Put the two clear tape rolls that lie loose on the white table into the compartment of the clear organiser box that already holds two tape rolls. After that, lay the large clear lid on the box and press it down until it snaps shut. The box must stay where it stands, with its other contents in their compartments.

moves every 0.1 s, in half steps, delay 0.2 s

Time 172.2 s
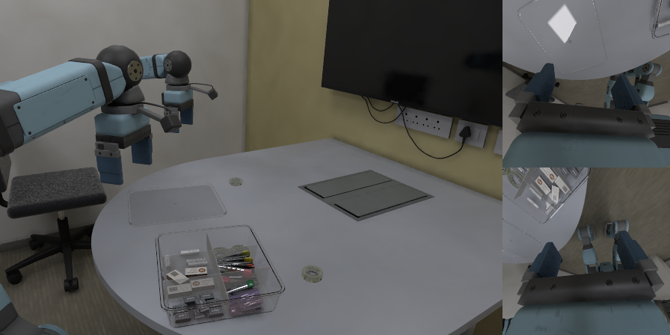C521 R445565414500600500476500403094e394542332 L449575531500600500476500403094e370545590

hold
R500504500 L500504500
R500514500e500514500 L500514500e500514500
R500528500e500528500 L500528500e500530500
R500540500e500540500 L500540500e500538500
R500548500e501544498 L500548500e500542500
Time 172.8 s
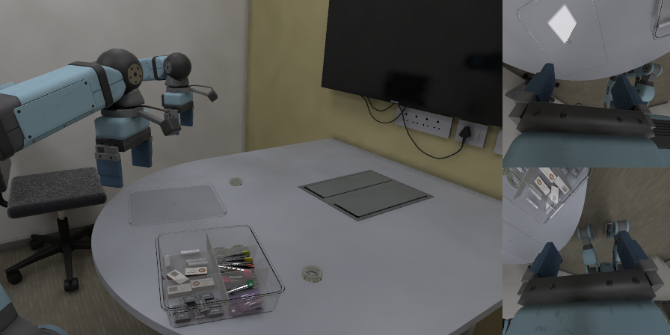C521 R445567414500600500476500403094e394543332 L449577531500600500476500403094e370546590

R500548500e501544498 L500548500e500542500
R500542500e500540500 L500542500e500540500
R500540500e500540500 L500538500e500540500
R500538500e500540500 L500538500e500540500
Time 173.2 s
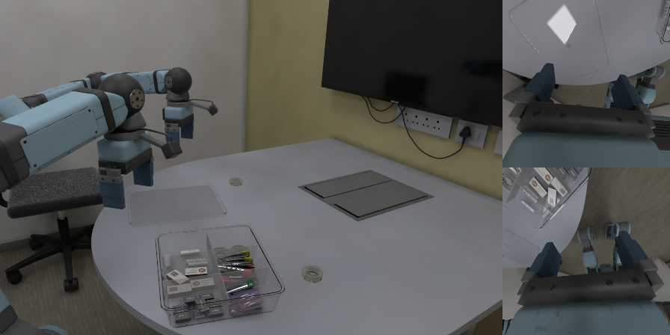C521 R445579415500600500476500403094e394555331 L449588531500600500476500403094e370557590

R500538500e500540500 L500540500e500540500
R500538500e500538500 L500540500e500540500
R500538500e500538500 L500536500e500538500
R500538500e500538500 L500536500e500536500
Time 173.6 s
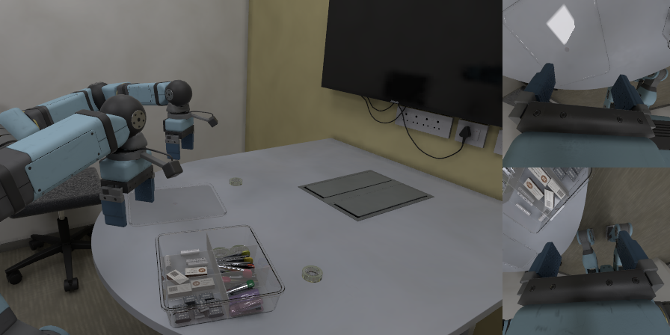C521 R445586414500600500476500403094e394561331 L449596531500600500476500403094e370564590

R500536500e500536500 L500536500e500536500
R500536500e500536500 L500536500e500536500
R500532500e500534500 L500534500e500536500
R500524500e499530502 L500524500e501532498
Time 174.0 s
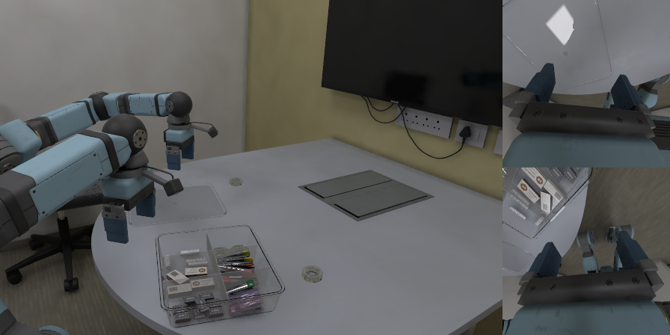C521 R445595415500600500476500403094e394570331 L449604531500600500476500403094e370572590

R500510500 L500510500e501516498
R500502500 Le500506500
hold
hold
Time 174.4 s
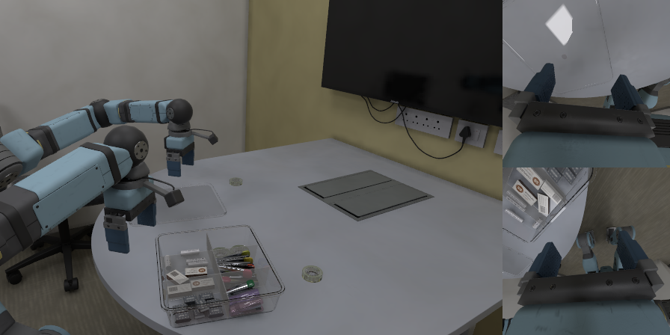C521 R445599414500600500476500403094e394576332 L449608531500600500476500403094e370579590

hold
L521506482497504497482
L544510463495510492500
L564514447493514489500
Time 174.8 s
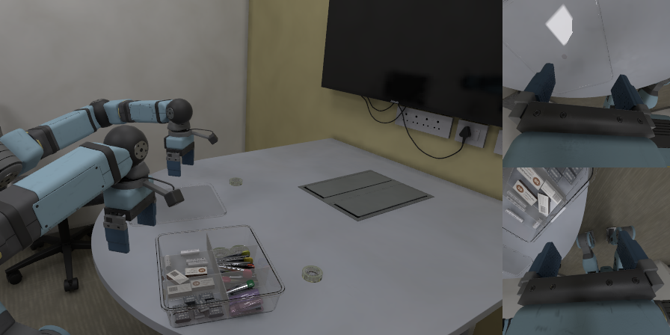C521 R445599415500600500476500403094e394575332 L451609529501600499475499403094e371578589

L576516439490518486500
L583518433489518483500
L583518433489518483500
L583518433489518483500
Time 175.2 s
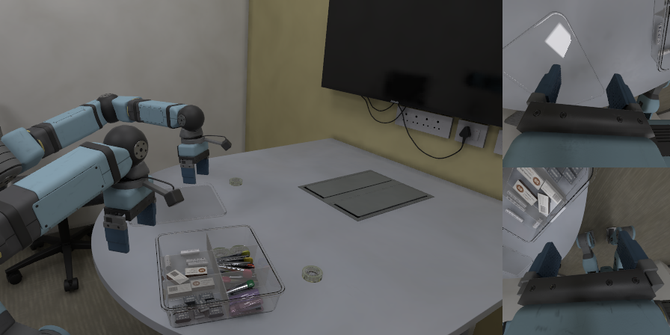C521 R445599415500600500476500403094e394575332 L465611518509599493464497407076e380573583

L583516431489518483500
L583516431489520483500
L583516431489520483500e556496446
L583518431489518483500e555500444
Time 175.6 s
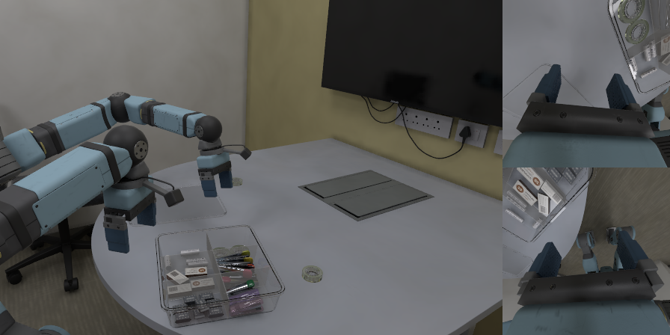C521 R445599414500600500476500403094e394575332 L483615503519597484451495413076e393569573

L583516431489518483500e556506440
L583516433489518483500e555514439
L583516433489518483500e553520437
L582516430489518483500e553524432
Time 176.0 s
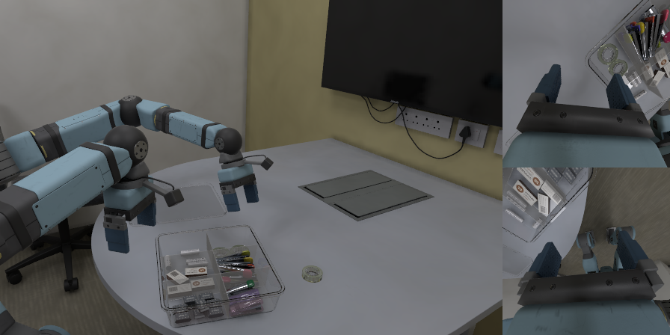C521 R445599414500600500476500403094e394576332 L501619488527592473439495421076e406570560

L582516430489518483500e552528428
L583516433489518483500e549534424
L580516434489518483500e546540421
L574516438490516486500e541544419
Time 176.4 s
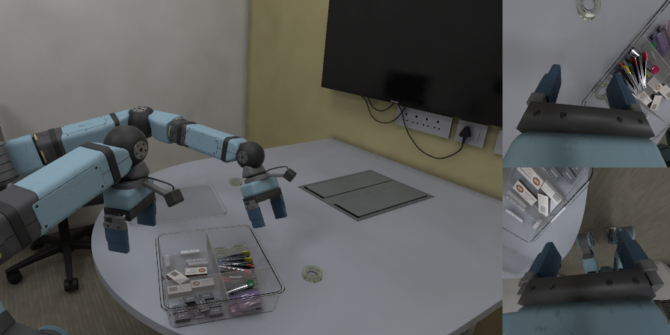C521 R445599414500600500476500403094e394576332 L519622473532586461428496431076e418575545

L568518444492514488500e536538415
L563536446495508492500
L555552450
L539556463
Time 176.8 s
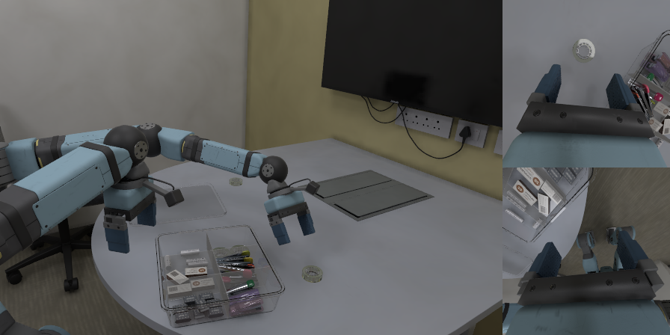C521 R445599414500600500476500403094e394576332 L535627460535580452420499440076e427583527

L520544480
L507524492
hold
hold
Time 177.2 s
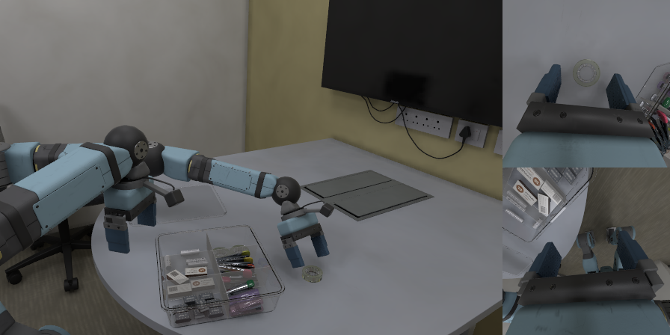C521 R445599415500600500476500403094e394576332 L542637453536580451420500440076e432593510

hold
L500500500
R500500500
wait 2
L507512486
L514524473
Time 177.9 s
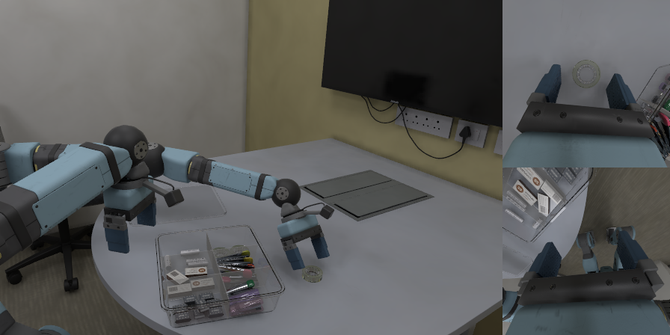C521 R445599414500600500476500403094e394576332 L542638453536580452420500440076e432593510

L514528475
L511522487
L507510494
hold
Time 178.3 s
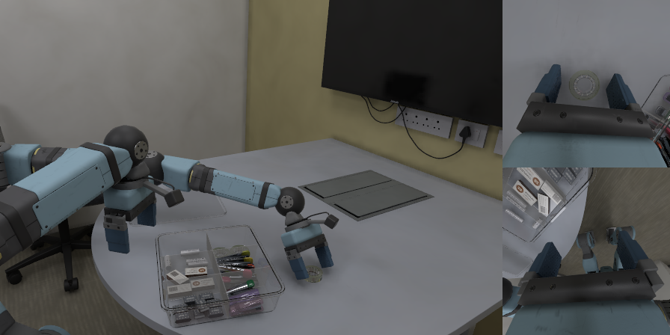C521 R446599414500600500476500403094e394576332 L545642448536580452420500440076e433597502

hold
L499500502500500500466
hold
L500500500
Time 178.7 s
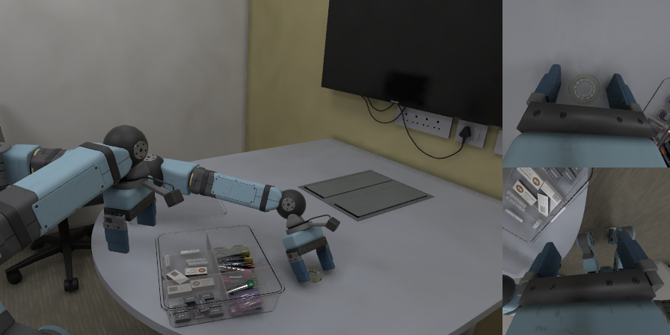C521 R445599414500600500476500403094e394576332 L545643448536580452420500440076e433598499

hold
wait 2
L497474501500500500490
L493444502
L485418505e499446538
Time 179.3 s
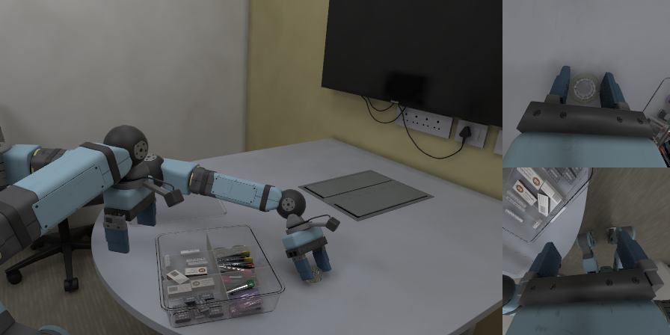C521 R445599414500600500476500403094e394576332 L545643448536580452420500440050e433598499

L481410506500498500500
L472430513502490501500
L463462514501480503500
L460486517500472504500
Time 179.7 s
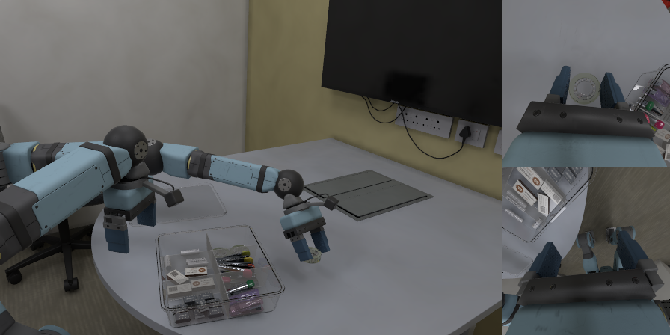C521 R445599414500600500476500403094e394576332 L542627449536580452420500440049e432588507

L460498517500466504500
L455500517500464504500e477448549
L450502520500464504500e475444544
L447500523500464504500e475446538
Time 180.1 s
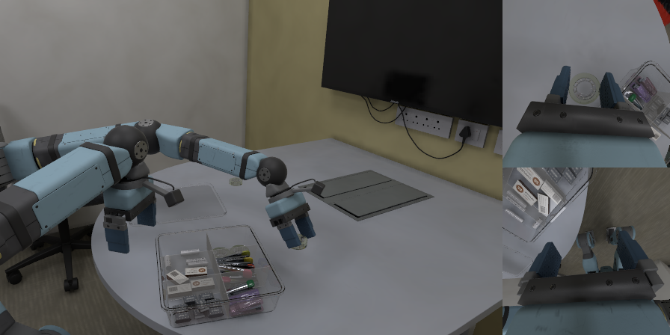C521 R445599414500600500476500403094e394576332 L534622452544581461434499425049e428578522

L447502523500464504500e476448531
L447502521502464505500e478458526
L447500523502464505500e481478529
L447502523500464504500e482488532
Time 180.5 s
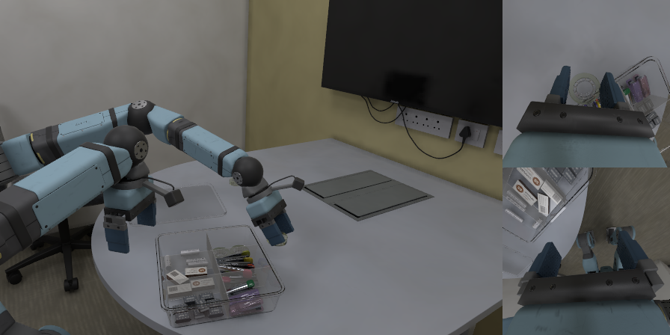C521 R445599414500600500476500403094e394576332 L522623457551582474457498410049e422566531

L447500523500464504500e486498531
L446500520502464505500
L446500520502464505500
L446500520500464504500
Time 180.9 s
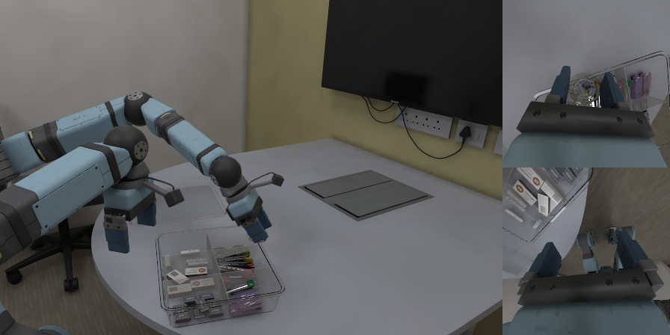C521 R445599414500600500476500403094e394576332 L510623462553584490483498401049e418562537

L445502522500462504500e489494517
L454502521500464504500e494508515
L462504516502470505500e497506509
L461510513501482503500
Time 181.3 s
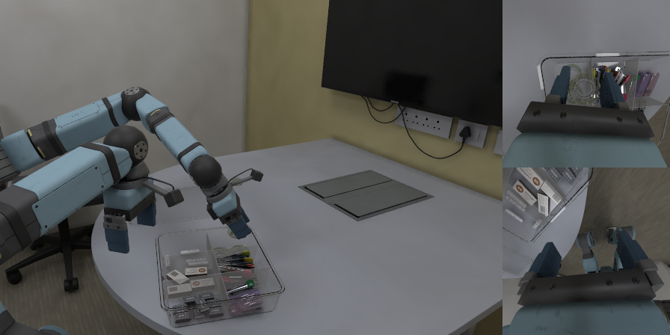C521 R445599414500600500476500403094e394575332 L498623466551586505512499401049e415560542

L461512513
L475510510
hold
hold
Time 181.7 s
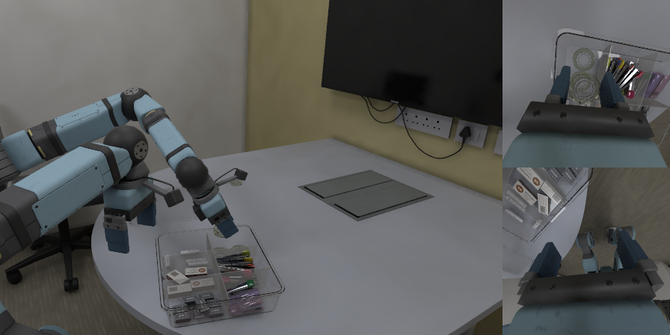C521 R445599414500600500476500403094e394576332 L489624470549586513526500403049e413561545

L500500500
hold
hold
hold
L500522500
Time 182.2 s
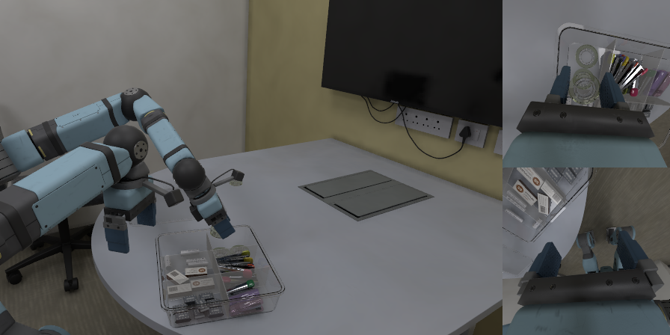C521 R445599414500600500476500403094e394576332 L488625470548587513526500403049e413561546

L500544500
L502552501e509514493
L500544500
L498532499
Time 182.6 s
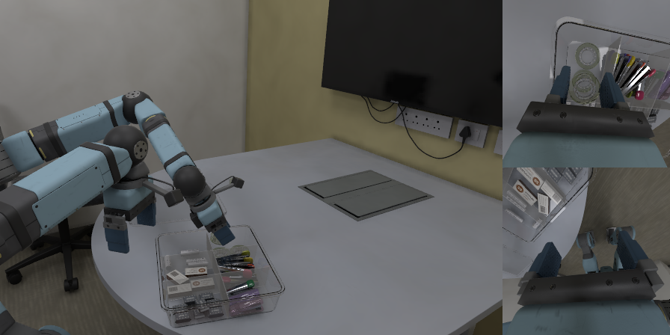C521 R446599414500600500476500403094e394576332 L488631470548587513526500403049e414563546

L500524500
L500512500
L500504500500500500510
L500500500500500500506
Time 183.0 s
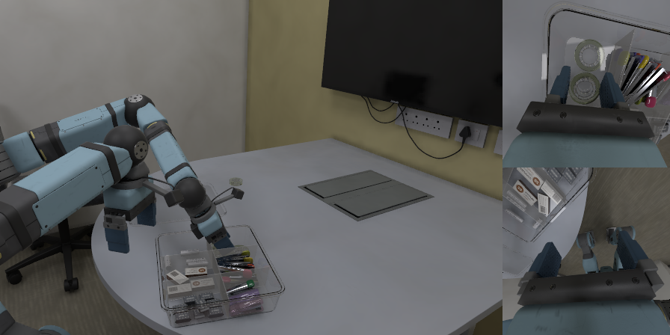C521 R445599414500600500476500403094e394576332 L488638470548587513526500403049e415566545

hold
hold
hold
hold
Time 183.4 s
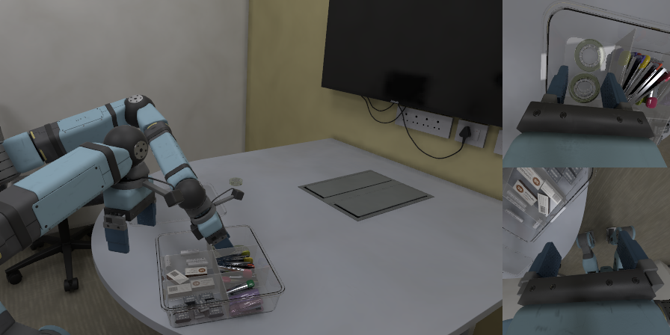C521 R445599414500600500476500403094e394576332 L488638470548587513526500403055e416566545

L500474500
L501446503
L500428517e479468518
L501428539499500502521
L500456564499500508500
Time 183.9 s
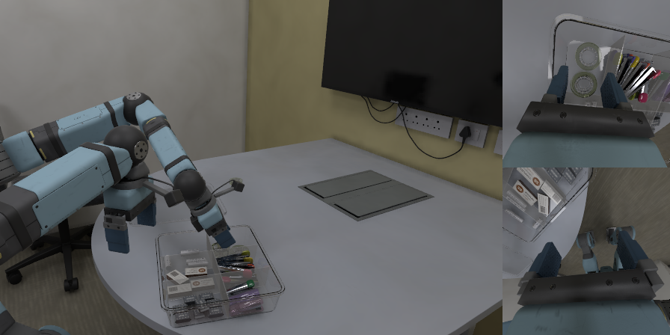C521 R445599414500600500476500403094e394576332 L488628472549587513526500403055e413562547

L500492587498500512500
L502508599497500514500e459520564
L502510603497500514500e459520559
L500506603498498512500e461524554
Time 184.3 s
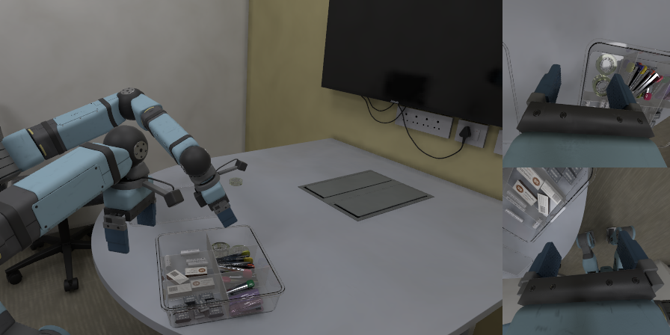C521 R446599414500600500476500403094e394576332 L488623486543590511526500403076e407563556

L500508603498498512500e460538556
L502508603496500511500e462544552
L500508603496500511500
L500508603498500512500
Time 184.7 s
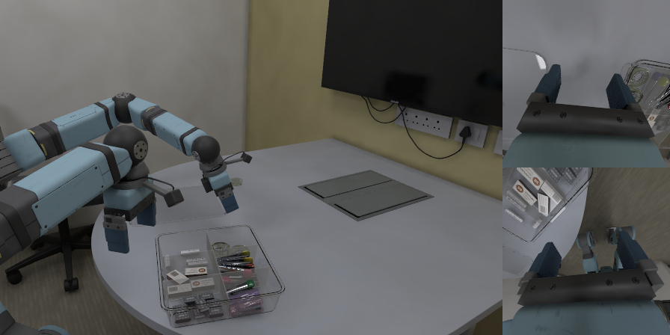C521 R445599414500600500476500403094e394576332 L488625509534594509526500403076e398569568

L500508603498500512500
L500508603498500512500
L500506603498500512500e475512521
L500506603498500512500e479506516
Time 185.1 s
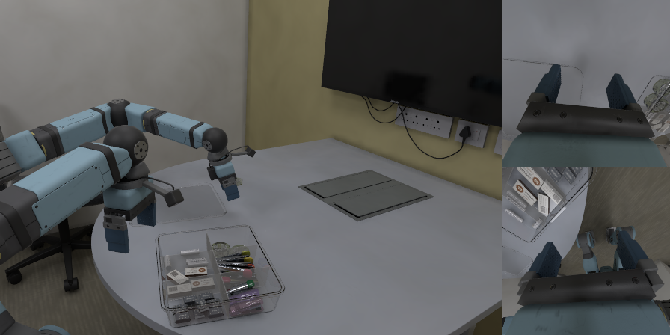C521 R445599414500600500476500403094e394576332 L488627535524597506526500403076e388577579

L500506603498500512500
L500508603498500512500
L500508603498498512500
L500506603498498512500
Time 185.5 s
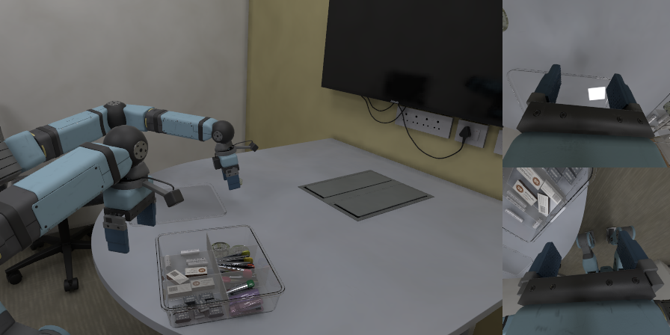C521 R445599414500600500476500403094e394576332 L488628555516599504525500403076e385579581

L501508601498500512500e508500496
L501508601498500512500e512494492
L502508597498500512500
L506520588498500510500
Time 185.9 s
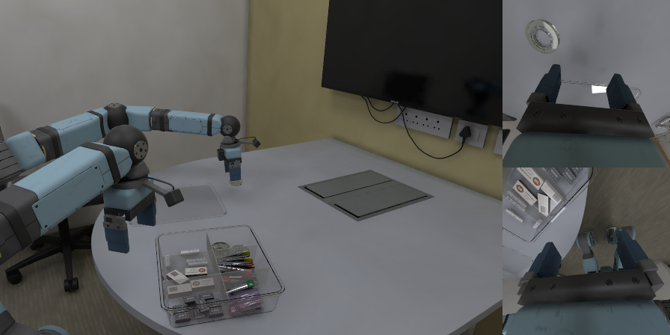C521 R445599414500600500476500403094e394576332 L488630581506600501526499403076e385580582

L511536573499500508500
L513544545
L514542520
L509524505
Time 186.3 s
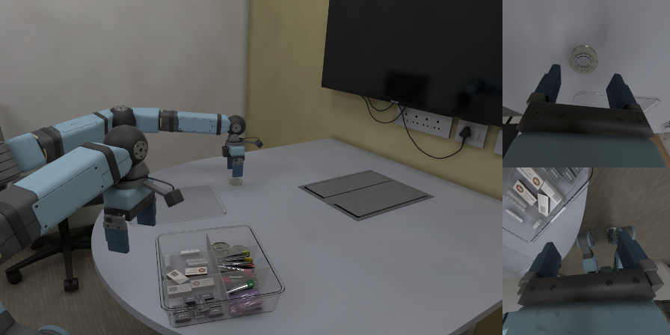C521 R445599414500600500476500403094e394576332 L489635596500600499526499403076e390582578

L504508500
hold
L500500500
hold
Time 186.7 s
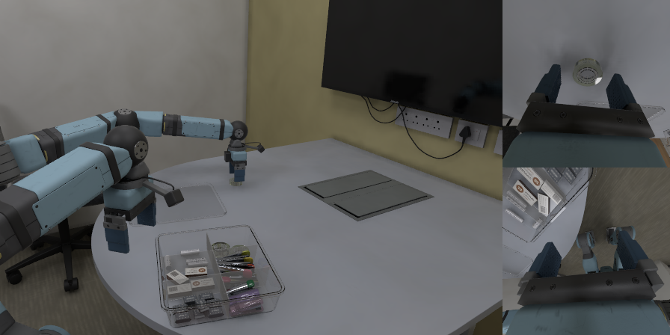C521 R445599414500600500476500403094e394576332 L491640597500600500526500403076e394584576

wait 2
L497514497
L496526494
L499528497
L501520498
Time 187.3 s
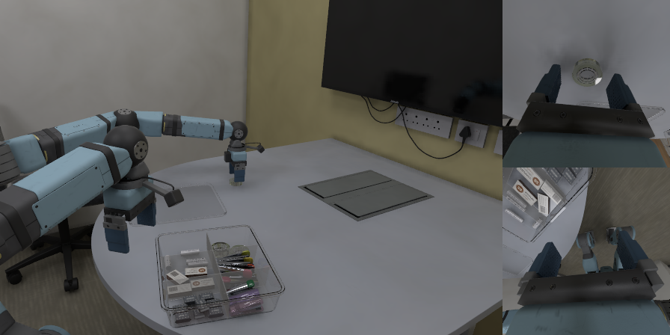C521 R445599414500600500476500403094e394576332 L491641597500600500526500403076e393584576

hold
L500502500
L500500500500500500466
hold
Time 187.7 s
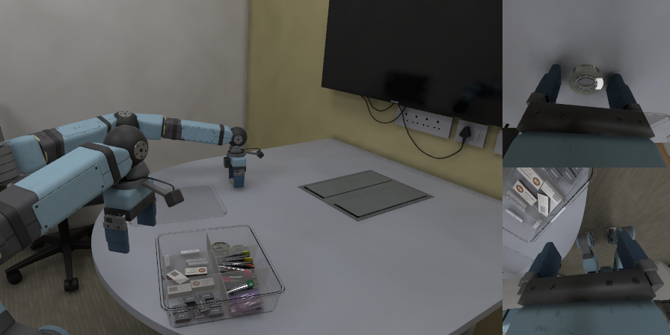C521 R445599414500600500476500403094e394576332 L490645596500600500526500403076e393586576

hold
hold
hold
hold
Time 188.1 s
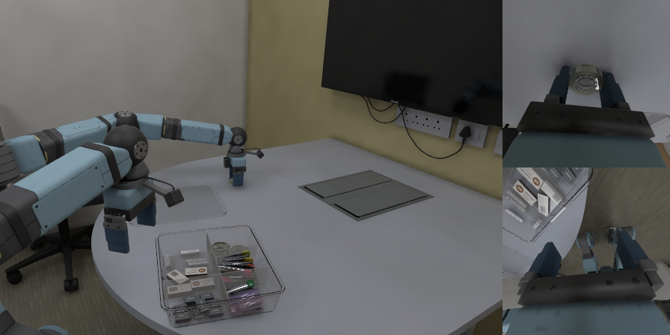C521 R445599414500600500476500403094e394576332 L490645596500600500526500403051e393586576

hold
L500500500500500500490
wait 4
L501476485e496484500
L501450468e492476504
L502430449e490472503
L503426435e493472502
L505436419e499474497
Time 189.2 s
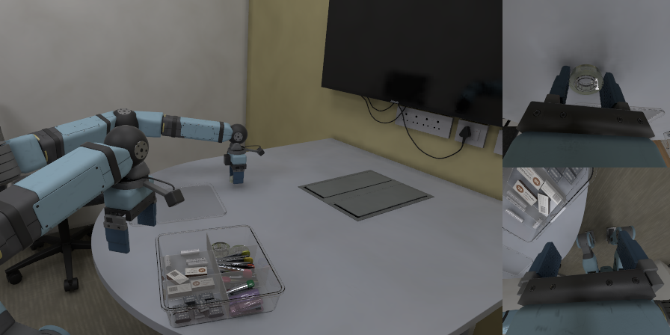C521 R445599414500600500476500403094e394576332 L491640593500600500526500403050e392583577

L505454406e505478493
L506476398e508484490
L506490393e516488487
L506498391e517490483
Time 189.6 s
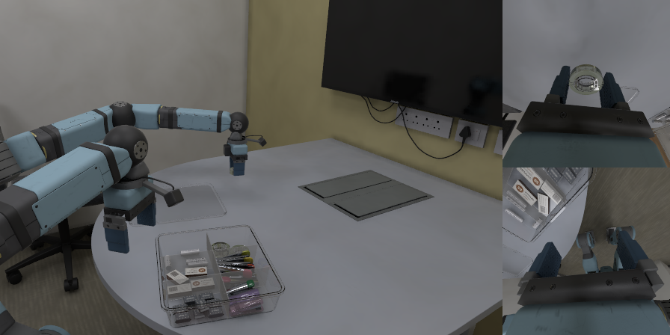C521 R445599414500600500476500403094e394576332 L492627575500600500526500403050e392578576

L506500391e523490479
L506502391e524488475
L506502393e528488472
L506500391e532488467
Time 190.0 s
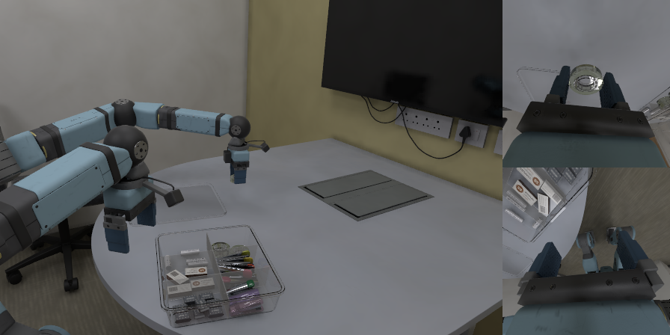C521 R445599414500600500476500403094e394576332 L493625552500600500526500403050e395575573

L506500391e533488463
L506500391e534488459
L506500391e536490456
L506500391e535488451
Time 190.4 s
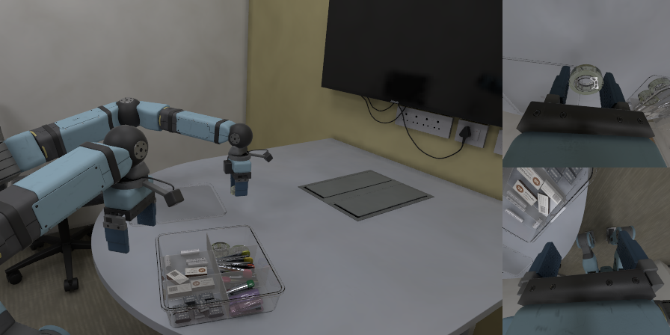C521 R445599414500600500476500403094e394575332 L494625528500600500526500403050e402572565

L506502393e537488447
L504500393e535488445
L506500393e538490439
L506500393e537492435
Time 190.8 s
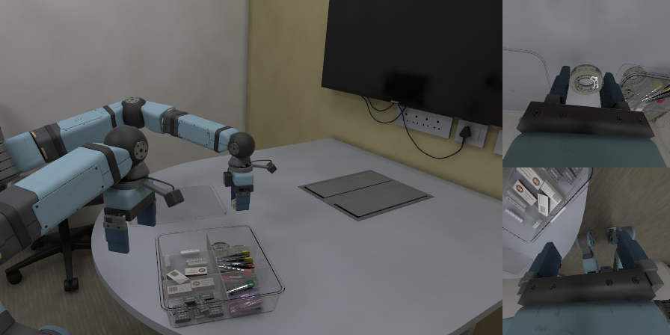C521 R445599414500600500476500403094e394576332 L496626503500600500526500403050e410570555

L506502398e533492435
L505508419
L504512444
L502510473
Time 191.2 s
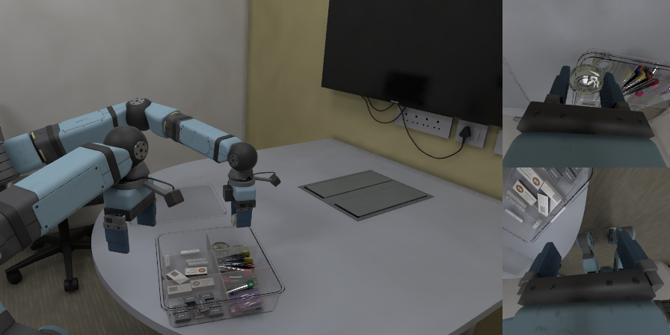C521 R445599414500600500476500403094e394576332 L497626480500600500526500403050e418568541

hold
L499500502
hold
L500500500
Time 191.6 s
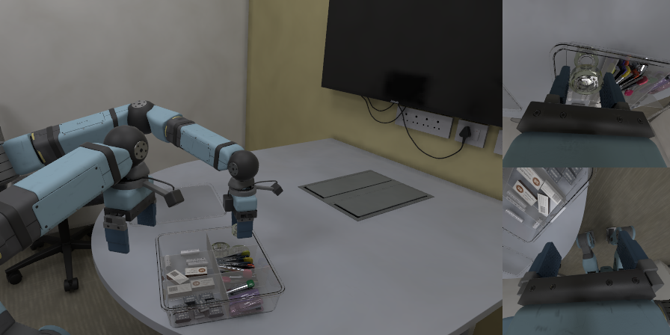C521 R445599414500600500476500403094e394576332 L498628472500600500526500403050e421568535

hold
hold
L500522500
L500544500
L502552501
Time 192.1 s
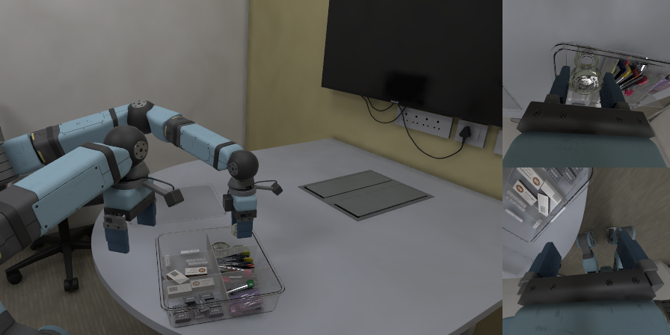C521 R445599414500600500476500403094e394576332 L498628472500600500526500403050e421568536

L500546500
L500532500e503508497
L499522502
L500510500
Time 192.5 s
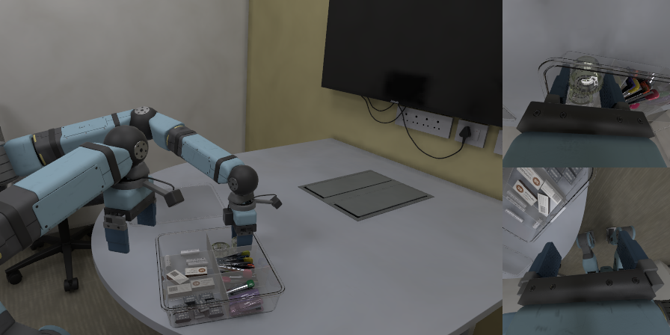C521 R445599414500600500476500403094e394576332 L498639472500600500526500403050e422573536

L500504500500500500510
L500500500500500500506
hold
hold
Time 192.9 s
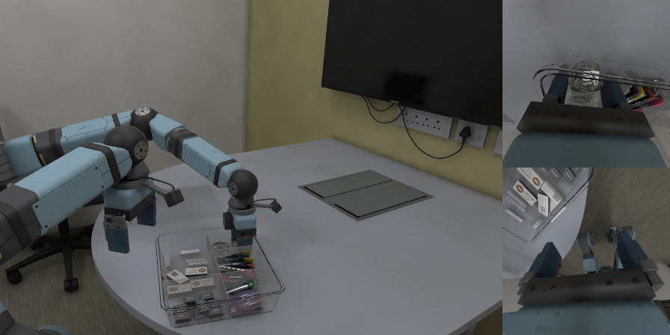C521 R445599414500600500476500403094e394576332 L498641473500600500526500403060e422574535

hold
hold
R503498499508502496460 L500472500
R506498500518504492460 L499442502
R510496497528504489460 L491422512
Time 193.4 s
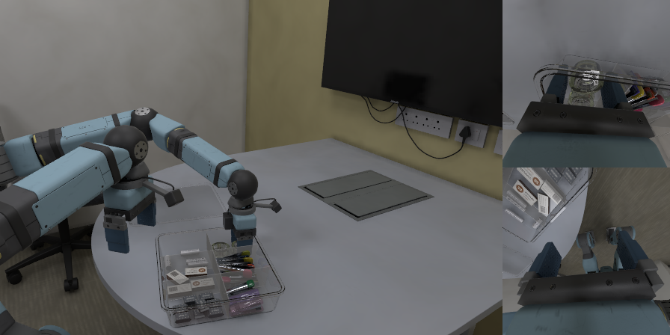C521 R446599415500600501476501403094e394576332 L498640473500600500526500403056e422574535

R511494498533504487460 L481422529500500500474e479464528
R513494499533506485475 L466454556e464474557
R511494500533506485500 L451488580500498500500e453494581
R513494500533506485500 L444508592e445506591
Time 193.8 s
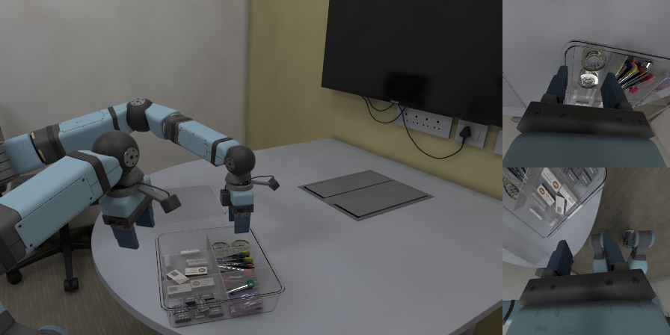C521 R448598414510597522474523406044e393580324 L495624477500600500526500403046e419568539

R513494499533506485500 L445510591e442510587
R512492496535506485500 L445510591e439516584
R511492498535506485500 L444510592e437520579
R513492499533506485500 L444510592e434524574
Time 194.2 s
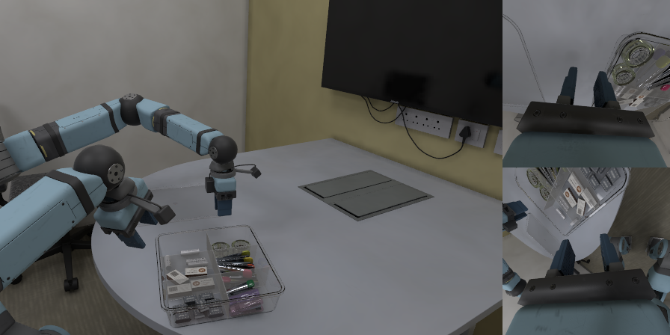C521 R451596414522587545474550417043e390589315 L482625497500600500527500404030e407568558

R514490497533506485500 L443510590502498501500e429528572
R512490496535506487500 L442510592e426536568
R512492496533506487500 L445510591499498502500e423538563
R512490496533506485500 L447508591
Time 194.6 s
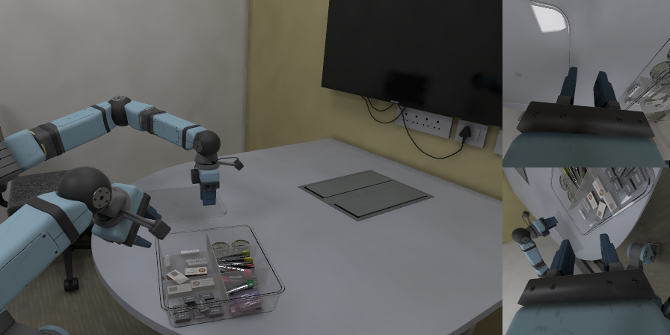C521 R453594413533569564477572435043e387599308 L470628517501600500527500404030e392573575

R510490495533506485500 L445508591
R510490495535506485500 L444510592
R513488494535506485500 L445510591502498501500
R513490494533506485500 L445508591
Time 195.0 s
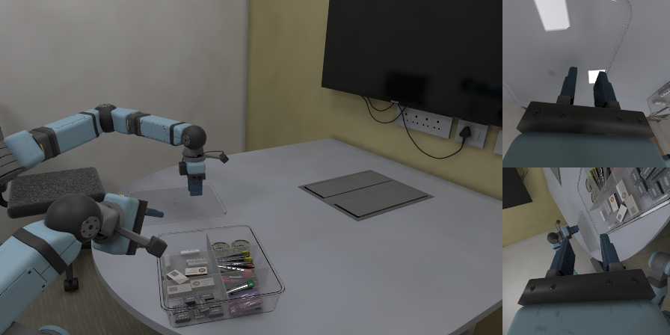C521 R456592412543546577483588456043e383611303 L457630537500600500528500404030e374583588

R511490493533506485500 L445510591
R511490493533506485500 L444510592
R511490493533506487500 L445510591e424560514
R508490495528506489500 L445508591500498500500e426562509
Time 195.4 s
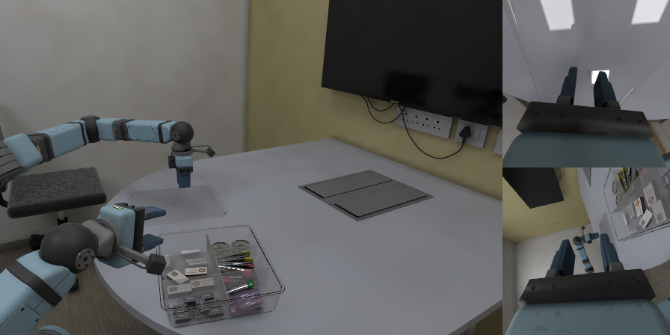C521 R459589411551516584494599485043e378626302 L443632560500600500529500404030e351599597

R505494498518504492500 L447508585e435556503
R503496499508502495500 L457508569
L471506549
L486502527
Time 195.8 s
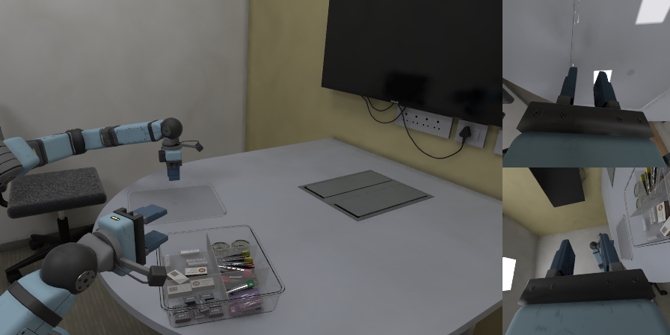C521 R460588410554501584499600499043e376632304 L433634576500600499530499405030e339609598

R500500500
hold
hold
L500500500
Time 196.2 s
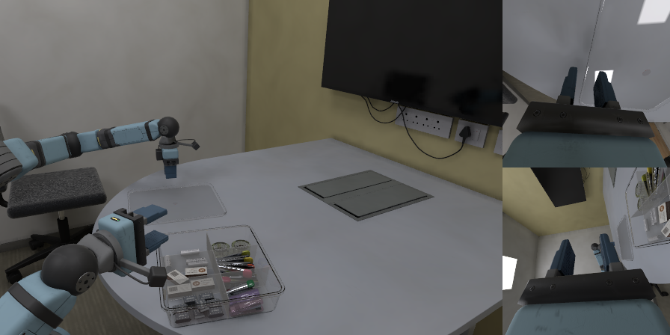C521 R460588410554501584500600499043e376633304 L430634581500600500530500405030e334612598

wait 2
L499518497500498500500
L498538495
L497546497
L498542499
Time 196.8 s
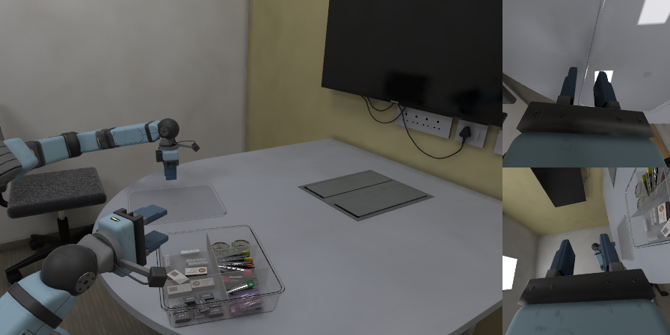C521 R460588410554501584500600499043e376633304 L430637581500600500531500405030e334612598

L498532499
L500522500
L500512500
hold
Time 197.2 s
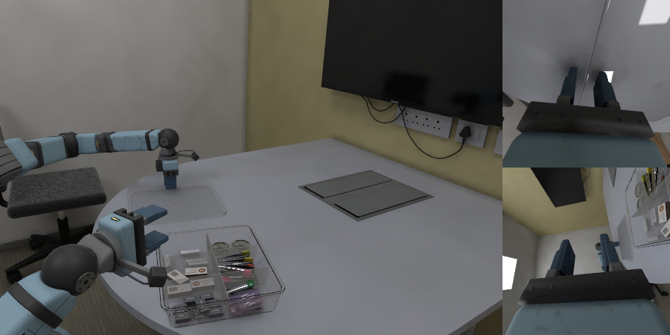C521 R460588410554501584500600499043e376633304 L430645580500600500531500405030e332612598

L500504500500500500470
hold
hold
hold
hold
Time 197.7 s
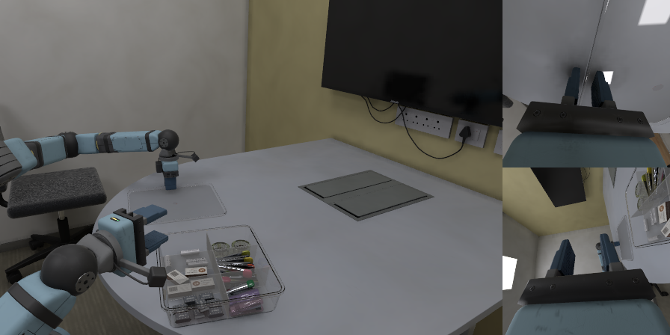C521 R460588410554501584500600499043e376633304 L430646580500600500531500405014e332612598

hold
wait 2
L500476500
L500448500498498499500
L501426498494500498500
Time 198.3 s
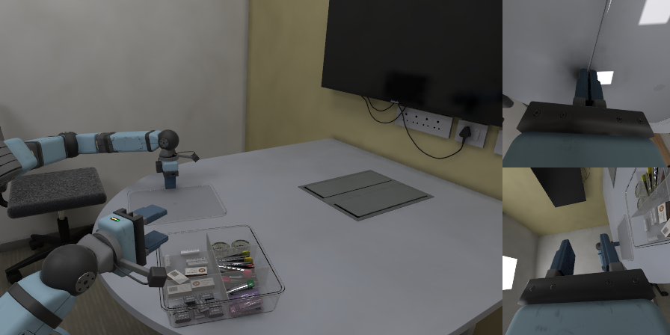C521 R460588410554501584500600499043e376633304 L430645580500600500530500405002e332612598

L501416496494500498500e515500499
L509418486496500500500
L519424473496500500500
L525444460496508499500
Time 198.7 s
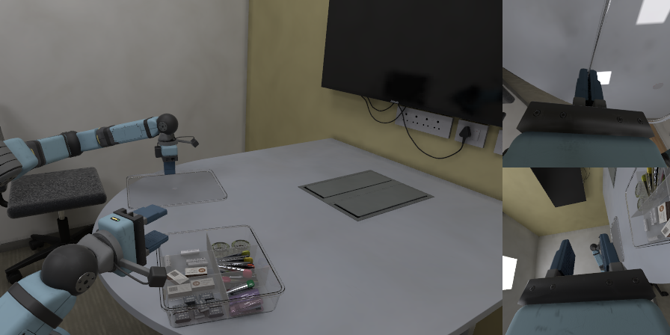C521 R460588410554501584500600499043e376633304 L430629580501600497531497405002e334611598

L534462449496516499500
L544472433498520499500
L552474419500520500500
L555474414500520500500
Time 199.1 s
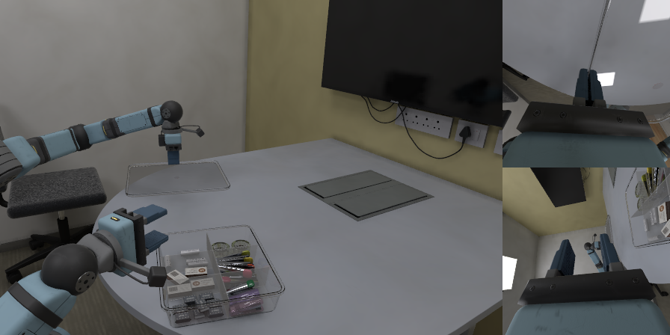C521 R460588410554501584500600499043e376633304 L437618570501600495523495403002e343605598

L555474414498520499500
L555474414498520499500
L555472414498520499500
L555472414498520499500e571438464
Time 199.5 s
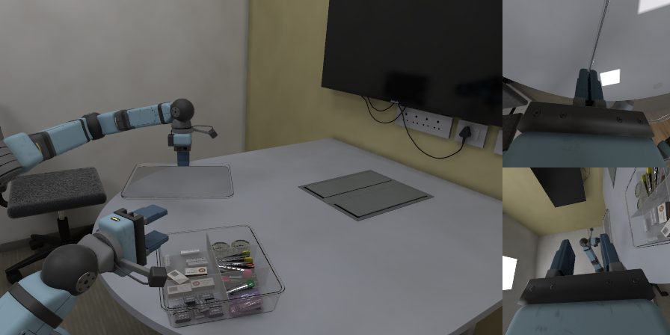C521 R460588410554501584500600499043e376633304 L449612551500600495508495400002e359592595

L555474416498520499500
L555472416499520497500
L555474414499520497500
L555474414498520499500
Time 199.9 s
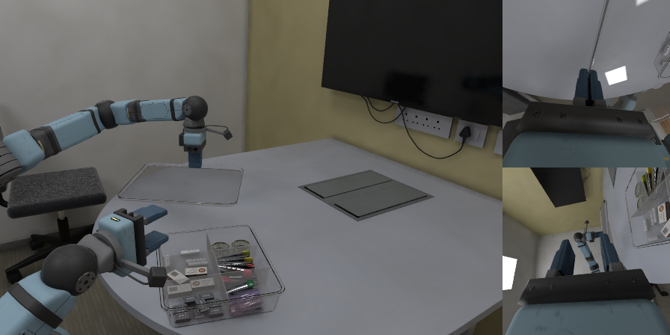C521 R460588410555501584500600499043e376633304 L461606532499600495492495400002e375579587

L555474416498520499500
L555472414498520499500e566456433
L555474414500520500500
L555472416500520500500
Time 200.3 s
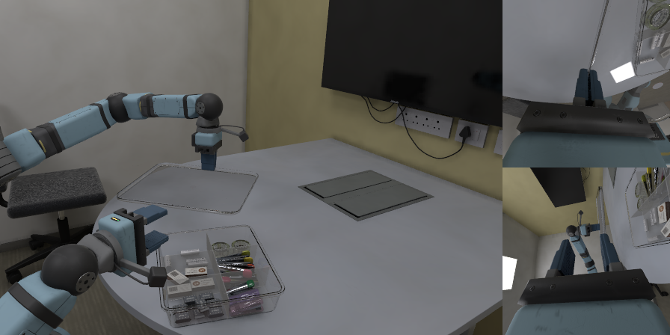C521 R460588410555501584500600499043e376633304 L474601513499600495477495403002e391570575

L555474416498520499500
L555474416498520499500
L555474414498520499500e552476411
L555474416501520498500
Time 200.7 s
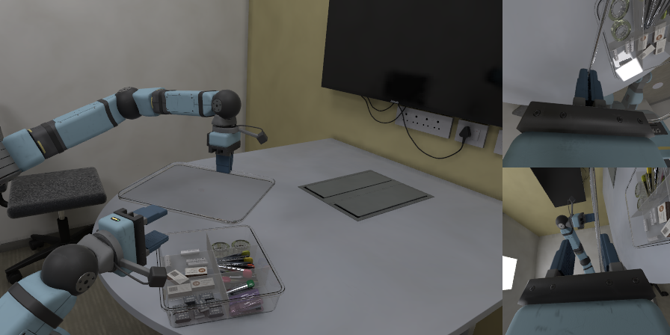C521 R460588410554501584500600499043e376633304 L488594492497600495460495408002e409561553

L551474421501518498500
L541480436498514499500
L529486455498510499500
L515492478500506500500
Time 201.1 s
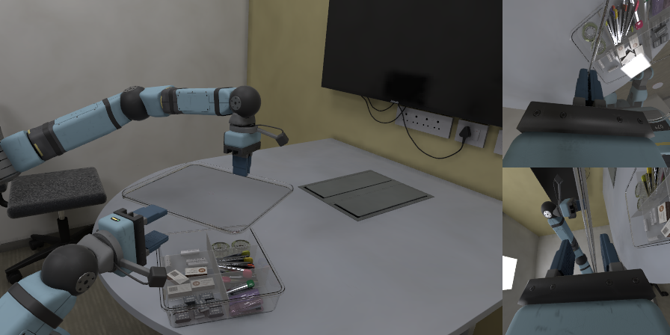C521 R460588410554501584500600499043e376633304 L498589476497600496449495414002e417558537

hold
L500500500498500499500
hold
hold
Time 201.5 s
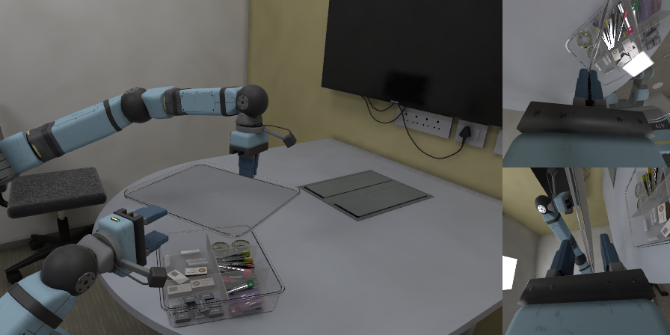C521 R460588410554501584500600499043e376633304 L501588472497600496446495416002e420558529

hold
L499498502499500502500
hold
hold
hold
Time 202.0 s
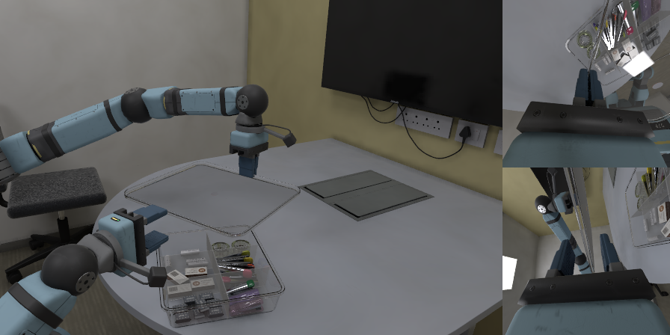C521 R460588410554501584500600499043e376633304 L501588472497600496446495416002e420558529

R510496519
R522494538
R525494541
R522498534 L500500500
R513500518
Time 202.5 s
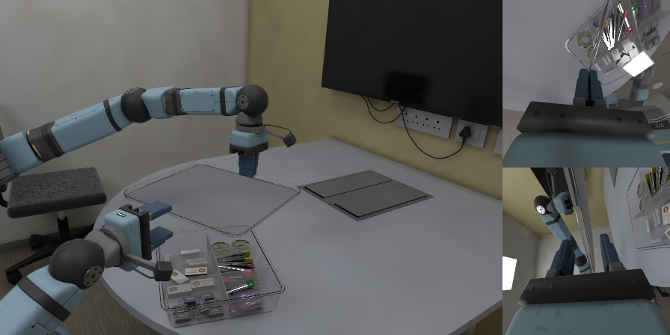C521 R463587414554501584500600499043e379632307 L501588472497600496446495416002e420558529

hold
hold
R500498500499500502460
R499500502499500502460
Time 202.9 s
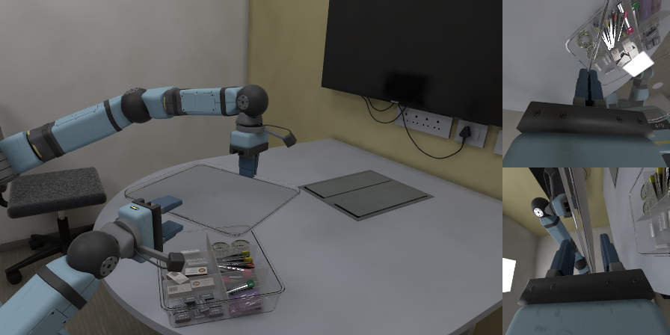C521 R466587418554501584500600499043e382631312 L501588472497600496446495416002e420558529

R499500502500500500460
R500500500500500500460
hold
hold
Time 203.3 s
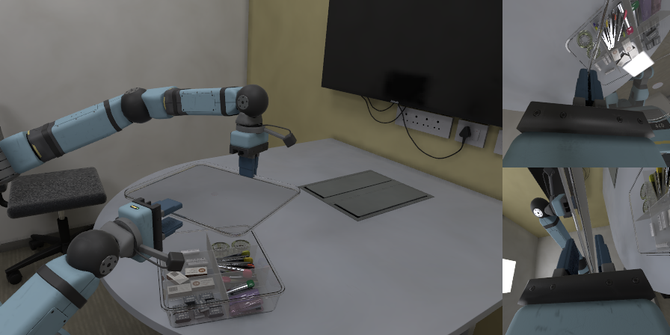C521 R466587419554501584499600499018e382631312 L501588472497600496446495416002e420558529

hold
hold
L500500500500500500514
hold
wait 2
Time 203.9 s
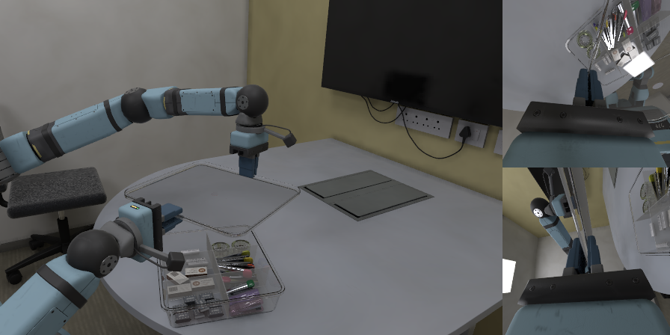C521 R466587419554502584499600499008e382631312 L501588472497600496446495416003e420558529

R498498499503500499500 L502488505
L510468514
L524460534503500499500e496484488
L542470565506500496500e501486485
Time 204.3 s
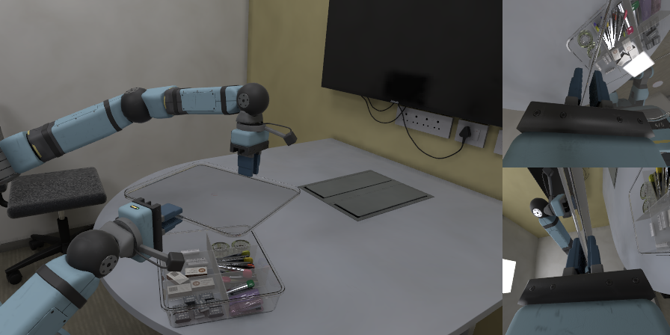C521 R466587418554501584499600499008e382631312 L501586473497600496446495416016e420558529

L547482573506500496500e503496486
L539488561503500497500e505500487
R500500500 L523492536503500497500
L510496514
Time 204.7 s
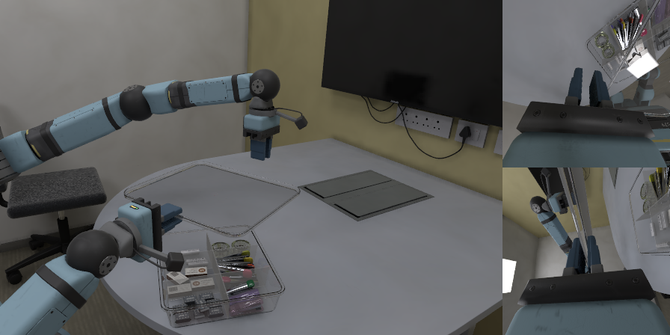C521 R466587418554501584499600499008e382631312 L510580486499600499446498416016e420556526

hold
hold
hold
Re502484490
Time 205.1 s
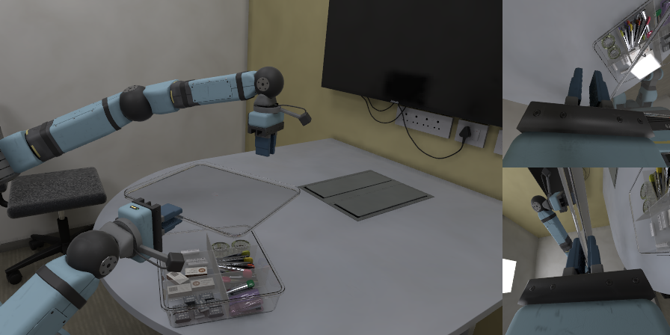C521 R466587418554501584499600499008e382631312 L512579489500600500446500416016e421556525

Re502454471
R500498500e503432463
Re501424462
Re500420466
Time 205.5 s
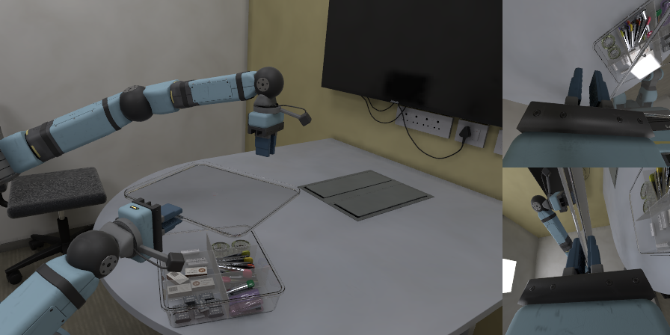C521 R466587418554501584499600499008e382626309 L512579489500600500446500416016e421556525

R500500500e501422475
Re498426478
Re496424482
Re499426487
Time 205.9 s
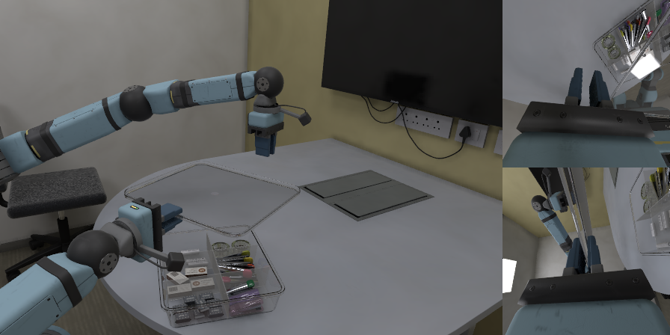C521 R465587419554501584499600500008e382609301 L512579489500600500446500416016e421556525

R500500500503500503500e498438493 Le500502500
R500500500511500517500e496462499
R500498500522500534500e498476499 Le497498501
R500498500536500552500
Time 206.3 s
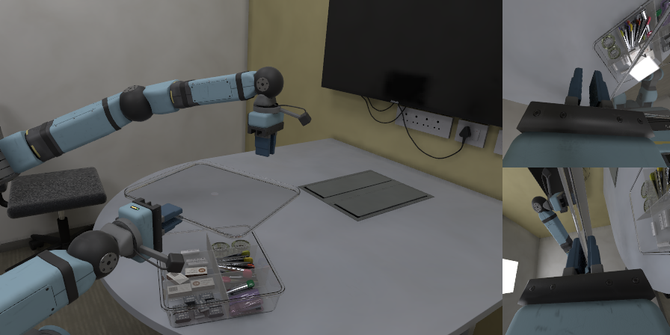C521 R466587419554501584493600503008e382592299 L512579489500600500446500416016e421556525

R500500500545500568500
R500500500554500580500
R500498500558502586500
R500498500559502588500
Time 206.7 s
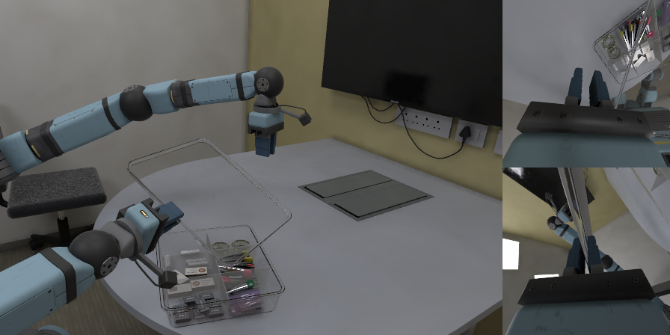C521 R466587418554501584447578533008e382590299 L512579489500600500446500416016e421555525

R498500499557500587500
R500500500559500588500
R500498500559502588500
R499500502557502587500
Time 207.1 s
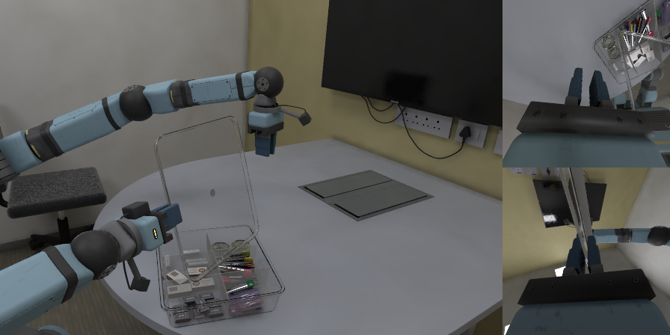C521 R466587418554501584417518553008e381587299 L512579489500600500446500416016e421555525

R500498500557502587500
R500500500559502588500
R500500500558500586500
R500500500555500582500
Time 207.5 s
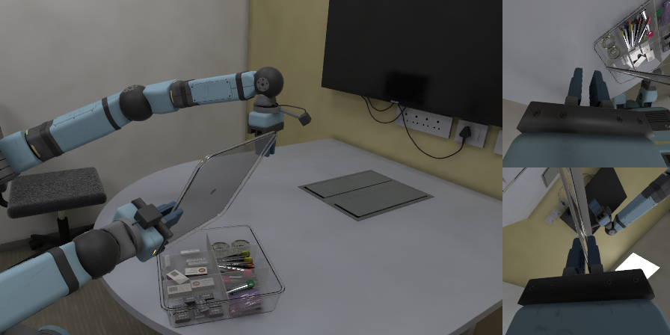C521 R466587418555501584434440544008e381586299 L512579489500600500446500416016e421555525

R500498500551502576500
R497498501543502563500
R497504503532504546500
R495518509517510523500
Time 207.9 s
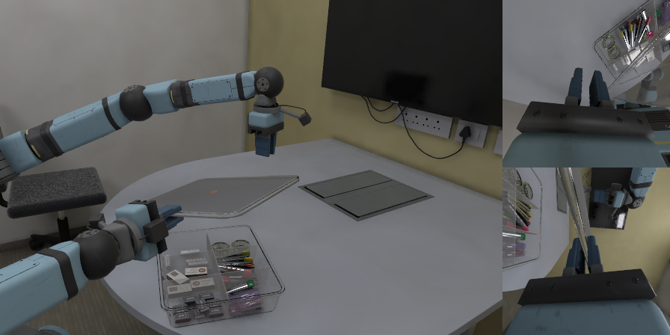C521 R465587419555501584490401508008e381585299 L512579489500600500446500416016e421555525

R489532519504520508500e506528507
R485544529497528501500e515542518
R481552534496534499500e517544523
R479554533498536499500e522546534 Le501504498
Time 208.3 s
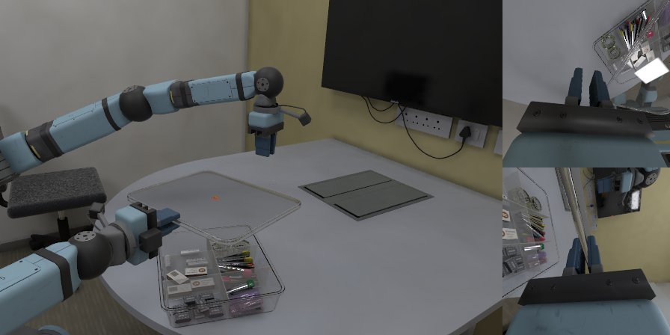C521 R464594422566503575502400502008e383590301 L512579489500600500446500416016e421555525

R479556533497536501500e522546538
R480552531497534501500e525542548 Le499496502
R477554532496534500500
R477554532496536499500
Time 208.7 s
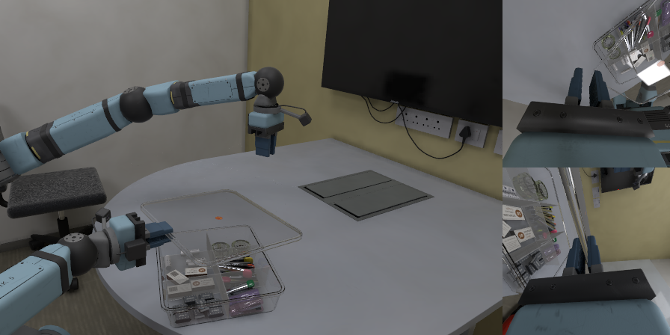C521 R459604428583505556504400504008e387597307 L512580489500600500446500416016e421556524

R481552529498534499500
R485540522498526499500
R488524515498516499500
R495512507500506500500
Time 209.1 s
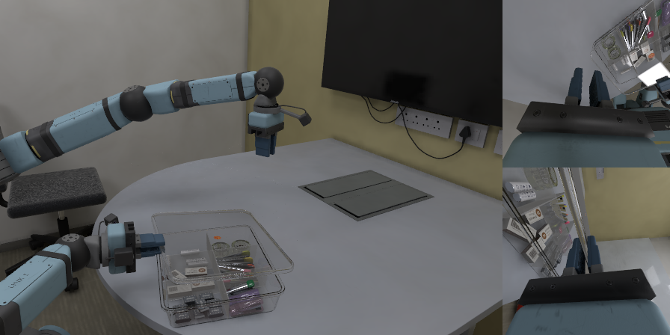C521 R455616435594507532505400505008e392607320 L512580489500600500446500416016e421556525

R499504502500502500500
hold
hold
R500498500
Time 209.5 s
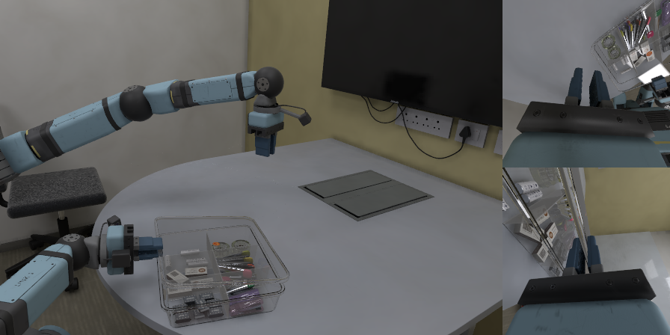C521 R454618436596507527506400506008e393610325 L512579489500600500446500416016e421556525

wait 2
R501512498
R503524497501498498500e497512497
R503526497e497512497
R501520498e498508499
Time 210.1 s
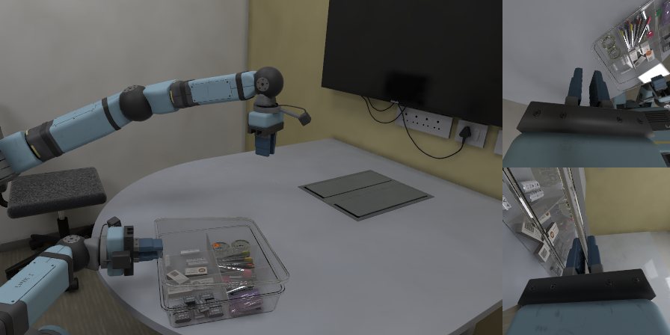C521 R454621436596507528506400506008e393611325 L512579489500600500446500416016e421556525

R499512497500502500500
R496508499501504498500
R496510499503504499500
R498512499505502498500
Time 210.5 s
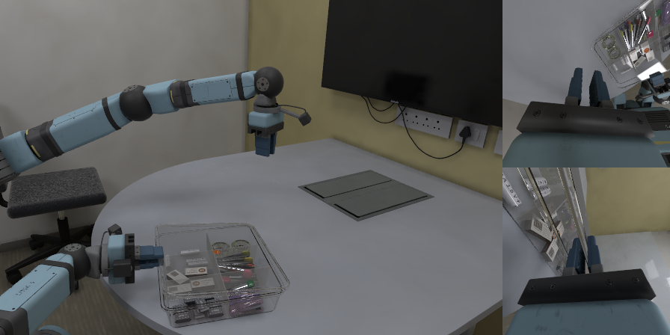C521 R454624436596507527506400505008e392612325 L512579489500600500446500416016e421556525

R499512497505500498500
R498510499503500497510
R498504499501500498506
hold
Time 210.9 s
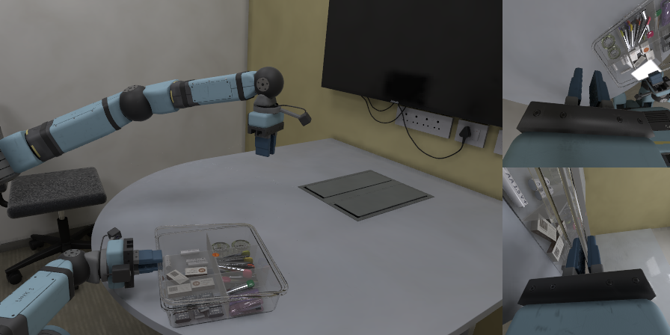C521 R453626435596504527504400502008e392616325 L512579489500600500446500416016e421556525

hold
L497502497500500500484
R494500500 L487512482
R488500498 L475526463
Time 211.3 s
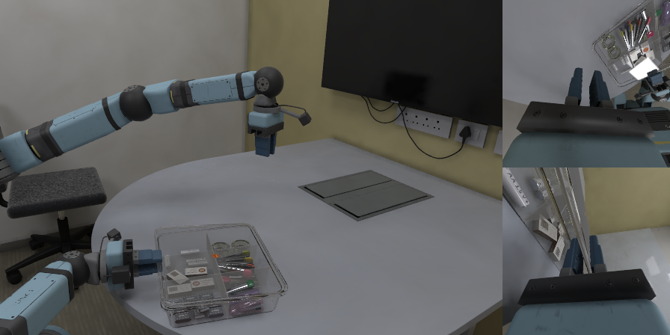C521 R453627435596504527503400501014e392616325 L512579489500600500446500416016e421556525

R487500495 L465540444
R489504496 L457548433
R492512499 L453552427e498506512
R496518500 L451554426e500504504
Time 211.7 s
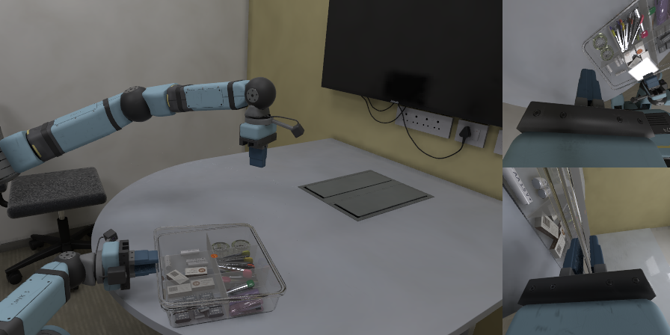C521 R451627435596504527503400502014e391617324 L506586480500600500446500416000e420557528

R498520499 L451552426e504508500
R494518498 L453552427e507510494
R482506496 L453552427e509510488
R469492493500500500540 L454550429e510510485
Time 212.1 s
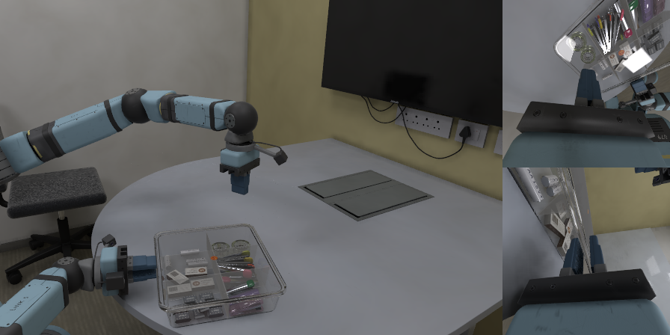C521 R450631435596504527503400502014e391619324 L495598463500600500446501416000e420559530

R457470488500500500540 L460548440e510512485
R448452485500500500540 L469548452e510514485
R440442484500500500540 L476552466e509516488
R435440484500500500526 L484556475e509520493
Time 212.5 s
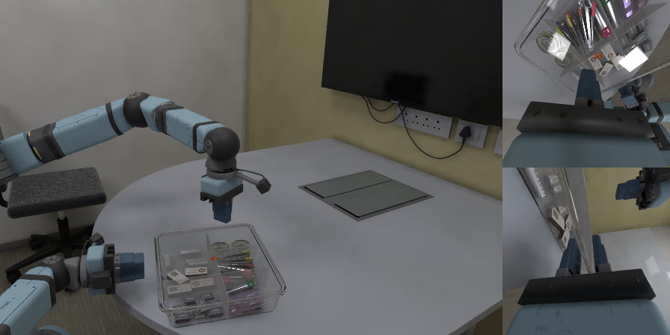C521 R442627432596504527503400502033e390618321 L485609449500600500446500416000e422561527

R448450485 L490554486e508520495
R465466491 L496544494
R482484496 L499526497
hold
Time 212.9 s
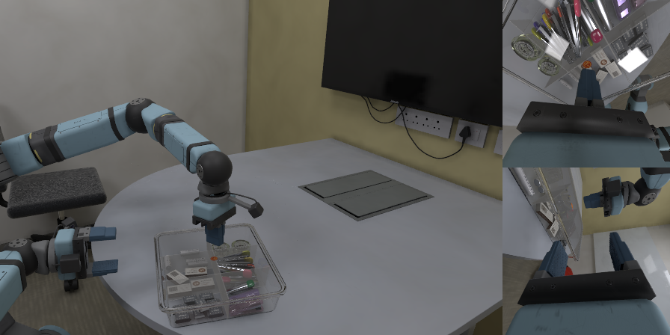C521 R430615429596504527504400502070e389613317 L482621444500600500446500416000e424565525

hold
hold
hold
L500520500
L500538500
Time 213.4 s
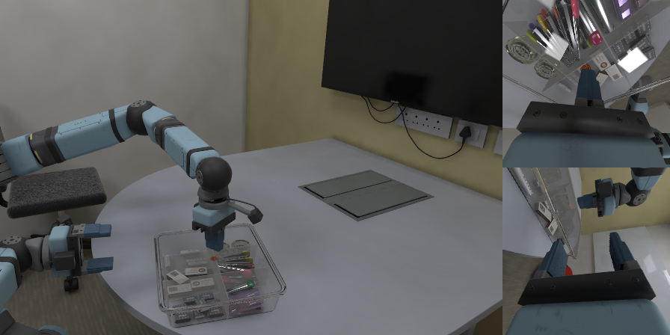C521 R429614429596504527503400502070e389612316 L482623444500600500446500416000e424566525

R500500500 L502538501
L500528500
L500518500
L500516500
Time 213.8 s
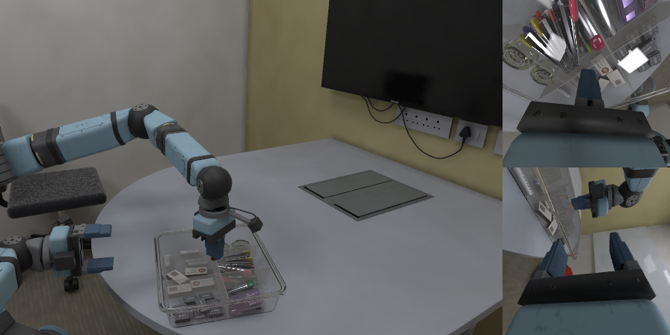C521 R429614429596504527504400502070e389612316 L482629444500600500446500416000e425569525

L500522500
L500528500e503506497
L500534500e503508499
L500540500e503510499
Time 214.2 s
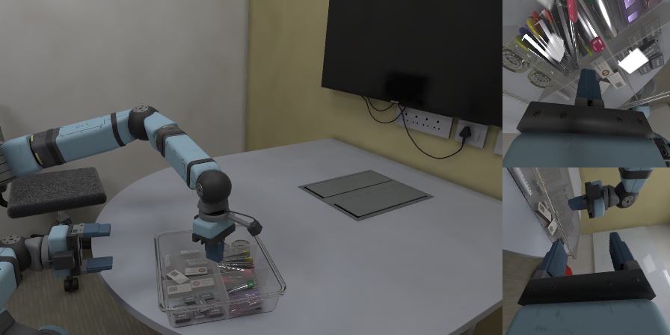C521 R428614429596503527503400502070e389612316 L482630444500600500446500416000e425570525

L499542502e504516500
L500540500e504518501
Le502512501
hold
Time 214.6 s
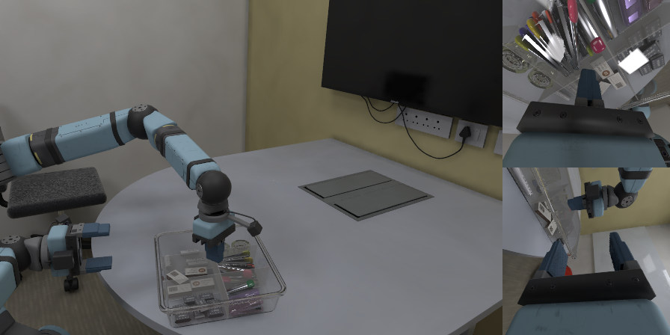C521 R428614429596503527503400501070e389612316 L482631444501600500446500416000e425570525

hold
hold
L500518500
L500494500
L497468501
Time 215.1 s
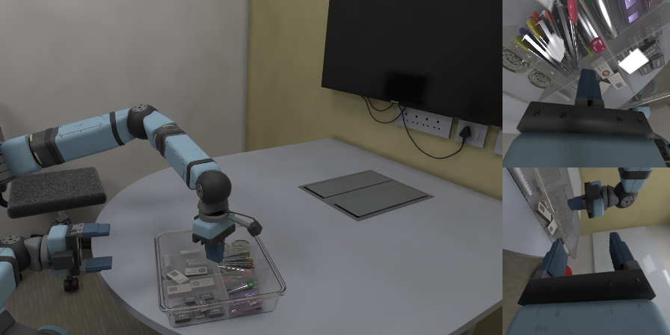C521 R428614429596503527503400501070e389612316 L482631444501600500446500416000e425570525

L495440502500500500540
L488422504500500500540e486462508
L483418506500500500540e482458513
L476410508500500500540e482458515
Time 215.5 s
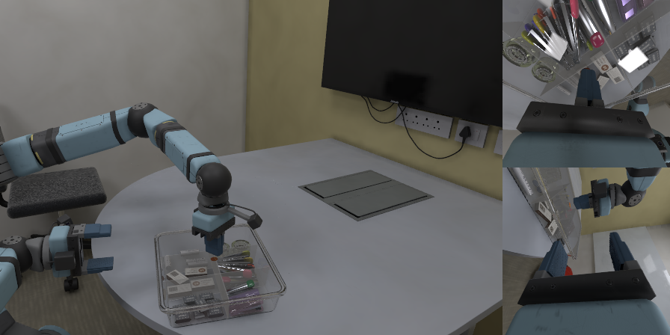C521 R429614429596504527503400502070e389612316 L482624444500600500446500416000e424567526

L476410508500500500540e480458514
L481428506500500500534
L486450503
L492476504
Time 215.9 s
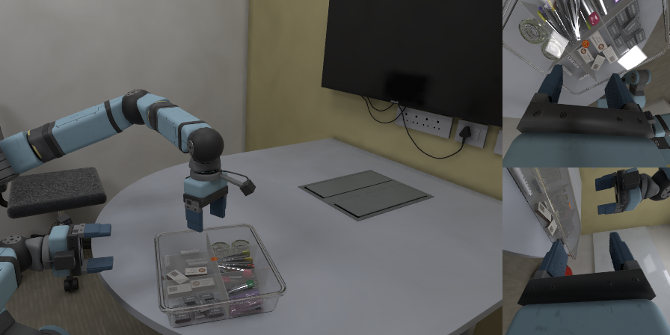C521 R429614429596504527503400502070e389612316 L477605446500600500446500416080e420558528

hold
hold
hold
hold
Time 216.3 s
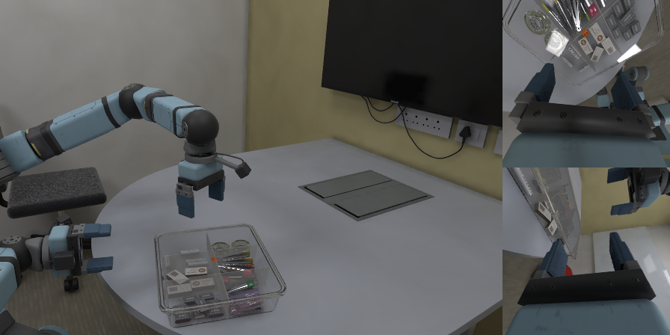C521 R429614429596504527503400502070e389612316 L475598447500600500446500416094e419555529

hold
hold
hold
hold
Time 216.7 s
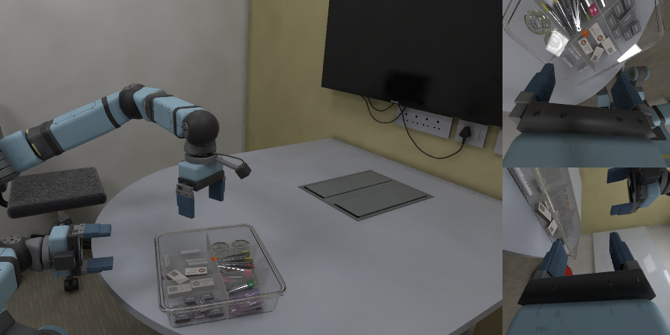C521 R429614429596504527503400502070e389612316 L475598447500600500446500416094e419555529

hold
hold
hold
hold
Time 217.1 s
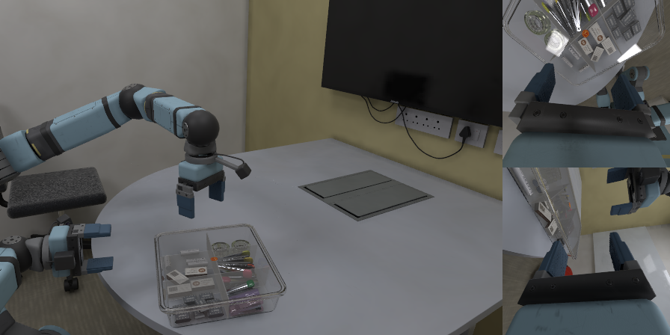C521 R429614429596504527503400502070e389612316 L475598447500600500446500416094e419555529

done
